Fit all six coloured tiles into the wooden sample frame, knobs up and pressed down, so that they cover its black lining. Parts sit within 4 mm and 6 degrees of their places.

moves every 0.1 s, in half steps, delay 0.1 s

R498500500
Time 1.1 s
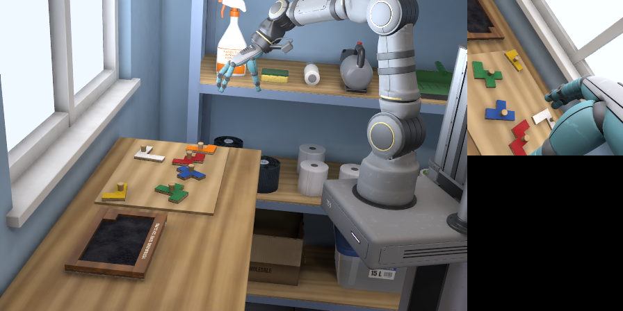C523 R512605621500600500402500478081t513490603i518589604m503590605e589544574

B502501495
B509502481
R498500498 B518504463
B525505448
B529506439
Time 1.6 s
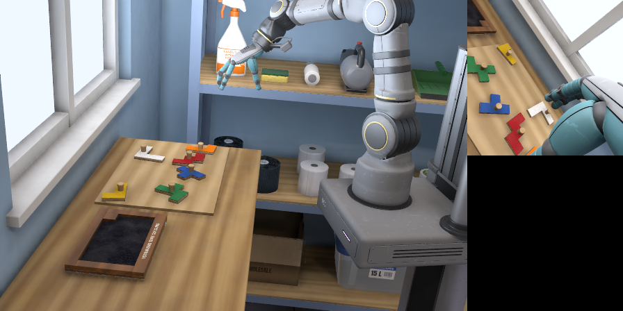C523 R512605627500600500401500486081t513490603i518589604m503590605e586544573

B531506435
B529505438
B525505447
B518504462
B509502480
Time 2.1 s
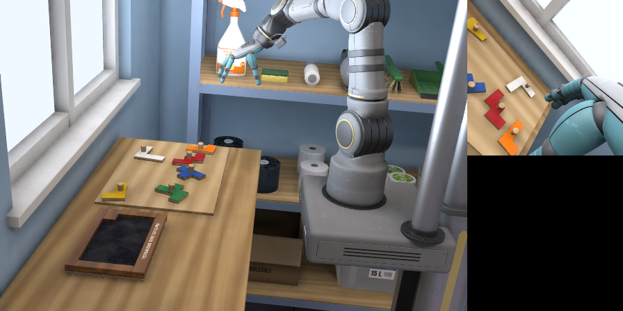C523 R513605641500600500400500507081t513490603i518589604m503590605e574544574

hold
hold
hold
hold
hold
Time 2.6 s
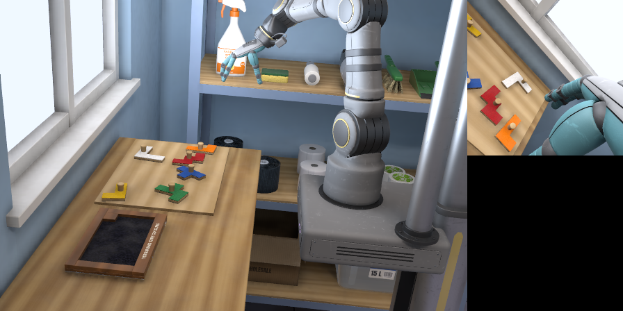C523 R514605643500600500400500509081t513490603i518589604m503590605e572544574

hold
hold
hold
Ri501500500m501500500
Ri502500500
Rm502500500
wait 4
R494508501500494500500t500503501i500494501m500496500
R486520502500488500500t500509501i500488501m500491500
R474542499500470500500t500511501i500486501m500488500
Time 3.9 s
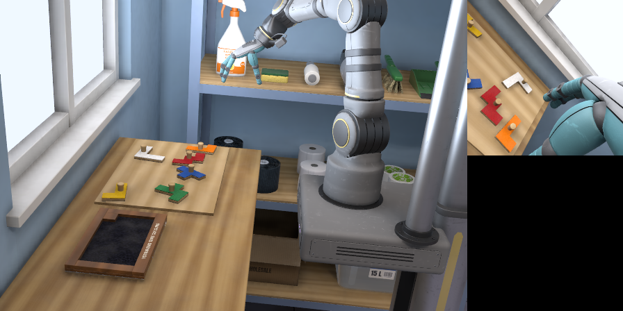C523 R513606643500600500400500508081t513491604i520585605m505588605e572544574

R461560497500454500500t500512500i500488500m500488500
R452572490500442500500t500511500i500489500m500488500
R449574482500436500500t500511500i500489500m500488500
R448574470500432500500t500513500i500489500m500488500
R449572464500428500500t500512500i500495500m500488500
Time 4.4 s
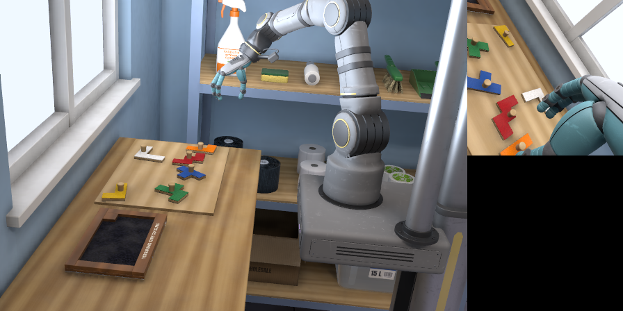C523 R505618641500600500404500473046t513509605i520566606m505569605e567548585

R450568456500426500500t500509500i500495500m500495500
R452566454500426500500t500503500i500497500m500496500
R451564448500426500500t500499500i500498500m500499500
R453562446500426500500t500506499i500495499m500495499
R454560443500424500500t500502500i500499500m500499500
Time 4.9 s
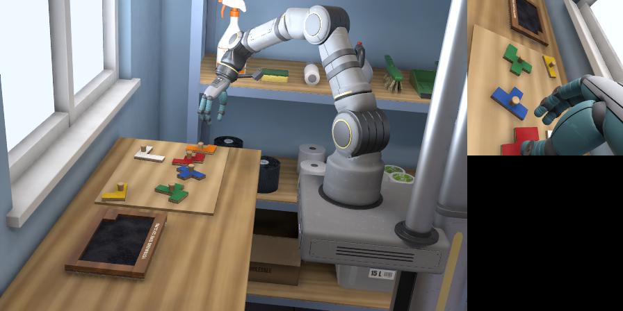C523 R495633632500600500431500427030t513517605i520560606m505560605e558557596

R456558441500424500500t500506499i500497499m500497499
R458558441500424500500t500499500i500501500m500501500
R458558441500424500500
R463556444500428500500
R468550452500436500500i500501500
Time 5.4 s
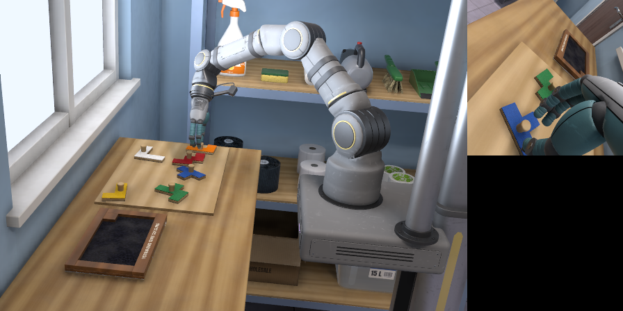C523 R486645620500600500479500402025t513521604i520558605m505558605e546568601

R477540463500452500500
R487528476500466500500
R492516487
R497506494
hold
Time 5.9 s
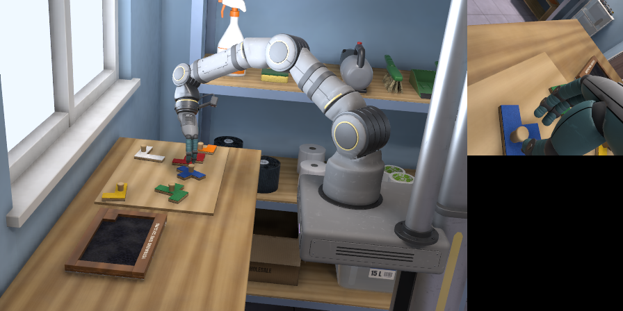C523 R482652613500600500509500400026t513520604i520559605m505559605e538576601

hold
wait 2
R502510502
R504522503
R504532503
R502536502t500502500i500498500m500498500
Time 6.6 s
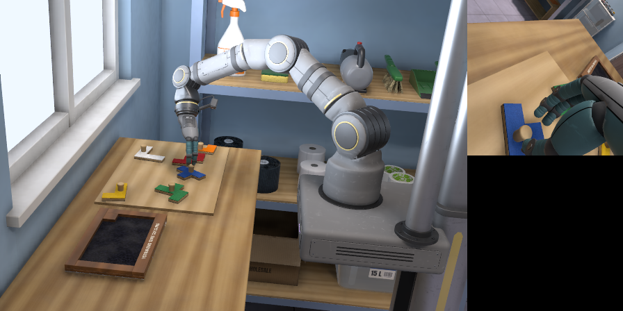C523 R483654614500600500509500400026t513520604i520559605m505559605e538577601

R500534500t500504500i500496500m500496500
R500526500t500504500m500496500
R500516500t500504500i500496500m500496500
Rt500504500i500496500m500496500
Ri500496500m500496500
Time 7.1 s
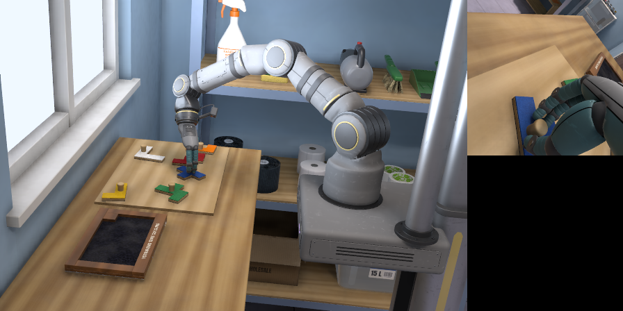C523 R483660614500600500509500400017t513524604i520554605m505554605e537579602

Rt500504500i500496500m500496500
Rt500504500i500496500m500496500
Rt500504500i500496500m500496500
Rt500499500i501500500m500495500
Rt500503499i500499499m500499499
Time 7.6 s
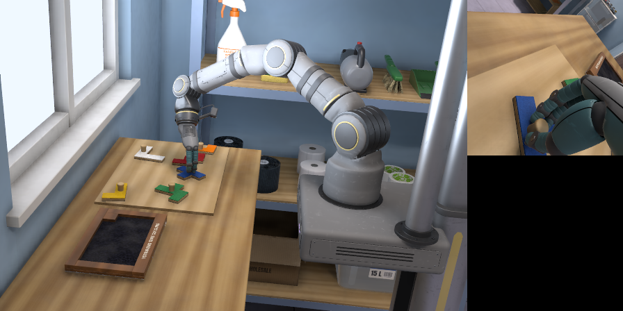C523 R483660614500600500509500400009t513528605i520549606m505549605e537580602

R500494500t500506498i499498499m500499499
R500482500t500506498m500500499
R497462492500504500500t500505499
R493440479500514500500m500498499
R486432451500532500500t500503499
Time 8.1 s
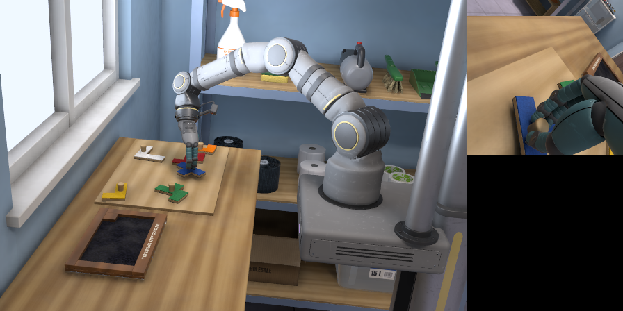C523 R482656613500600500508500400009t513529604i520550605m506549605e537578602

R477442418500554500500
R470460391500572500500
R464480376500582502500
R463490372500584502500t500505499i500497499
R463498372500586502500
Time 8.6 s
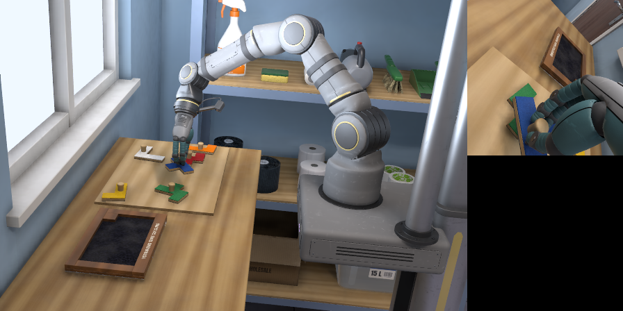C523 R477647594500600501465501406009t513528604i520550605m506549605e544563593

R463498372498586502500
R463500374498586502500t501505499m500497499
R465500373500586502500
R465500373500586502500
R469498385500578502500
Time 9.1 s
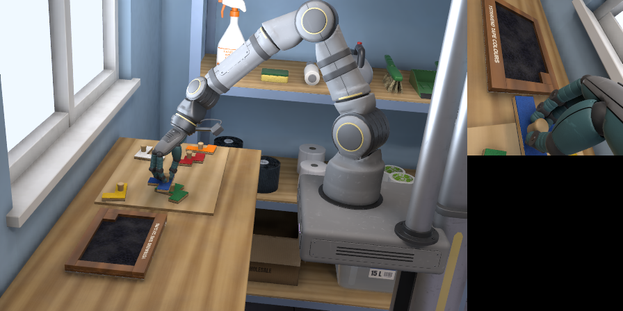C523 R469647567500600501417500444008t513528604i520549605m506549605e550552579

R472498407500564502500
R476498426498550502500
R480498436498544502500
R480498438498540502500
R482498436500540502500e501512385
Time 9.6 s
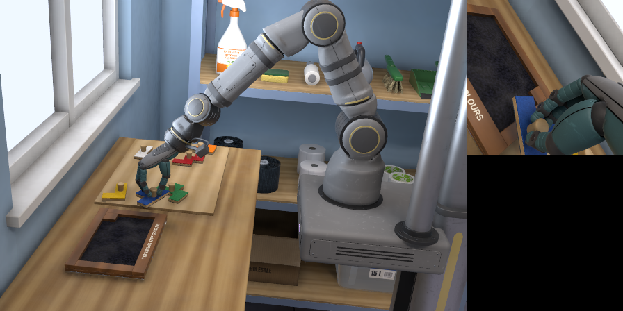C523 R464647550500600501401500483008t513528604i520549605m506549605e549549561

R482496436500540502500e506520376
R482496436500542502500e514530371
R477494432500546502500e518544362
R473496415500558502500e526576339
R466494393501572504500e530610327
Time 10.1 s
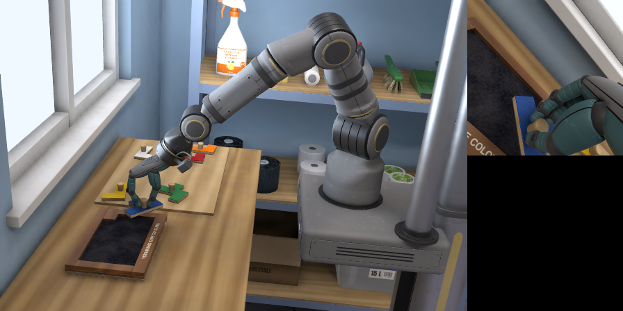C523 R461648536500600500401500514008t513528604i520549605m506549605e550554536

R462492376501582506500
R461494370501584506500
R466502377501578504500
R472510395501568504500
R482516424500552502500
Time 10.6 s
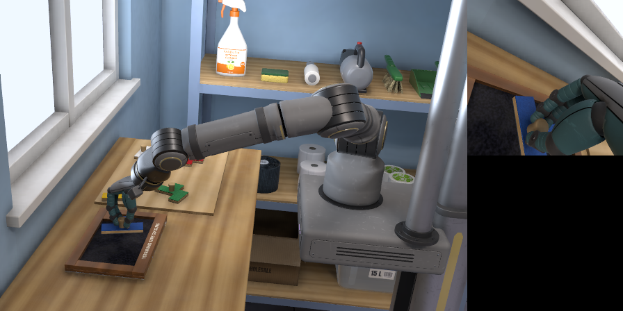C523 R453647512499600501423498564008t513528604i520549605m506549605e552579507

R487520449500536502500
R495528474
R497532490
R500530498
R500520500498500500500
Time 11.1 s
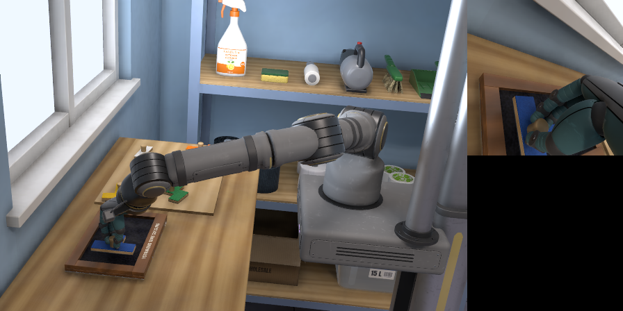C523 R451652503498600502438497578008t513528604i520549605m506549605e545593506

hold
R500504502
hold
hold
hold
hold
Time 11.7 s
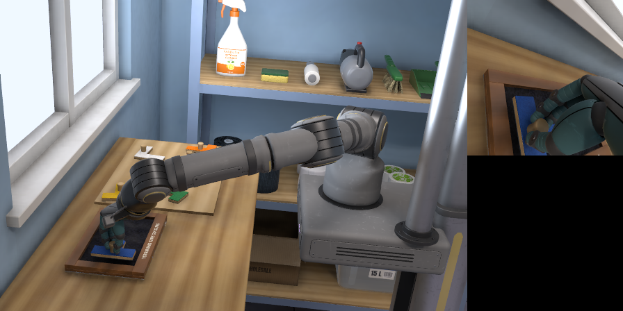C523 R451654503498600501438498578008t513528604i520549605m506549605e545594506

hold
R499498504
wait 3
R500498502
R502500504498500500500
R504504503496500501500
R504508503
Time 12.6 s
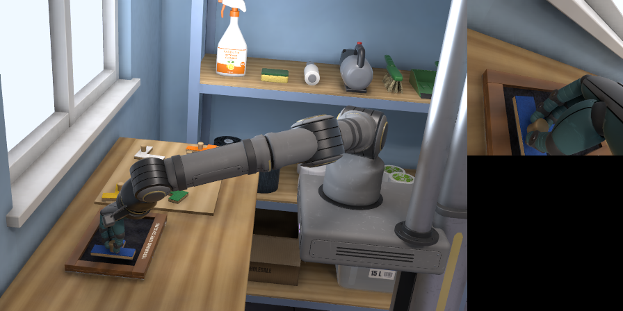C523 R451654503498600501438498578008t513528604i520549605m506549605e545594506

R502512504496500501500
R500512502
R500512502
R502510500
R502508498
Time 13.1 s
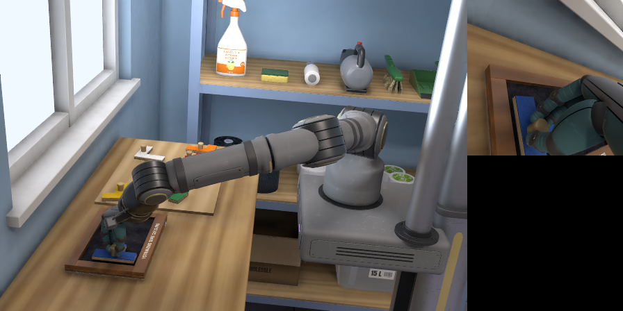C523 R451657503498600499438499578008t513528604i520549605m506549605e545594505

R502508498
R502508500
R500508502
R500508502
hold
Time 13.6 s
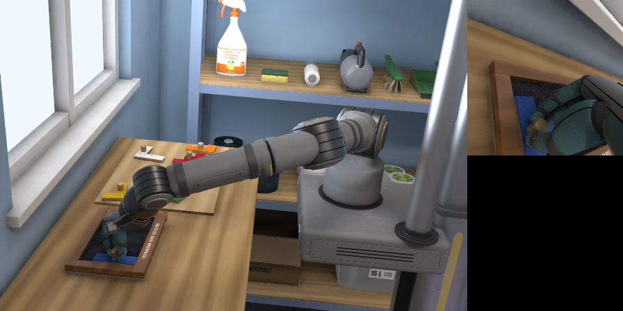C523 R452659503498600499438499578008t513528604i520549605m506549605e545595505

hold
R500500502t500504499i500499500m499498499
R500498502t500501500m500499500
R500496502t500499500i500501500m500501500
Rt500498500i500501500m501502500
R500496502t500498500i500502500m500502500
Rt500497500i500503500m500503500
Rt500495500i500506500m500506500
Rt500494500i500507500m500508500
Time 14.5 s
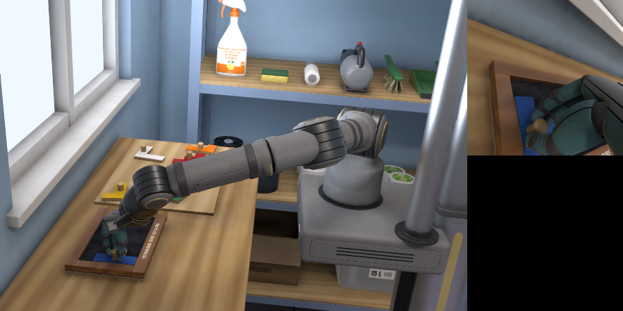C523 R452658503498600499438499578013t513526605i520552605m506551605e546594505

hold
hold
hold
R498474502
R501452504
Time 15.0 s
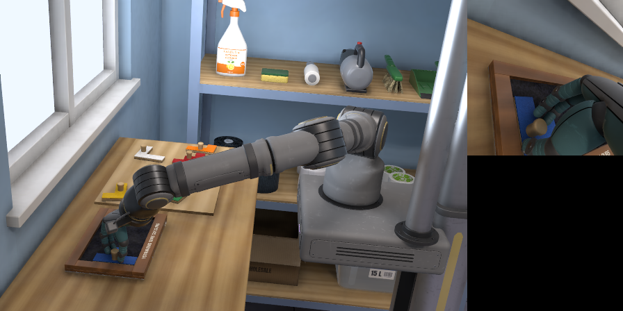C523 R452658503498600499438499578026t513520605i520558605m506559605e546594505

R502440518500506500500
R509446539500514500500
R516460581500528498500e510474503
R525472618500540498500
R531486643500548498500
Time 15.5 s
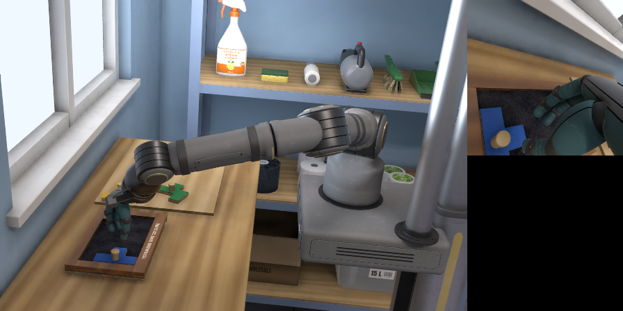C523 R453648511498600499446500584026t513520605i520558605m506559605e547589506

R534494655500554498500
R534498657500554498500
R534498657500554498500
R534498657500554500500e471494522
R534498657500556500500e461500527
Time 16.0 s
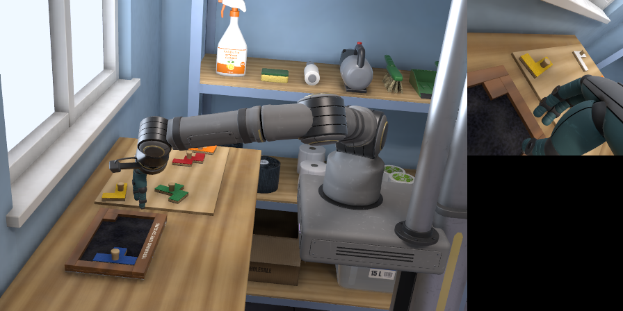C523 R460647542499600499481501598026t513520605i520558605m506559605e546584508

R534500657500556498500e456506532
R534500657500554498500
R534500657500554498500
R534500657502554498500
R534500657502554498500
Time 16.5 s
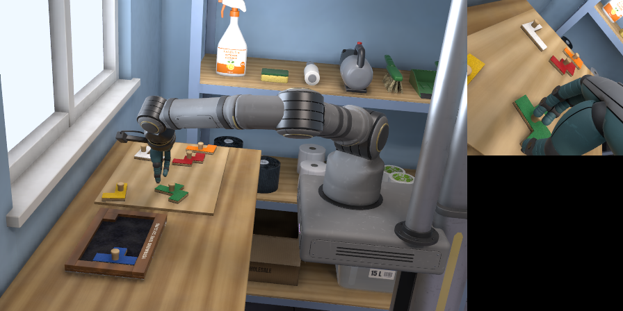C523 R467647574499600499520501598026t513520605i520558605m506559605e537584515

R534500657502554500500
R534500657500554500500
R534500657500554500500e436526599
R532500657500554500500
R534504655502554500500
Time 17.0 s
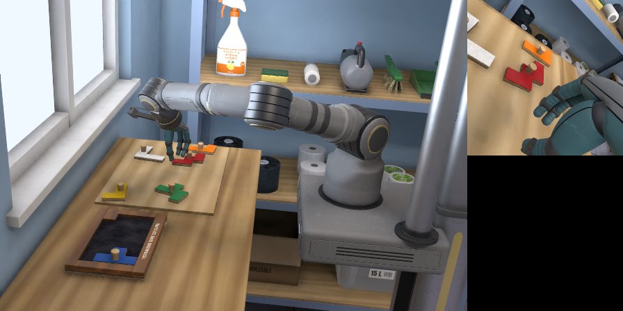C523 R474647607500600500556501583026t513520605i520558605m506559605e523587532

R533508643500550500500
R529514627500544500500
R523520598500532500500
R515524567502522500500
R509518535500512500500
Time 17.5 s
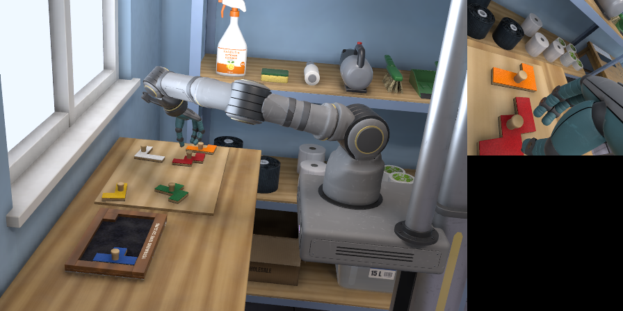C523 R480650633500600500579500561026t513520605i520559605m506559605e514594557

R504510516
R503502506500502500500
R500500502
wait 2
R498512500
R498524498
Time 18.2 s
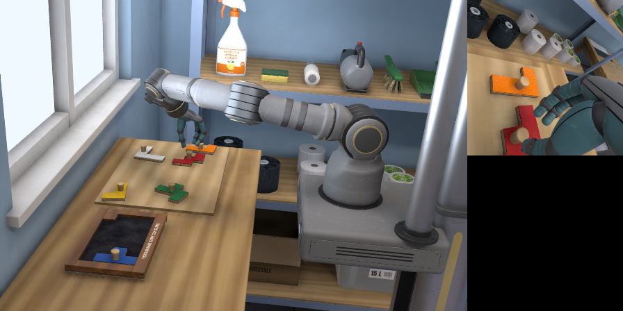C523 R480651637500600500582500558026t513520605i520559605m506559605e514596562

R498536498
R498538500t500504500i500497500m500497500
R500534500t500506500i500495500m500495500
R500526500t500506500i500495500m500495500
R500516500t500505500i500495500m500495500
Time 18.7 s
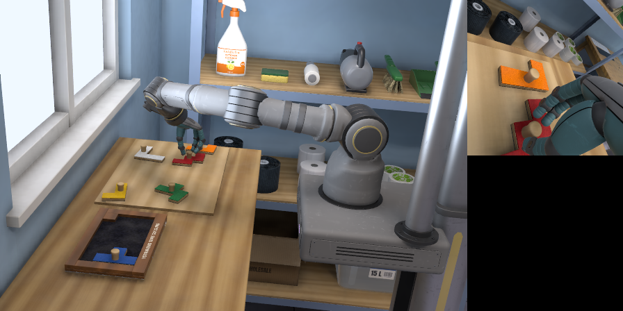C523 R480658636500600500582500558021t513523605i520556605m506557605e514599563

Rt500505500i500495500m500495500
Rt500505500i499495500m500495500
Rt500505500i499494500m500495500
Rt500501500i500497500m500499500
Rt500505498i500498499m499498499
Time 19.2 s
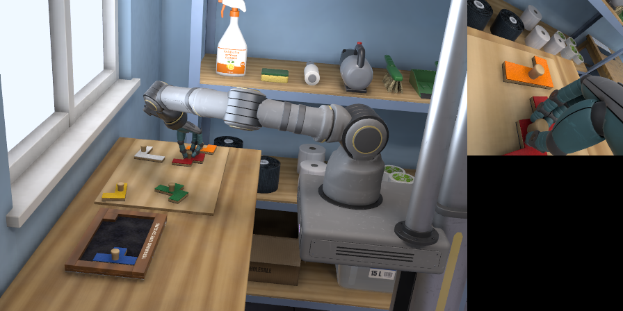C523 R480660636500600500582500558009t513529605i520550606m506550606e513600563

Rt501507497i499498498m499498498
Rt501509498i499496499m499496499
Rt501507498m500496499
Ri499495499
R500488500
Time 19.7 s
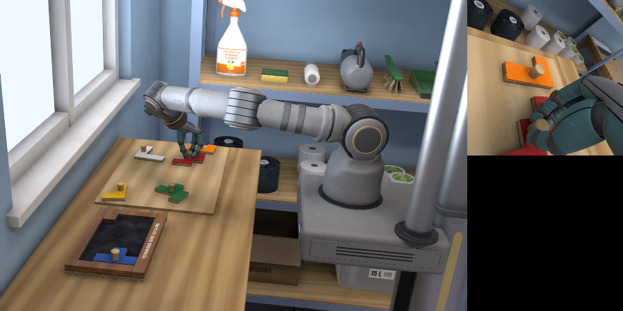C523 R480660636500600500582500558007t513530605i520549606m505549606e513600563

R500474498500498500500
R496450488500490500500
R492432471500478500500e506464451
R484434438500456500500
R476450408500434500500
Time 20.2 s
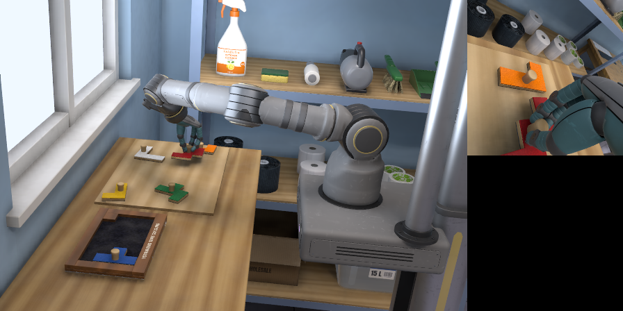C523 R479653635500600500579500562007t513529605i520549606m505549606e514596560

R471472387500420500500
R468486379500414500500
R468496377500412500500
R466500377498412500500
R466500379500412500500
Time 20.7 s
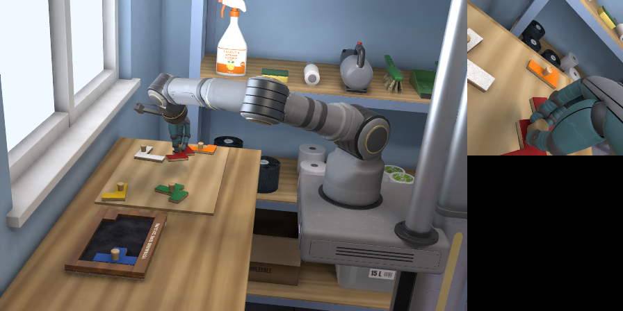C523 R473647613499600500536500593007t513529605i520549606m505549606e523585534

R466500379500412500500e572450436
R468500379500412500500e572450450
R468500377498412500500t500507499
R466500379498412502500
R466500379500412502500
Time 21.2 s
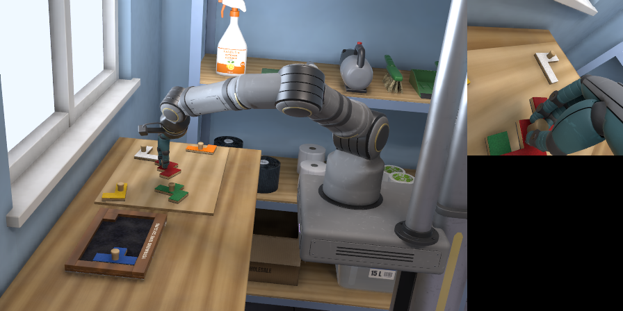C523 R467647587500600499473500596007t513529605i520549606m505549606e538574521

R466500379500412502500
R466500379500412502500
R466500379498412502500
R466498379498412502500
R466498379500412502500
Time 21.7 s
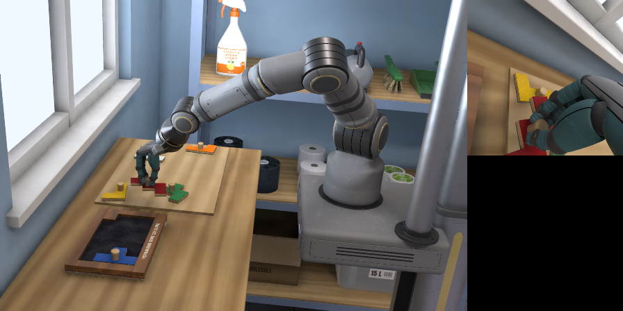C523 R460647562499600499421500561007t512529605i520549606m505549606e547562525

R464498380500412502500
R464498380500412502500
R464496380498412502500
R464496380498412502500
R464496382498412502500
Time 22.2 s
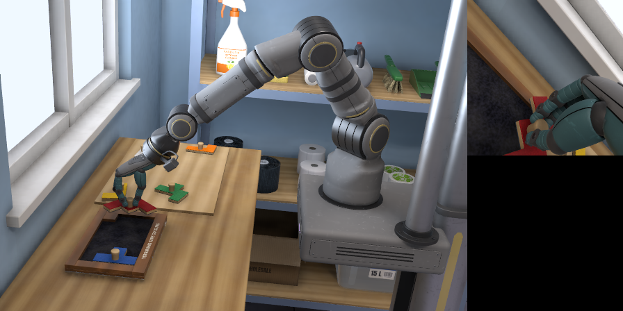C523 R453648536499600500400499502007t512529605i520549606m505549606e544556540

R466500390498418502500
R469504403498428502500
R476510426498446502500
R484516452498462500500
R491524475
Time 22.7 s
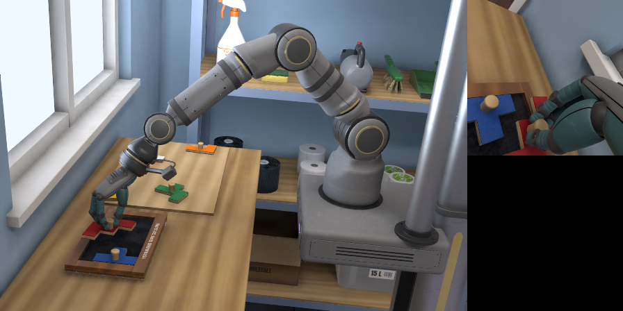C523 R446648514497600500414498449007t512529605i520549606m505549606e532562551

R497530490498490500500
R500530498
R500524502
hold
hold
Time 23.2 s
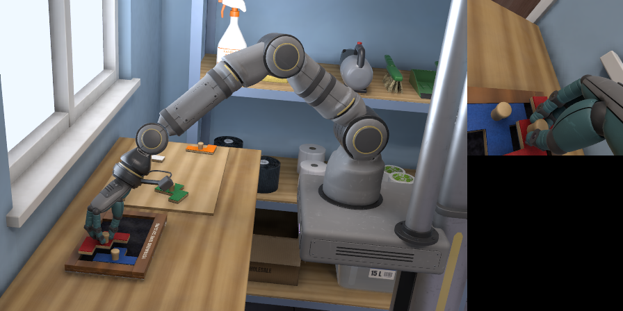C523 R445654510497600499419497441007t512529605i520549606m505549606e528566553

hold
R500500502
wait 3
R501500504502502498500
R501502504
R498502502502502498500
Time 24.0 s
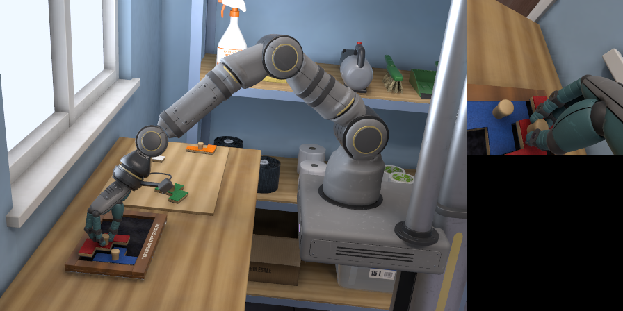C523 R445655510498600499419497441007t512529605i520549606m505549606e528567553

R500506502
R500510500
R500512502
R500510500
R500508500
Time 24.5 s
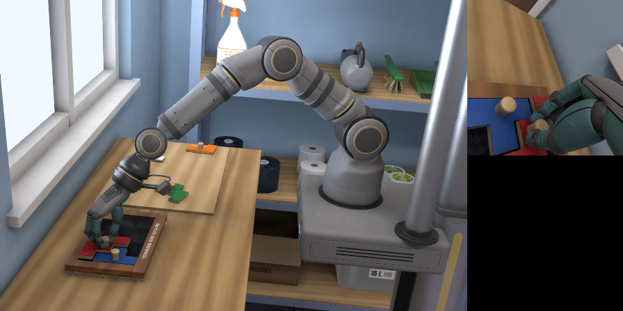C523 R445656510499600500419499442007t512529605i520549606m505549606e527568552

R500506500
R500506500
R500508502
R500510502
hold
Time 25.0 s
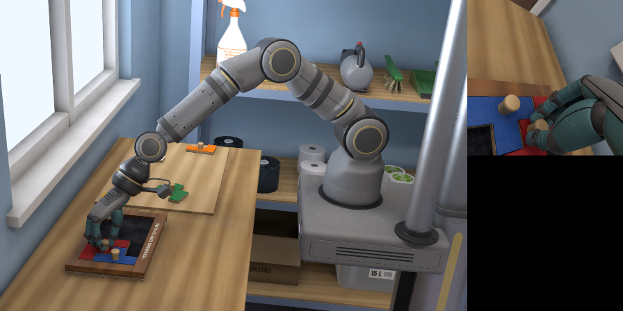C523 R445658510499600500419499442007t512529605i520549606m505549606e526568552

hold
R500500502
hold
Rt500507497
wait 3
R500498502t500504499i500498499m500498499
Rt500501500i500499500m500499500
R500496502t500499500i500501500m500501500
Rt500499500i500502500m500502500
Rt500498500i500502500m500502500
Rt500497500i500503500m500503500
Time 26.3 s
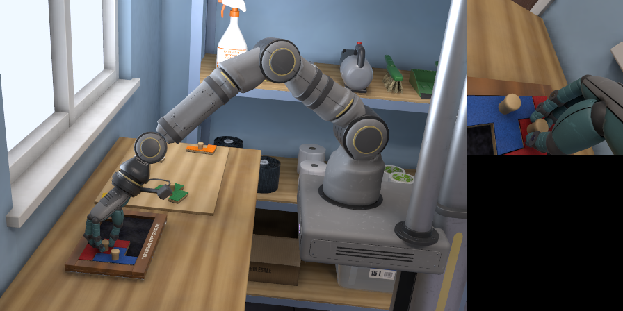C523 R445658510499600500419499442011t512528605i520551606m505551606e526568553

Rt500493500i499507500m500507500
Rt500493500i499508500m500507500
hold
Ri500502500
Rm500501499
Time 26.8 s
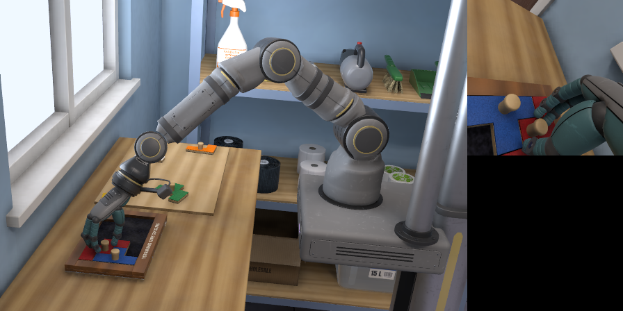C523 R445658510499600500419499442026t512520605i520559606m505559606e526568553

R500486500
R500462500
R501446506500506500500t501500500i500500499
R500442518500514500500
R499454540500532500500
R496468565500554498500
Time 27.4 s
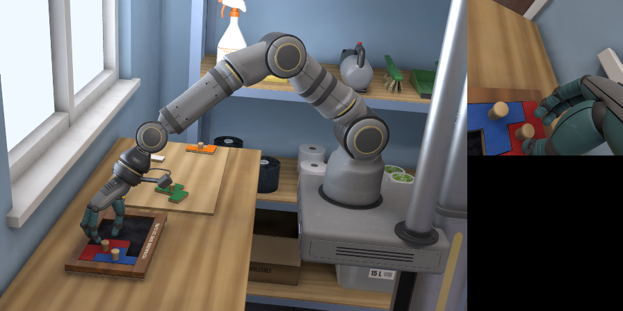C523 R445651511498600500417499444026t513520605i520558605m505559605e529565552

R495480587500572498500
R494488598500584500500
R493492602500588500500
R493496604500588500500
R493496604500588500500
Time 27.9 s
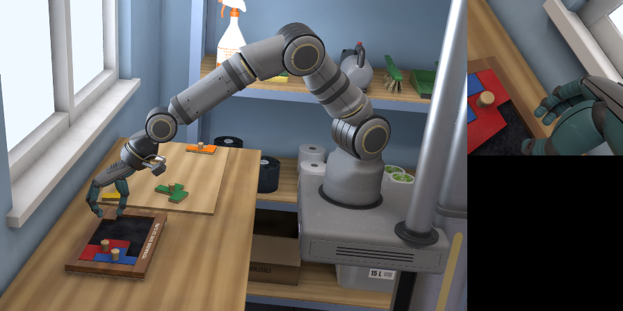C523 R445647527500600500401500489027t513520605i520559605m505559605e537560542

R493496604500588502500
R493496602500588502500
R493496602502588502500
R493498602502588500500
R495498601502588500500
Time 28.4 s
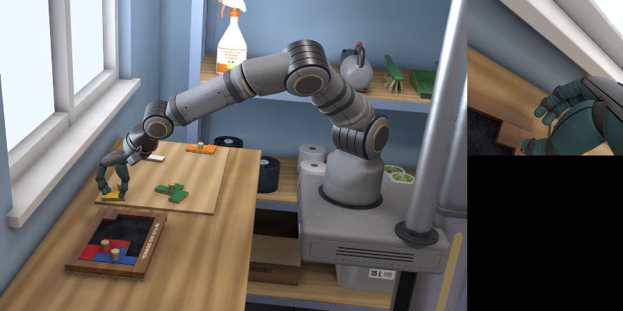C523 R443647549500600499413500550027t513520605i520559605m505559605e538567528

R495500603502588500500
R495502603502588500500
R495506600502584500500
R496512591500576500500
R497518573500562500500
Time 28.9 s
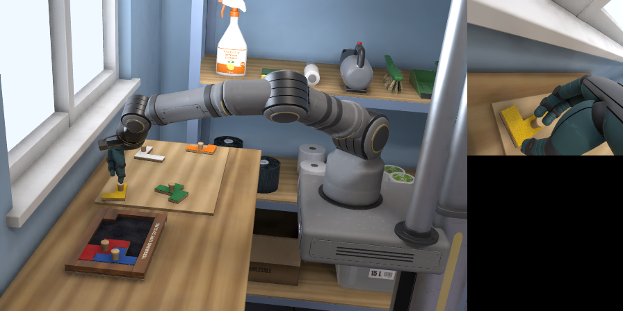C523 R442647569500600500460500591027t513520605i520559605m505559605e529581526

R499524555500546500500
R498522534500528500500
hold
hold
R500502502
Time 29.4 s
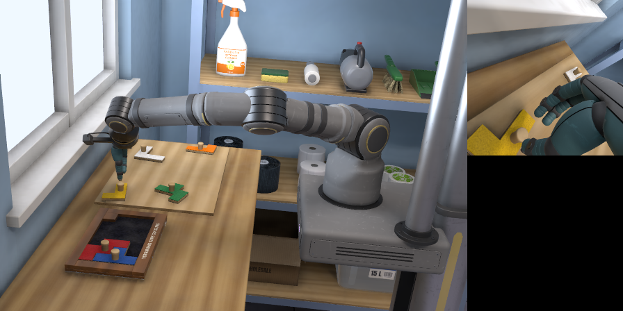C523 R441651580500600500490500600027t513520605i520559605m505559605e521590533

hold
hold
R502512500
R502526500
R502538500
R500540500t500504499i500498500m500498500
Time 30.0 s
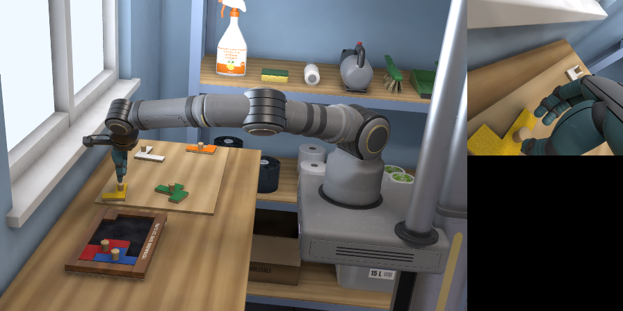C523 R441653580500600500491500600027t513520605i520559605m505559605e521591533

R500534502t500506499i500496500m500496500
R500526502t500505500m500496500
R500516502t500503500i500496500m500496500
Rt500503500i500496500m500496500
Rt500504500i500496500m500496500
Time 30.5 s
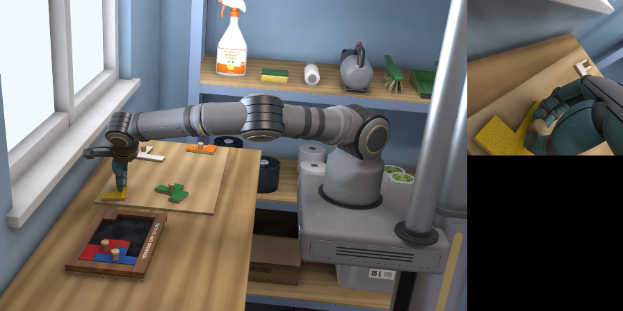C523 R441660580500600500491500600017t513525604i520555605m505555605e520594533

Ri500496500m500495500
Rt500503500i500496500m500495500
Rt500504500i500496500m500495500
Rt500501500i500500499m500500499
Rt500505498i500499499m500499499
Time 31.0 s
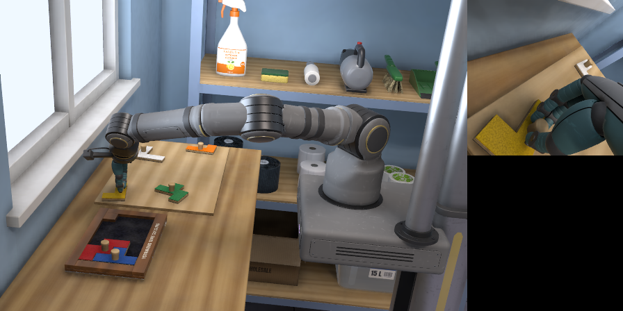C523 R441660580500600500491500600009t513528605i520550605m505549606e520594533

R500494500t500506498
R502482500i499497499m500497499
R502460498500496500500
R501438494500486500500e516466486
R500430482500470500500i500497500
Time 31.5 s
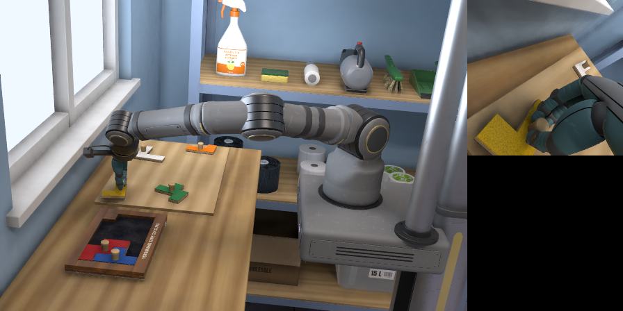C523 R441658580500600500490500600008t513529604i520550605m506549605e521593533

R498440466500448500500
R498460456500430500500
R500480450500420500500
R499492448500418500500
R499498448500418500500
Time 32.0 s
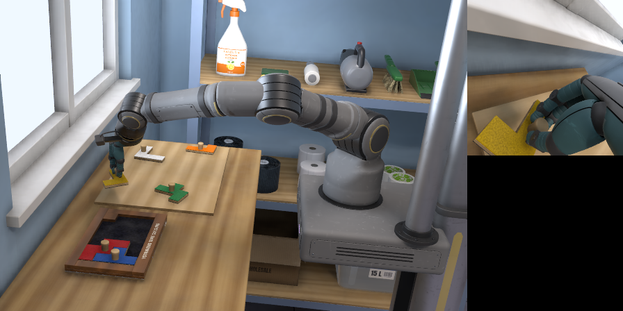C523 R441647573500600500455500589008t513529604i520550605m506549605e528580528

R499500446500418500500t501505499
R499500448498418500500
R499500448498416500500
R499498448500416500500
R497498448500416500500
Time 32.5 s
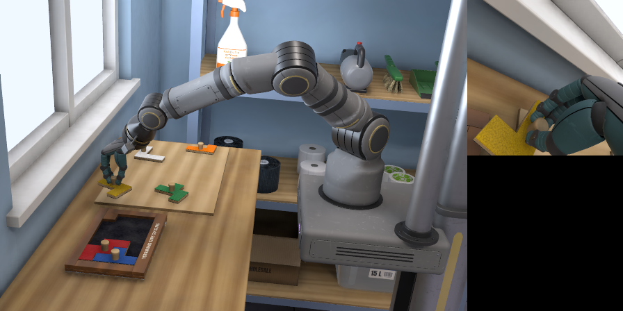C523 R441647562500600499413501549008t513529604i520550606m506549605e534566535

R497496446500416502500
R497496448498418502500
R497496448498418502500
R497496448498416500500
R497496448498416500500
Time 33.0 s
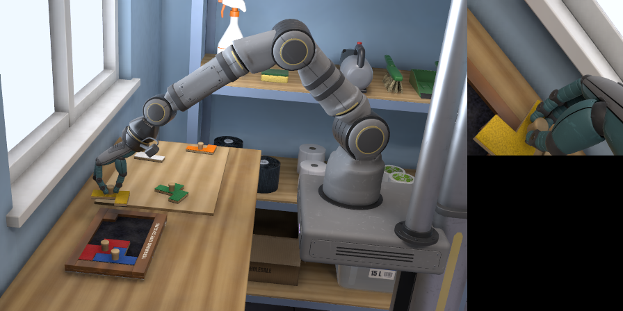C523 R441647550500600500400500491008t513529604i520550606m506549605e534560555

R495496448498416500500
R497498448496416501500
R497498448496416501500e465548539
R498500450498416500500
R497500448498418500500
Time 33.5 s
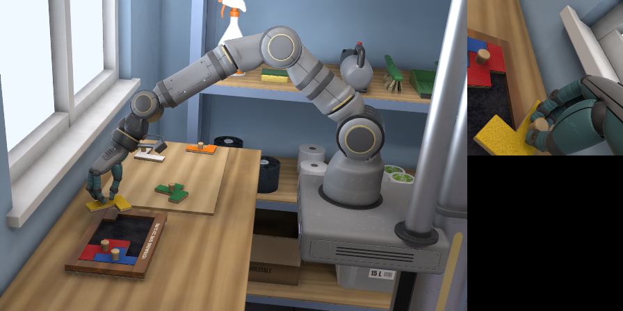C523 R440647539500600499423499436008t513529604i520550606m506549605e528566569

R499502448498418500500
R500504450498420500500
R498508456500426502500
R499512464500440502500
R501514474500458500500
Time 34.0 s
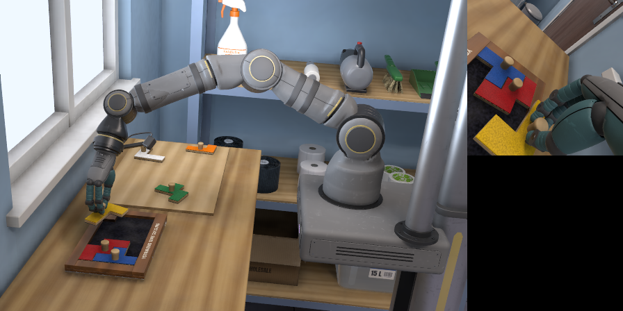C523 R440647528500600499471498404008t513529604i520550606m506549605e519581568

R502520484500474500500
R501530492
R500532498
R500528500
R500516502
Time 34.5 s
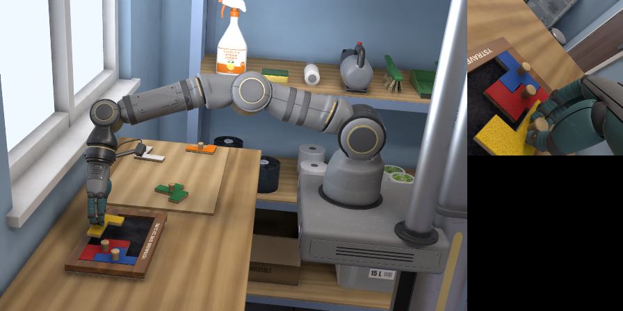C523 R440652524499600499491499400008t513529604i520550606m506549605e515591564

R500508502
R500502502
Ri499496499m500498500
hold
hold
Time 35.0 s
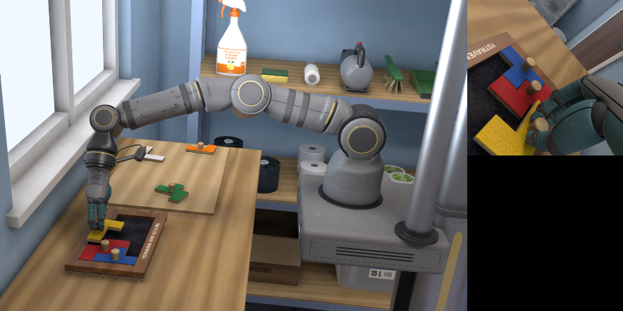C523 R440655525499600499491499400008t513529604i520550606m506549605e515592564

R500498502498498498500
R499500504497498494500
R497502504495498493500
R499504504
R499506504
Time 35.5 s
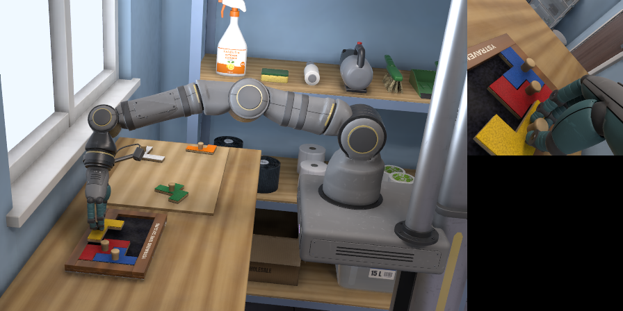C523 R439655525502600497492498400008t513529605i520550606m506549606e514596563

R500508502
R500512502
R500514500
R500512500
R500512500
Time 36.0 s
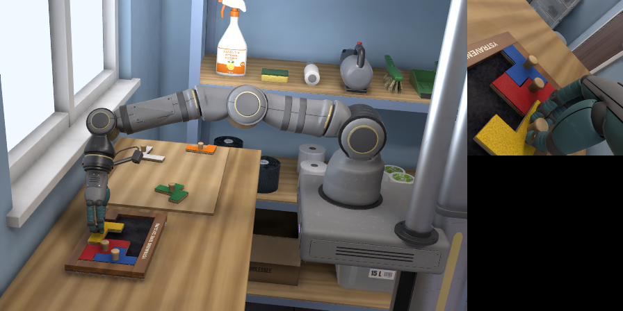C523 R439657525503600496492497400008t513529605i520550606m506549606e514599562

R502512500
hold
hold
R500498502
hold
hold
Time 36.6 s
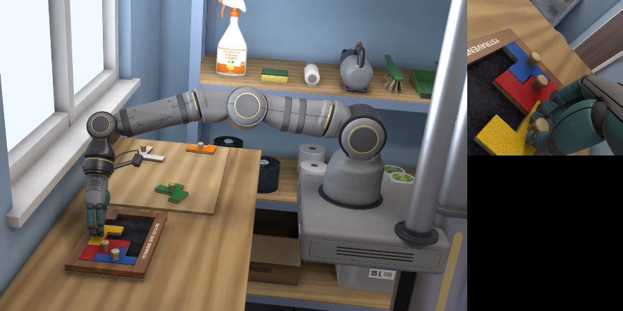C523 R439658525503600496492497400008t513529605i520549606m506549606e513599562

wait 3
Rt500503499i500499499m500499499
Rt500499500i500499500m500499500
Ri500501500m500501500
R500496502t500498500i500502500m500502500
Rt500498500i500503500m500503500
Rt500497500i500503500m500503500
Rt500492500i500507500m500508500
Rt500494500
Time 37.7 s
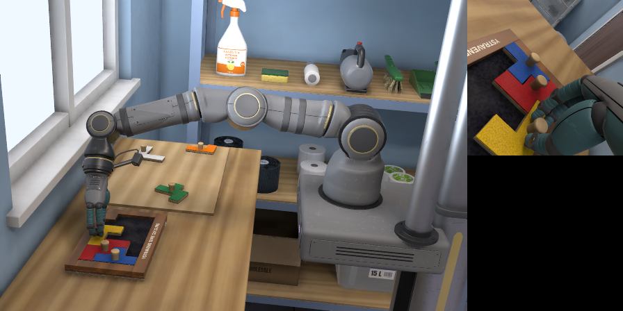C523 R439658525503600496492497400015t513526605i520553606m506553606e513599562

hold
hold
R502474500t500499500
R502452504
R506440517500508500500
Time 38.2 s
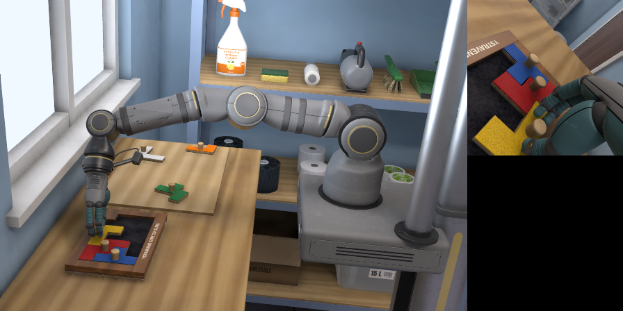C523 R439656525503600496492497400026t513520605i520559606m506559606e514599562

R513446539500518500500
R528458575502536500500
R542472609502552498500
R554484636502564498500
R559494648502570498500
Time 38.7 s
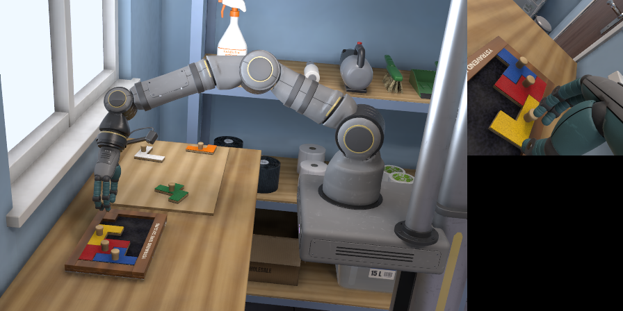C523 R443647538502600497471497404027t513520605i520559606m506559606e520581572

R562500649504572498500
R562502649504572498500
R562502649504572498500
R560500652504572498500
R560500652502572498500
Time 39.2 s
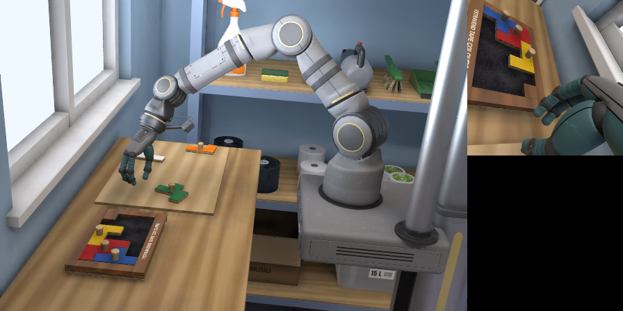C523 R455647569501600497427499432027t513520605i520559606m506559606e538562584

R558500650502572498500
R558500650502574500500
R558500650504574499500
R558500650504572499500
R558500650502572498500
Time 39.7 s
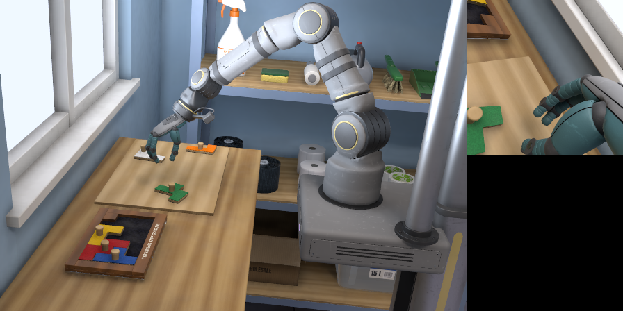C523 R467647600501600498402500478027t513520605i520559606m506559606e551555587

R558500650502572500500
R558500650502572500500
R558500650502572500500
R555502648502572500500
R552508638502568500500
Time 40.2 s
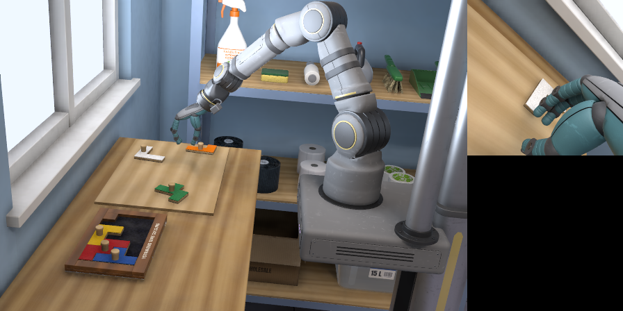C523 R479647632500600498405501530027t513520605i520559606m506559606e555553588

R546514623504560499500
R536522594504548499500
R525524565502534500500
R513520537
R506512517
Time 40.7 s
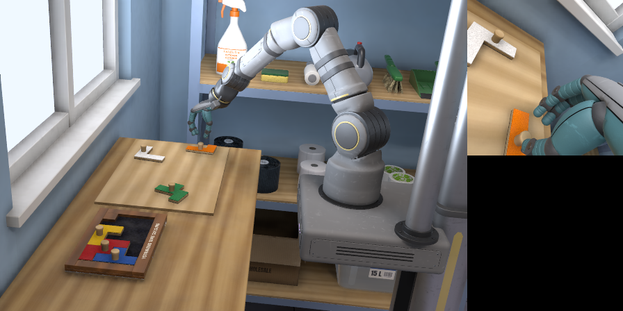C523 R487650653500600499422500562027t513520605i520559606m506559606e550557590

R501504506502502500500
hold
hold
hold
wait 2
R500500498
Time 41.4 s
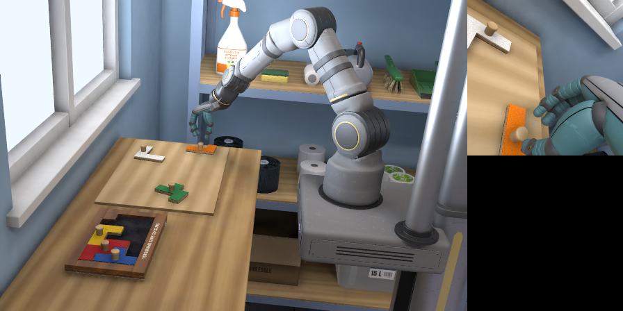C523 R488651654500600500423500564027t513520605i520559606m506559606e549558591

hold
hold
R498500498
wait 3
R500510500
R500524500
R500536500
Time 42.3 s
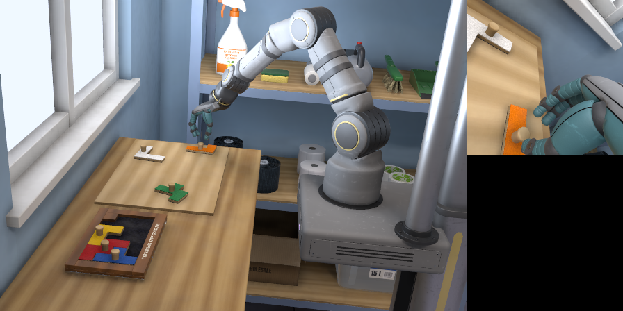C523 R488652654500600500423500564027t513520605i520559606m506559606e549558591

R500538500t500503500i500496500m500496500
R500534500t500506500i500494500m500494500
R500526500i500494500m500494500
R500516500t500505500i499494500m500494500
Rt500505500i499494500m500494500
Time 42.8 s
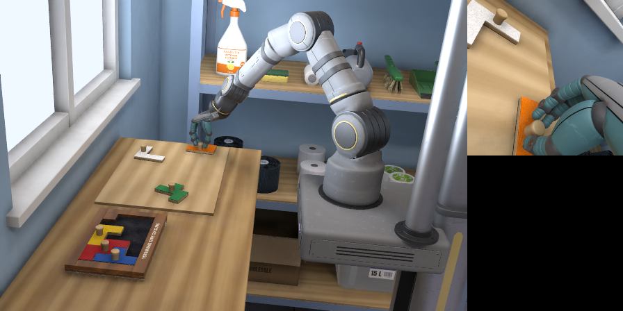C523 R488659654500600500423500564017t513524605i521554606m506554606e549561595

Rt500505500i500494500m500494500
Rt500505500i500493500m500493500
Rt500502499i500498499m500498499
Rt500506498i499497498m499497498
Rt501507497
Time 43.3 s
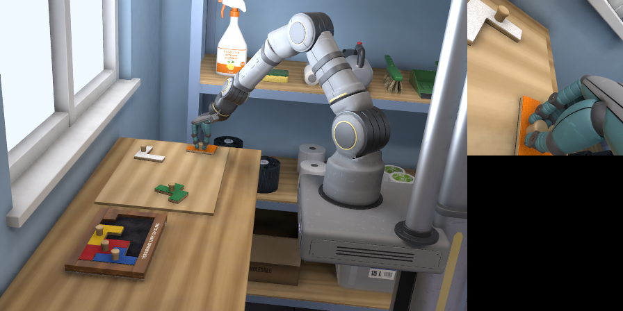C523 R488660654500600500423500564008t513527605i521548606m506548607e549561596

Rt501509498i499496499m499495498
R500492500
R500482500
R497462490500496500500
R493440475500490500500
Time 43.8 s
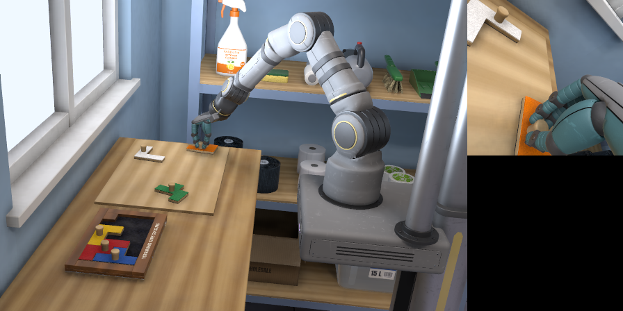C523 R488659654500600500423500564007t513528605i520548606m505548606e549561595

R487432443500478500500
R477442404500462500500
R469462373498448500500e535462461
R467480355498442500500e530472470
R464492349498438500500
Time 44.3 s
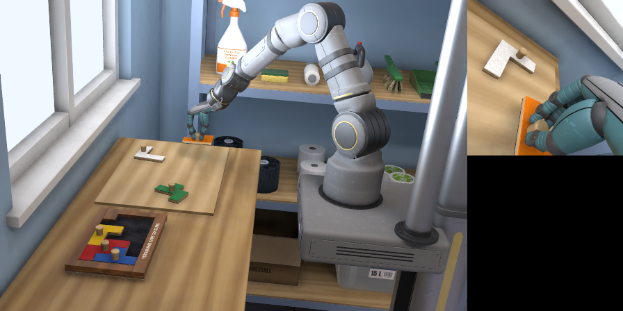C523 R485648641500600500413500549007t513528605i520548606m505548606e554553588

R464496347500438500500
R464498347498438500500
R466500347498438500500
R464500347498438500500
R464500349498438500500
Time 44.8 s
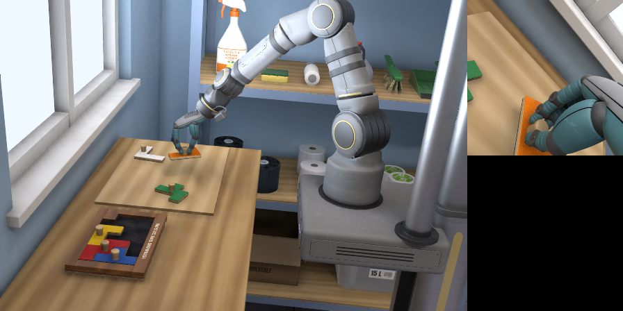C523 R478647609500600500400500507007t513528605i520548606m505548606e558550584

R464500349498438500500
R464500349498438502500
R464498347498440502500t499507498i499495498
R466500347498440502500
R466500347500438502500
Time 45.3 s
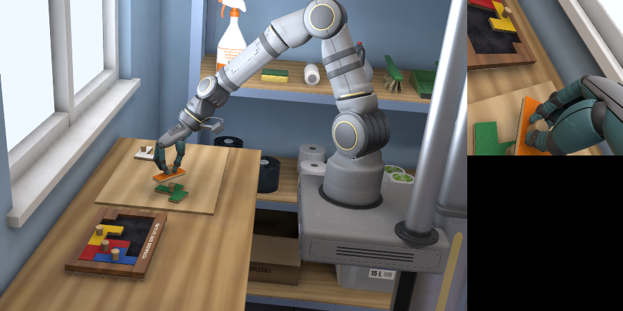C523 R470647577499600499407499463007t513528605i520548606m505548606e554551582

R466502349500438500500
R465502355500442500500
R469506367498446500500
R476510392498456502500
R482514424498468502500
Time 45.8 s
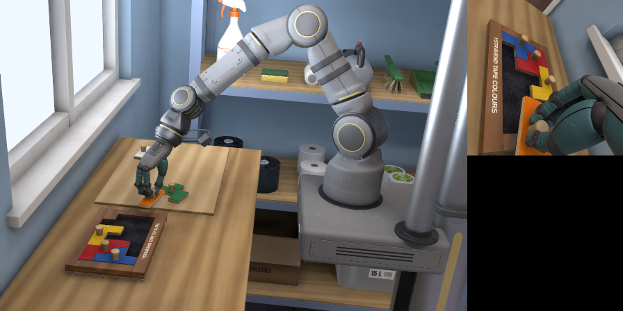C523 R463647546500600499431499427007t512528605i520547605m505548606e543556578

R490520453500480502500
R495528476
R497530492
R498526500498500500500
R500516502
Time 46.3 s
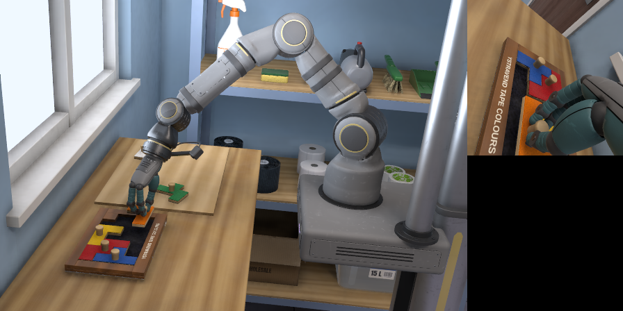C523 R461652536499600499443499418007t512528605i520547605m505548606e536561577

R500508502
hold
R500500500
Rt501508498i499496499
hold
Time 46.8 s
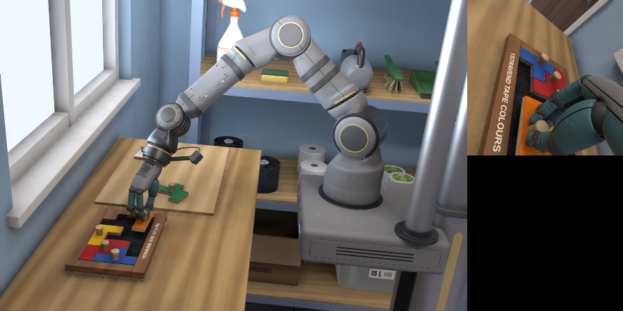C523 R461654536499600498443498418007t512528605i520547605m505548606e535562578

hold
R500502502504496501500
R500506502506492501500
R500510502
R500512502
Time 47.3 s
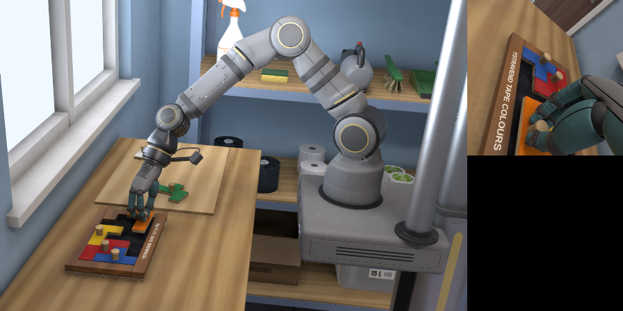C523 R461655536498600500445499416007t513528605i520547606m505548606e535562577

R502514502500498500500
R502512502
R504510503
R504506503
R502506504
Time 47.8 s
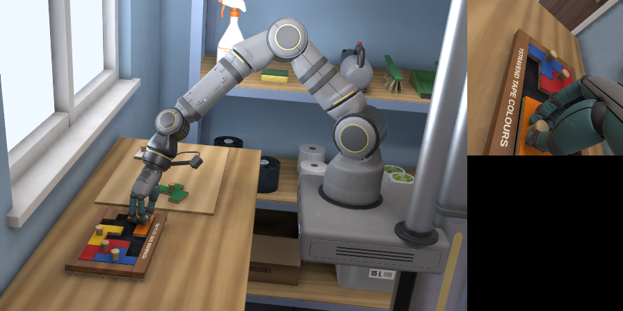C523 R462657536498600501446499416007t513528605i520547606m505548606e534563578

R502508502
R500510502
hold
hold
R500500500
hold
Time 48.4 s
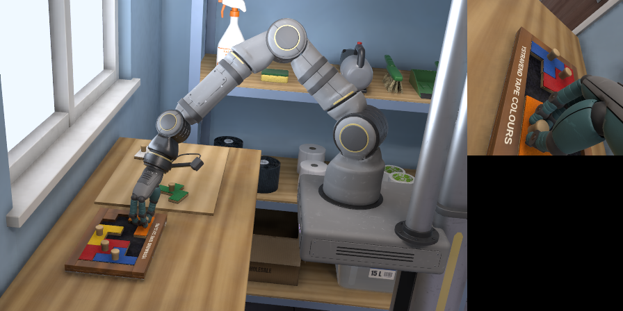C523 R462658536498600501446499416007t513528605i520547606m505548606e533564579

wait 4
Rt501504499i499498499m500498499
R500498502t500501500i500499500m500499500
Rt500499500i500501500m500501500
R500496502t500498500i500502500m500502500
Rt500498500i500502500m500502500
R500498500t500497500i500503500m500503500
Rt500493499i500509499m500508499
Ri500510499m500509499
Ri500507499m500506499
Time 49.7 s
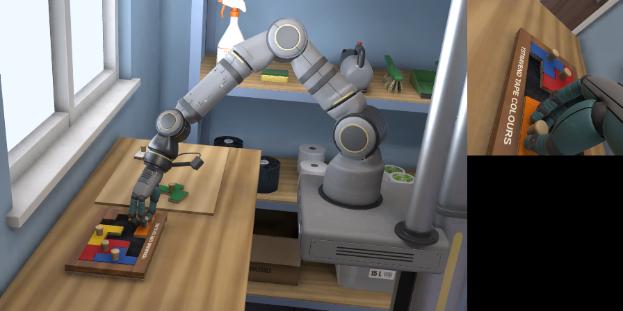C523 R462658536498600501446499416016t512524605i520552606m505553606e533564578

Rt500498500i500503500
R500486502
R500462502
R501446510500504500500
R505446522500510500500
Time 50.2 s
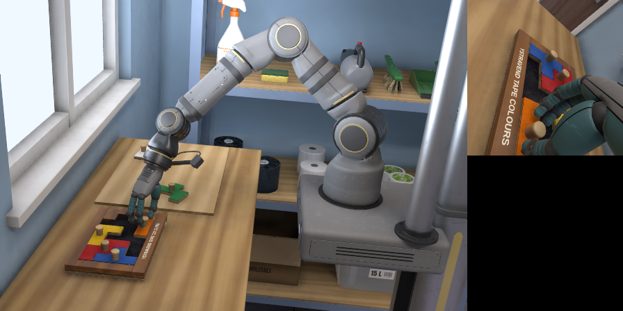C523 R462656536498600501446499416027t512519604i520559605m505559605e534562578

R510458549500522500500
R519470584498538500500
R525482614498552498500
R529490629498560498500
R529498633500562498500
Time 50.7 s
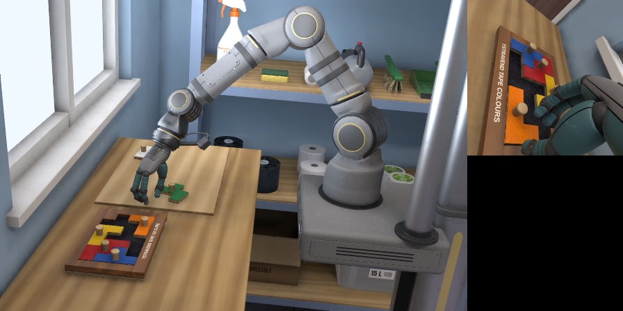C523 R464648548498600500432499427027t512519604i520559605m505559605e544555579

R529502633500562498500
R529506627500560498500
R527510617500556498500
R523516596500546498500
R517522570500532498500
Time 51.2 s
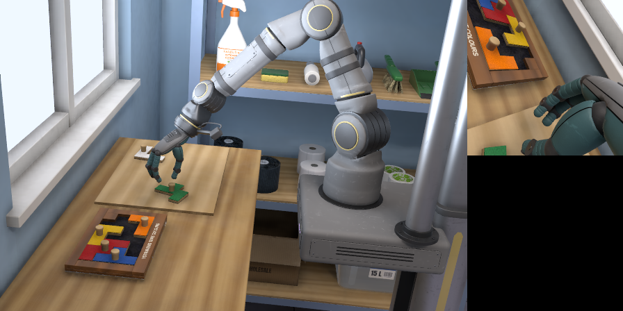C523 R470648575499600500407499463027t512519604i520559605m505559605e553551582

R510520543500520500500
hold
R501506508
hold
hold
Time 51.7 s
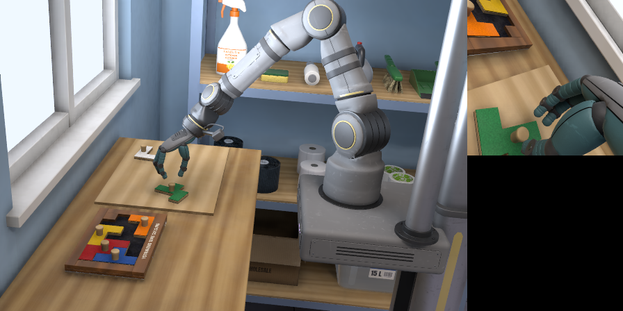C523 R472651584500600500402500478027t512519604i520559605m505559605e555552585

hold
R500512500
R500526500
R500536500
R500540500t500504500i500498500m500498500
R500534500t500506500i500495500m500496500
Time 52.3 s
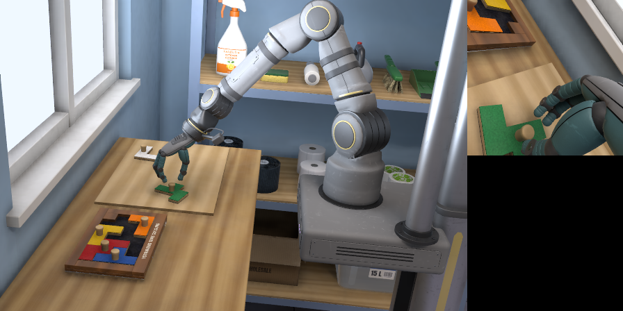C523 R472655584500600500402500478027t512519604i520559605m505559605e553553587

R500526500m500496500
R500516500t500505500i500495500m501496500
R500508500t500504500i500495500m501495500
Rt500504500i500495500
Rt500504500i500495500m500495500
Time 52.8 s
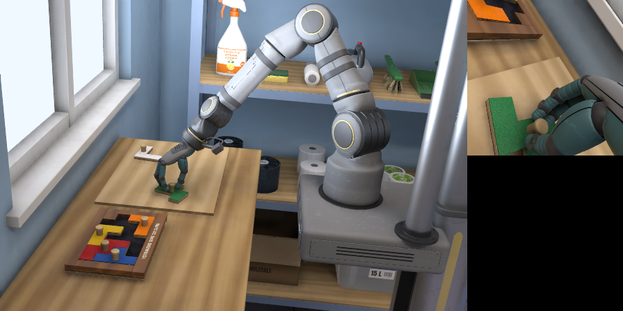C523 R473660584500600500402500478014t512526605i520553605m506553605e552557592

Rt500504500i500495500m500495500
Rt501500500i500499500m500495500
Rt501504499i499498499m499499499
Rt501507498i499498499
Rt500506498
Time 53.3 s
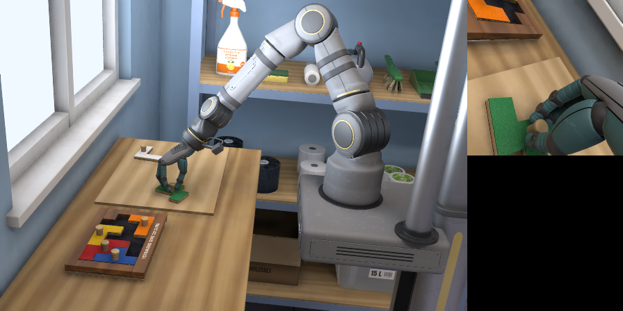C523 R472660584500600500402500478009t513527605i521549606m506549606e552557592

R498498500t500506498i499497499m500498499
R498488500t500505499i499496499
R498472498
R492450487500496500500
R484432470500492500500
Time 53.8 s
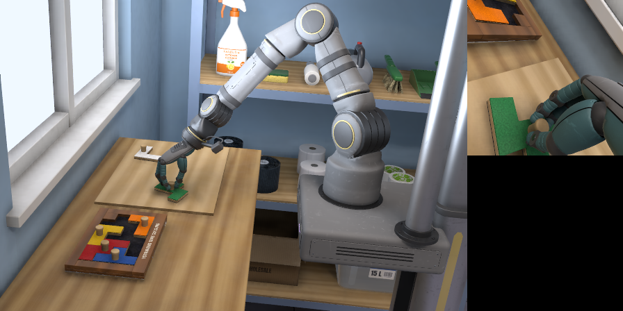C523 R472658584500600500402500478008t512529605i520549606m505549605e552556590

R465434436500484500500
R449450406500478500500
R436472383498474502500
R431488374498472502500t501506498
R429496372498472502500
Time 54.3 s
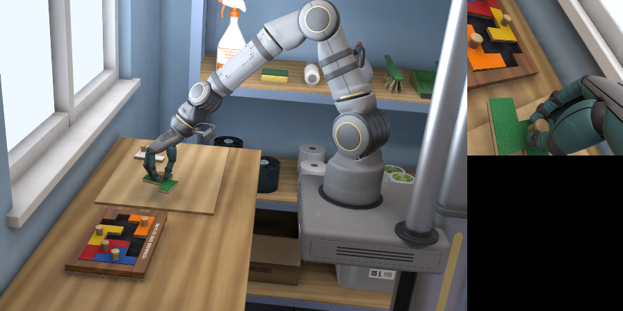C523 R465647570499600500406499467008t512529605i520549606m505549605e550552579

R431500374500470502500
R436504383500472502500
R444508396498476502500
R457512421498482502500t500506498m500497499
R471516447498488502500
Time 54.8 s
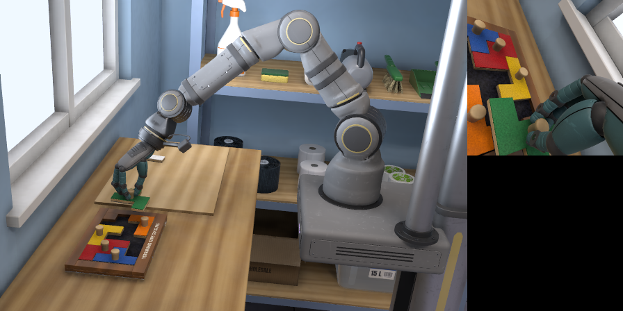C523 R451647545499600499414498449008t512529604i520549606m505549605e538558571

R484524472
R492530487
R498530496
R500522500
R500512502
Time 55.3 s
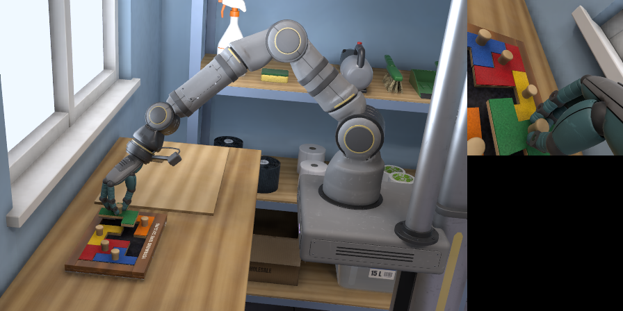C523 R448653538498600498417497444008t512529604i520549606m505549605e532562569

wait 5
R500500502
hold
hold
R502500502498502500500
R502502504496506499500
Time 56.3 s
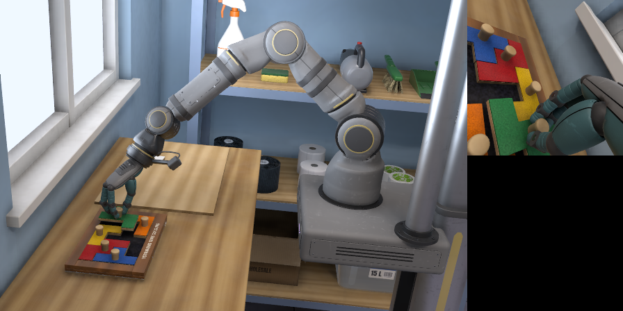C523 R448654538498600498417497444008t512529604i520549606m505549605e531563570

R504502503494506499500
R502504504496504499500
R502506502
R500510500
R500512500
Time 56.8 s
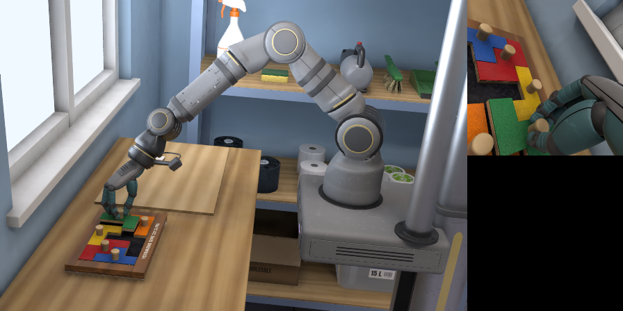C523 R448655538498600496415496447008t512529604i520549606m505549605e531564571

R500512502
R500512502
R500512502
R500514502
hold
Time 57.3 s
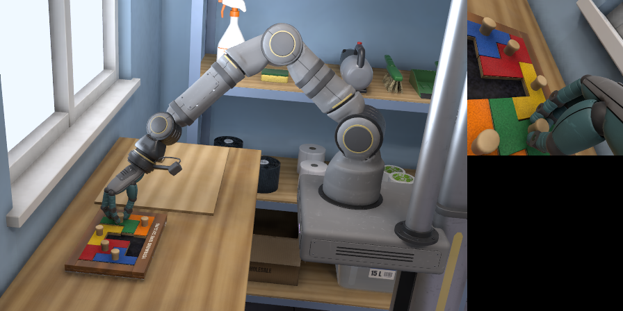C523 R448658538498600496415496447008t512529604i520549606m505549605e530565572

hold
R500498500
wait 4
R500500502
Rt500503499i500497499m500498499
R500498502t500501500i500499500m500499500
Rt500499500i500501500m500501500
Rt500498500i500502500m500502500
R500496502t500498500i500503500m500503500
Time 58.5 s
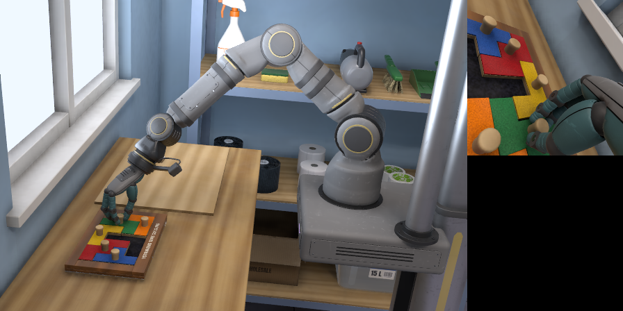C523 R448658538498600496415496447010t512528604i520550606m505550605e530565572

Rt500497500i500503500m500503500
Rt500493500i499508500m500507500
Rt501494500
Rt501495500m500505500
hold
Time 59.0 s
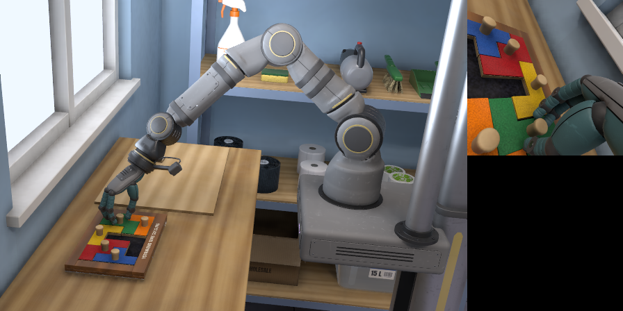C523 R448658539498600496415496447024t512521604i520558606m505557605e530565572

R500498500
R500480500
R500456502
R500444516500506500500
R501446536500518500500
R500458579500538498500
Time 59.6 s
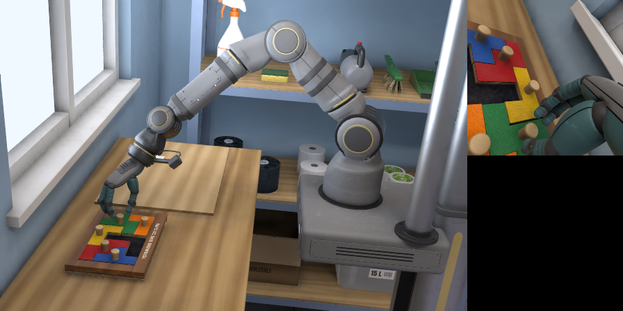C523 R448653539498600496415496447026t513520604i520559606m505559605e532562571

R500470621501560496500
R498482656501574496500
R498490670501582496500
R498496674502584498500
R498498674502584498500
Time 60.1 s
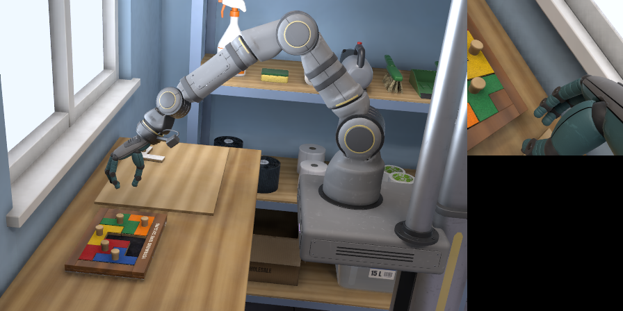C523 R448647563499600497401499485026t513520604i520559606m505559605e538556568

R500498673502584498500
R500500673502584498500
R498498674504584498500
R498498674504584498500
R498500674504584499500
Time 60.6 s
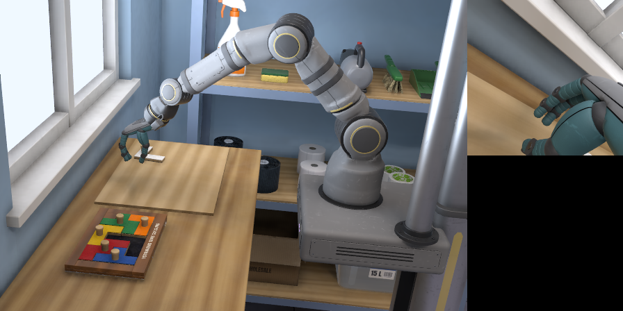C523 R448647599500600497410501544026t513520604i520559606m505559605e534560563

R498502674504584499500
R499508662506578499500
R499514647506572497500
R499522613504556498500
R500528579502540500500
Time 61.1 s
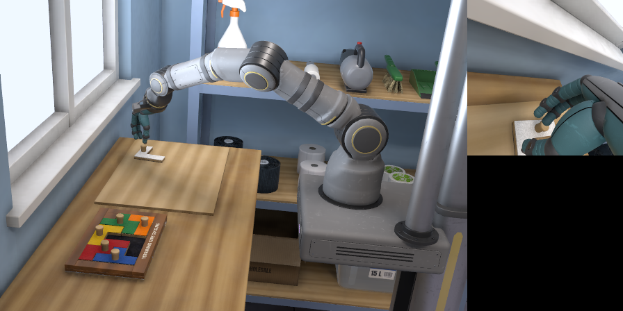C523 R447647633500600499449501586026t513520604i520559606m505559605e520577564

R500524544502522500500
hold
hold
hold
hold
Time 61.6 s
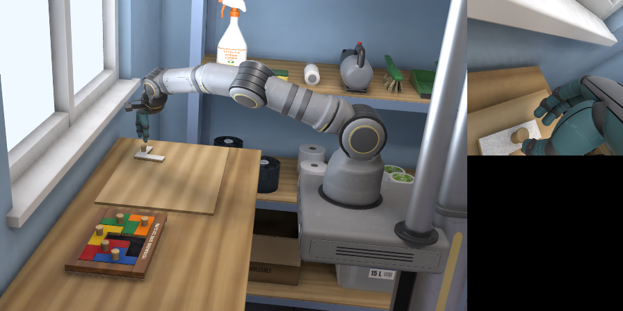C523 R447651644500600500465500594026t513520604i520559606m505559605e517587570

R502512500
R502524498
R502536498
R500540500t500503500i500495499m500497500
R502534500t500505500i500493499m500495500
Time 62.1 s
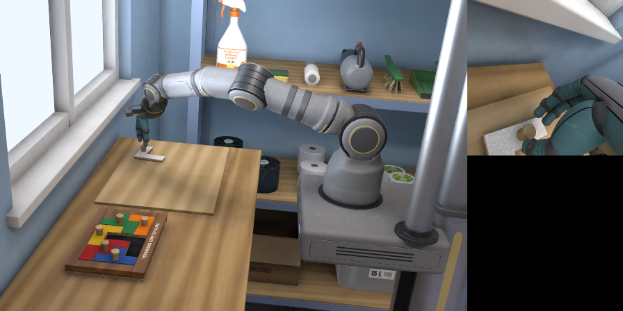C523 R447655643500600500465500594026t513520604i520559606m505559605e516589570

R500526502t500505500m500495500
R500516500t500504500i500496500m500495500
Rt500504500i500496500m500495500
Rt500504500i500496500m500495500
Rt500504500i500496500m500494500
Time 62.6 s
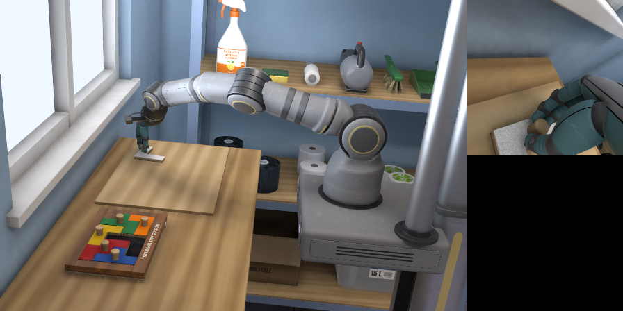C523 R447660644500600500465500594012t513526604i520551605m505551606e516591570

Rt500502500i500496500m500494500
Ri500499500m500499500
Rt500506498i500498499m500498498
hold
R502494500t500508498i500497499m500496498
R502482500
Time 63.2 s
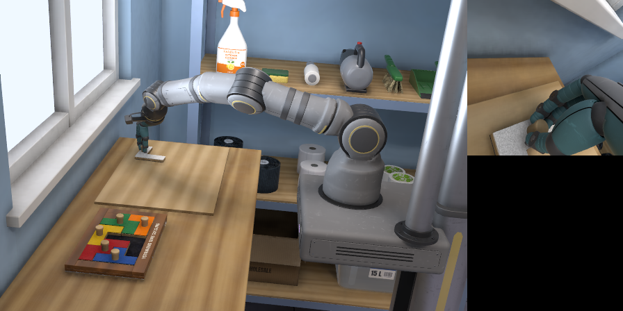C523 R447660644500600500465500594008t513528604i520549605m506549605e516591570

R501460494500494500500t501506499
R502438482500486500500
R505432459500470500500e522428469
R509442428498448500500e538406465
R510462404498430500500e553394475
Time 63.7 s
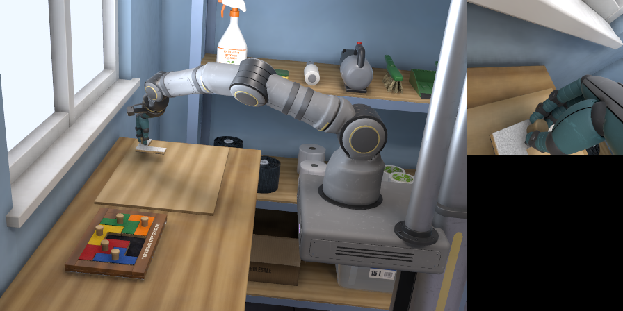C523 R448652641500600500459500591008t513528605i521548605m506548605e518584568

R512480390498420498500
R511492384500416498500
R511498384500414498500
R511498384500414500500
R511496384498414500500
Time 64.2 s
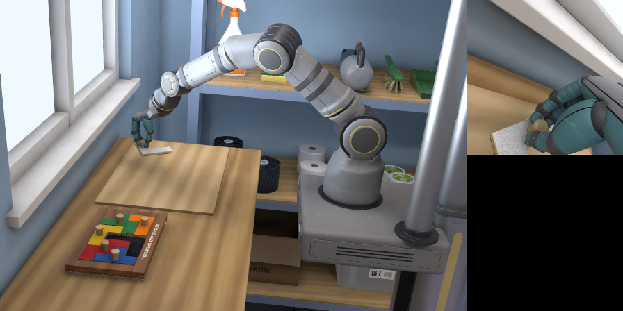C523 R450647619501600500417501556008t513528605i521548605m506548605e530564567

R509496384498414500500
R509496386498414500500
R509496386498416500500
R509498386498416500500
R509498386496416501500
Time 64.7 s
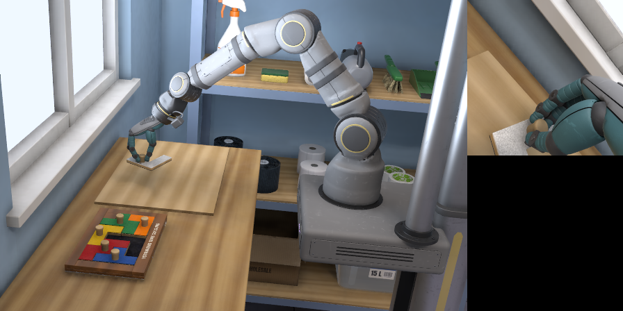C523 R452647595501600500400501499008t513528605i521548605m506548605e540557577

R511500386496414501500
R512500388496414501500
R511500386496414501500
R509500386498416500500
R509500386498416500500
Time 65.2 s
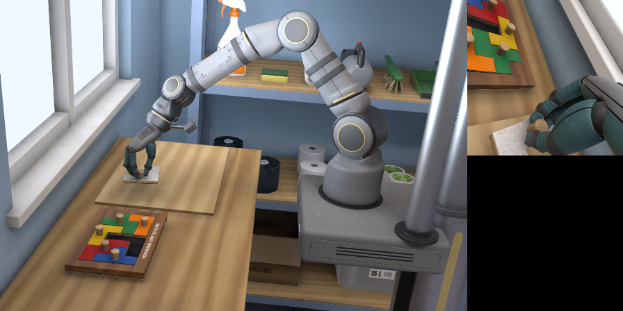C523 R455647571500600500419500441008t513528605i521548605m506548605e540559582

R511498386498416500500
R511498386498416500500
R511498386498416500500
R511500386498416500500
R511500386498416500500t501507498i499496499m499497499
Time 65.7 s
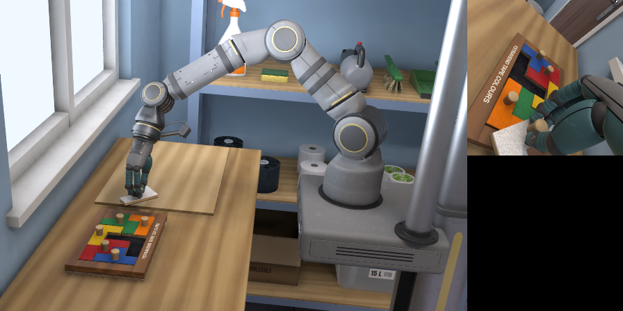C523 R457647547500600499467499405008t513528605i521548605m506548605e532566580

R511502386498416500500
R510504392498420500500
R509508400498428500500
R510510418500440500500
R506514441500456500500
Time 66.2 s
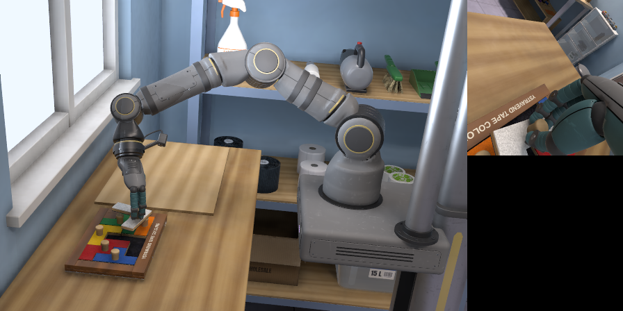C523 R459647523501600498526498403007t513528605i521548605m505548606e521578570

R505520463500474500500
R502528484
R501530496500496502500
R500526500
R500516502
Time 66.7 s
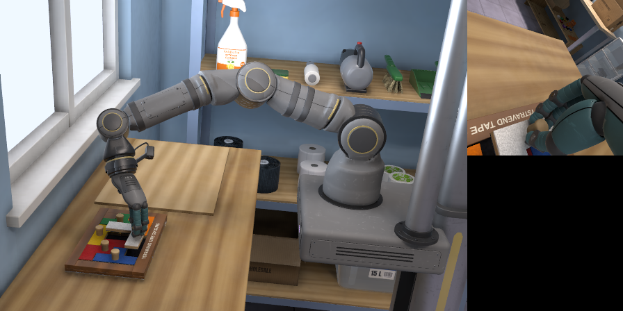C523 R460652515501600499545498411007t513529605i521548605m505548606e517586562

R500508502
hold
hold
hold
hold
R498500502498498498500
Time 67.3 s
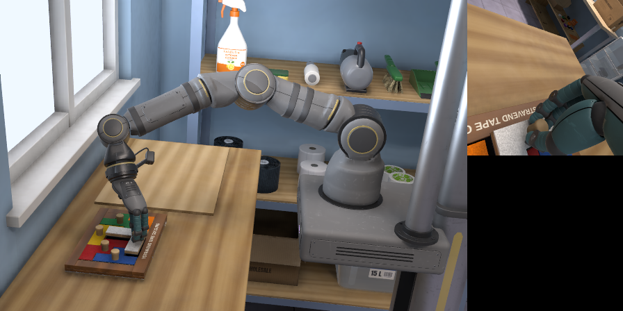C523 R460654515500600499545499411007t513529605i521548605m505548606e516587563

R497500504
R497502504498498498500
R499504504
R500508502
R500510502
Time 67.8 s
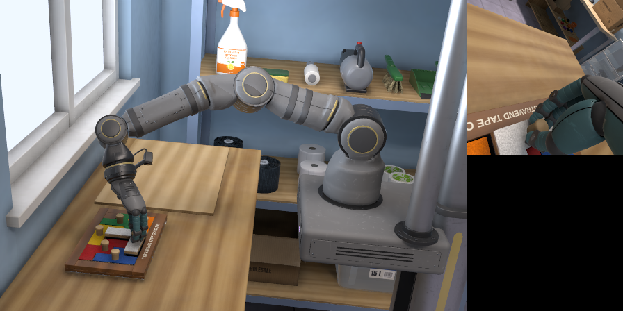C523 R460655516501600498546497411007t513529605i521548605m505548606e516588562

R500512502
R500512502
R500512502t501505499
R500512500i499497499m501498499
R500512500
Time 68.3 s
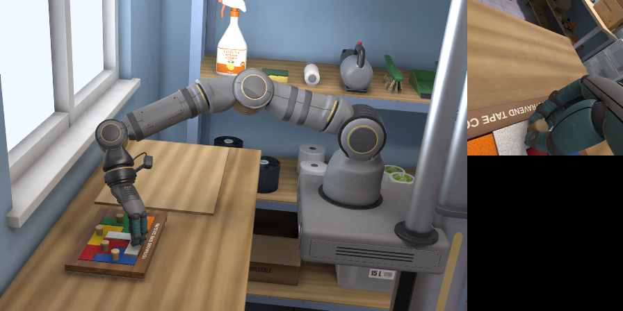C523 R460658516501600498546497411007t513528605i520548605m505548605e516589562

Rt500506498
R500498502
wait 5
Rt500504499i499498499m500498499
Rt500501500i500499500m500499500
Rt500499500i500501500m500501500
R500496500t500499500i500501500
Rt500498500i500502500m500502500
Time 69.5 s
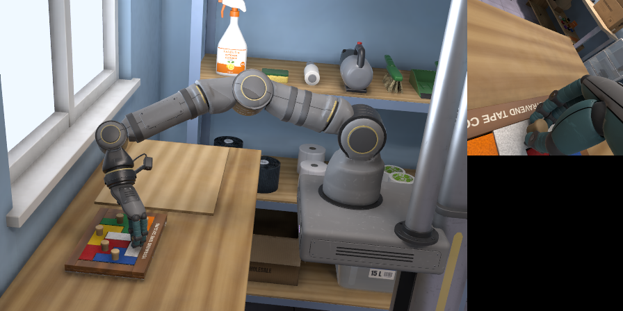C523 R460658516501600498546497411010t513527605i521549606m506549606e515590562

Rt500497500i500503500m500503500
R500498502t500494500i500507500m500507500
Rt500493500i500508500m500509500
Rt500496500
hold
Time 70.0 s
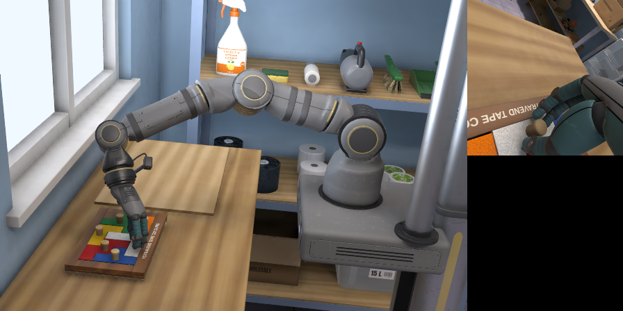C523 R460658516501600498546497411024t513521605i520557606m506557606e515590562

hold
R500476502
R500456500500502500500
R501454494498510498500
R502468488494522499500
R502486482492530497500
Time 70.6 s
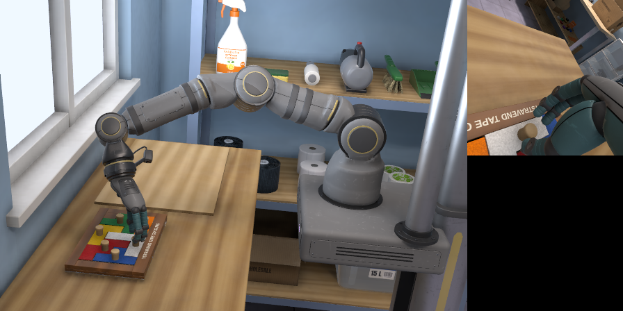C523 R459653515501600497544497410027t513520605i520559606m506559606e516587563

R500492482492534497500
R502498482492536497500
R502500482492534497500
R500506488494524499500
R501510492
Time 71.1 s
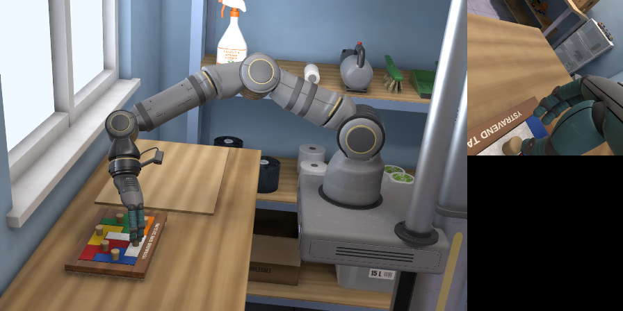C523 R460651511502600491522491403027t513520605i520559606m506559606e519581567

R500514498
R500516500
R500514502
R500508502
R500498500t499499500
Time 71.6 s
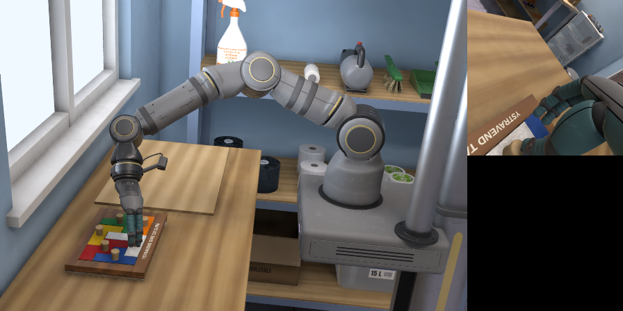C523 R460653510502599490517490402026t513520605i520559606m506559606e519581567

R500486498500502500500
R488484483500512500500
R476484469500522500500
R466490456500530500500
R461496451500532500500
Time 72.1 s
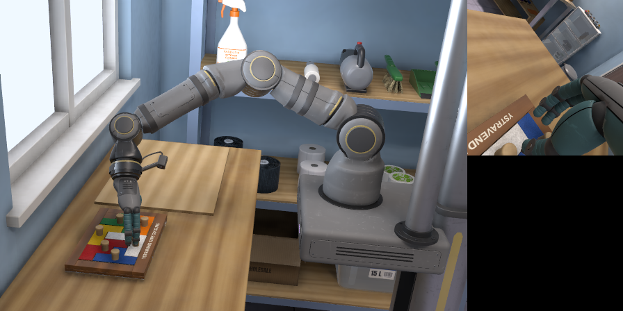C523 R458651508501600490512490401027t512520605i520559606m506559606e519580566

R461498449498534500500
R464502452498532500500
R473506465498524500500
R486510484
R496516497
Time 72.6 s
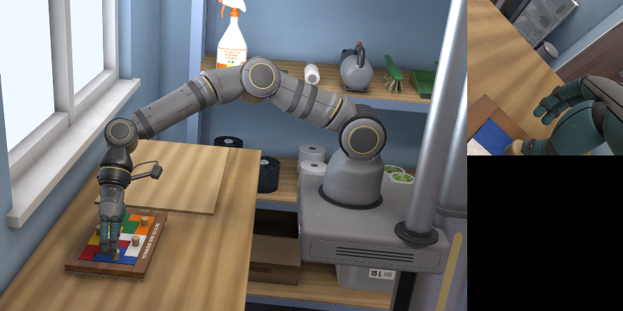C523 R451651498500599490489490401027t512520605i520559606m506559606e518582560

R498516500
R500512500
hold
R500496502
R498486502500502500500
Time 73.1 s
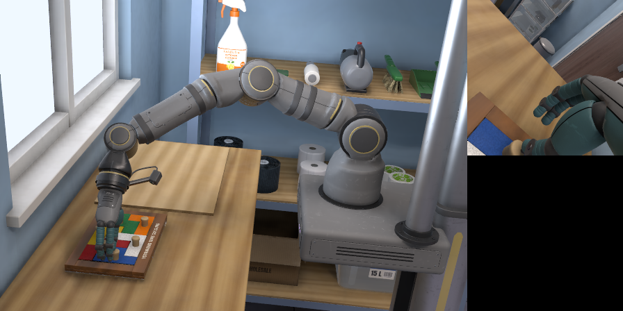C523 R450653497499599490487490401027t513519605i520559606m506559606e517583559

R491482511500510500500t500501500
R481484523500522500500
R474490532500530500500
R470496534500534500500
R468500536500534500500
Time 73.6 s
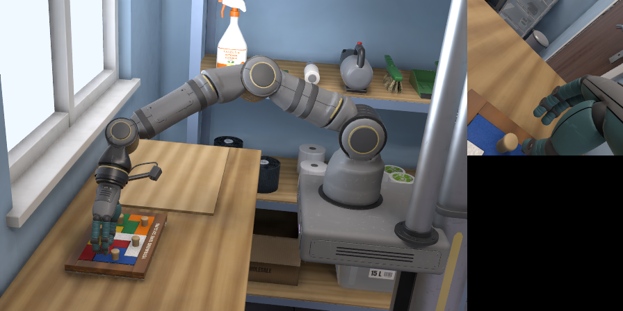C523 R447651500498600490478490403027t513520605i520559606m506559606e519581560

R470502534500532502500
R479506525500524502500
R490510513
R497514506
R500516502
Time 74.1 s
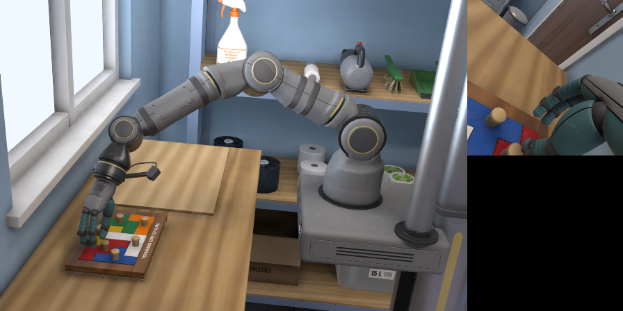C523 R442652505496599491459490409026t513520605i520559606m506559606e520579562

R500512502
hold
R500496500t500499500
R499486504
R487482528500504500500
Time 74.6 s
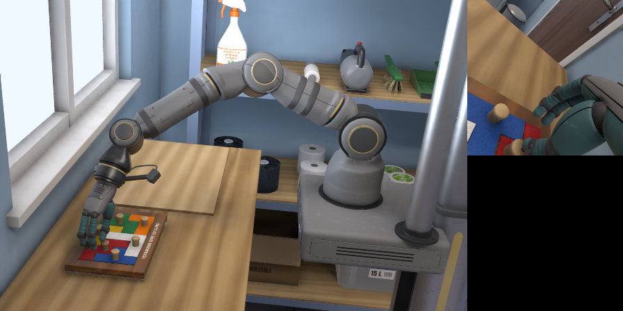C523 R442653506496600491458490410026t513521604i520559606m506559606e519580562

R477484557500510500500
R468492581500516500500m499499499
R468500583500516500500
R476506562500512500500
R488510534
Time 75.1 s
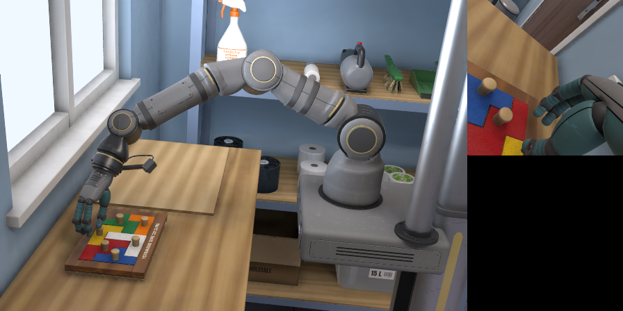C523 R437651516495600492452490413026t513520604i520559606m505559605e520579566

R496514513
R499516504
R500512502
hold
R500508500
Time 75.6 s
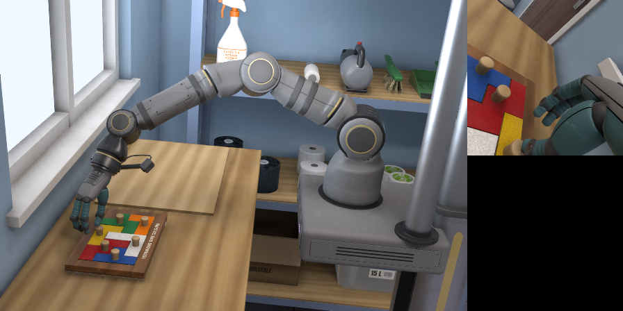C523 R436653520495600492450490414026t513520604i520559606m505558605e519581567

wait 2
R502496498
R504486503498500500500
R517482524
R533484552
R546492573
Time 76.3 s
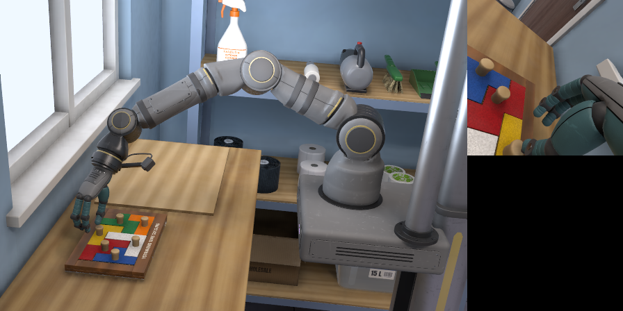C523 R437652521495600492450490414026t513520604i520559606m505558605e520579568

R548500576
R535506556
R520510532
R507514511
R502518502
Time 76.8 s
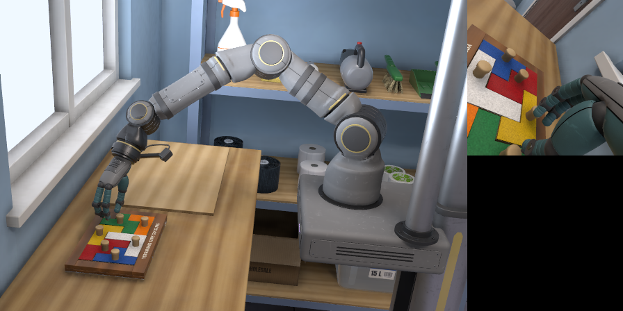C523 R444652534494599491450490414026t513520604i520559606m505558605e526573578

hold
R500506500
R500496500
R504486499
R526484497
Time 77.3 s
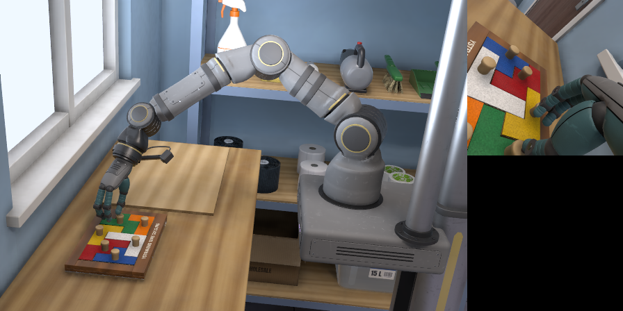C523 R445653534495599491450490414026t513520604i520559606m505558605e525574578

R552484495
R574492492
R577500490
R558506493
R530512496
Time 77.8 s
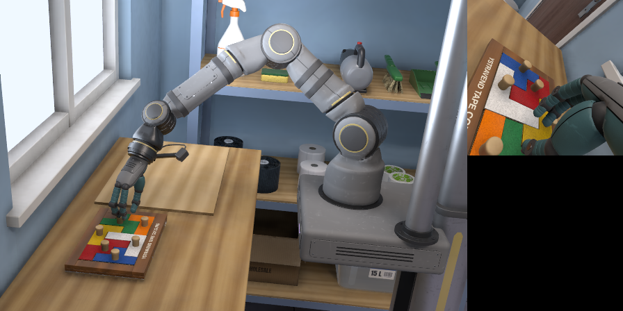C523 R454651533494599491450490414027t513519604i520559606m505558605e532567580

R510516501
R502518500
hold
hold
R500508500
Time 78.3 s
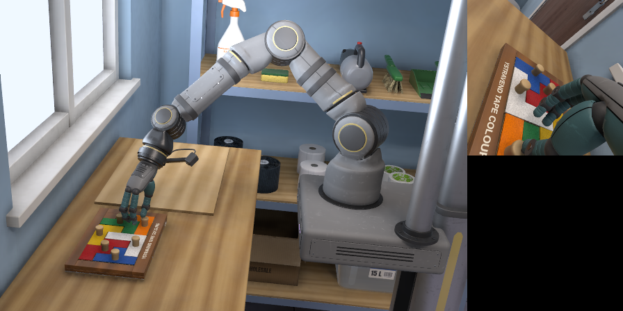C523 R458653532495599491450490414026t512520604i520559606m505558605e533566582

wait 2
R498484500
R499460504
R493432523
R490416548500500500500
R483412571
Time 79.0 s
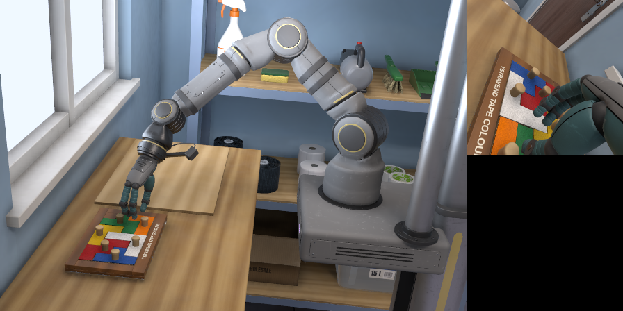C523 R458648533495599491450490414027t512519604i520559606m505558605e535563581

R481412583
R481420583
R484432577
R489456552
hold
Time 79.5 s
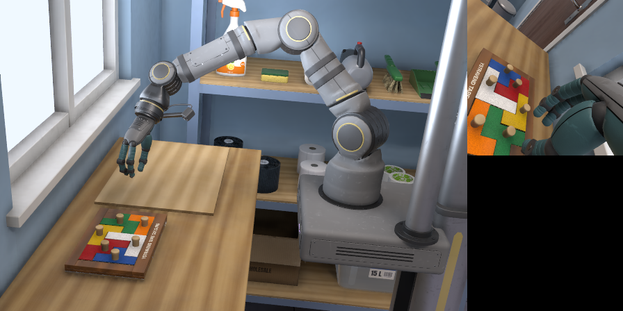C523 R455631548495600492450490414027t512519604i520559606m505558605e540559582

R497492508
hold
hold
hold
hold
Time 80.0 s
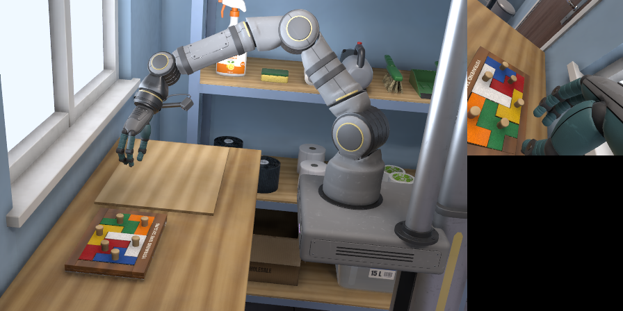C523 R454628552495600492450490414027t512519604i520559606m505558605e541559583

hold
hold
hold
hold
hold
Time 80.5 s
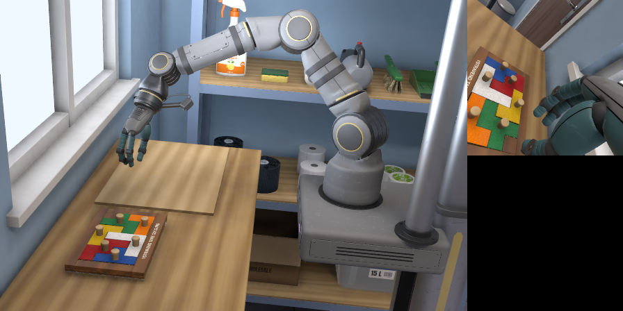C523 R454628552495600492450490414027t512519604i520559606m505558605e541559583

done
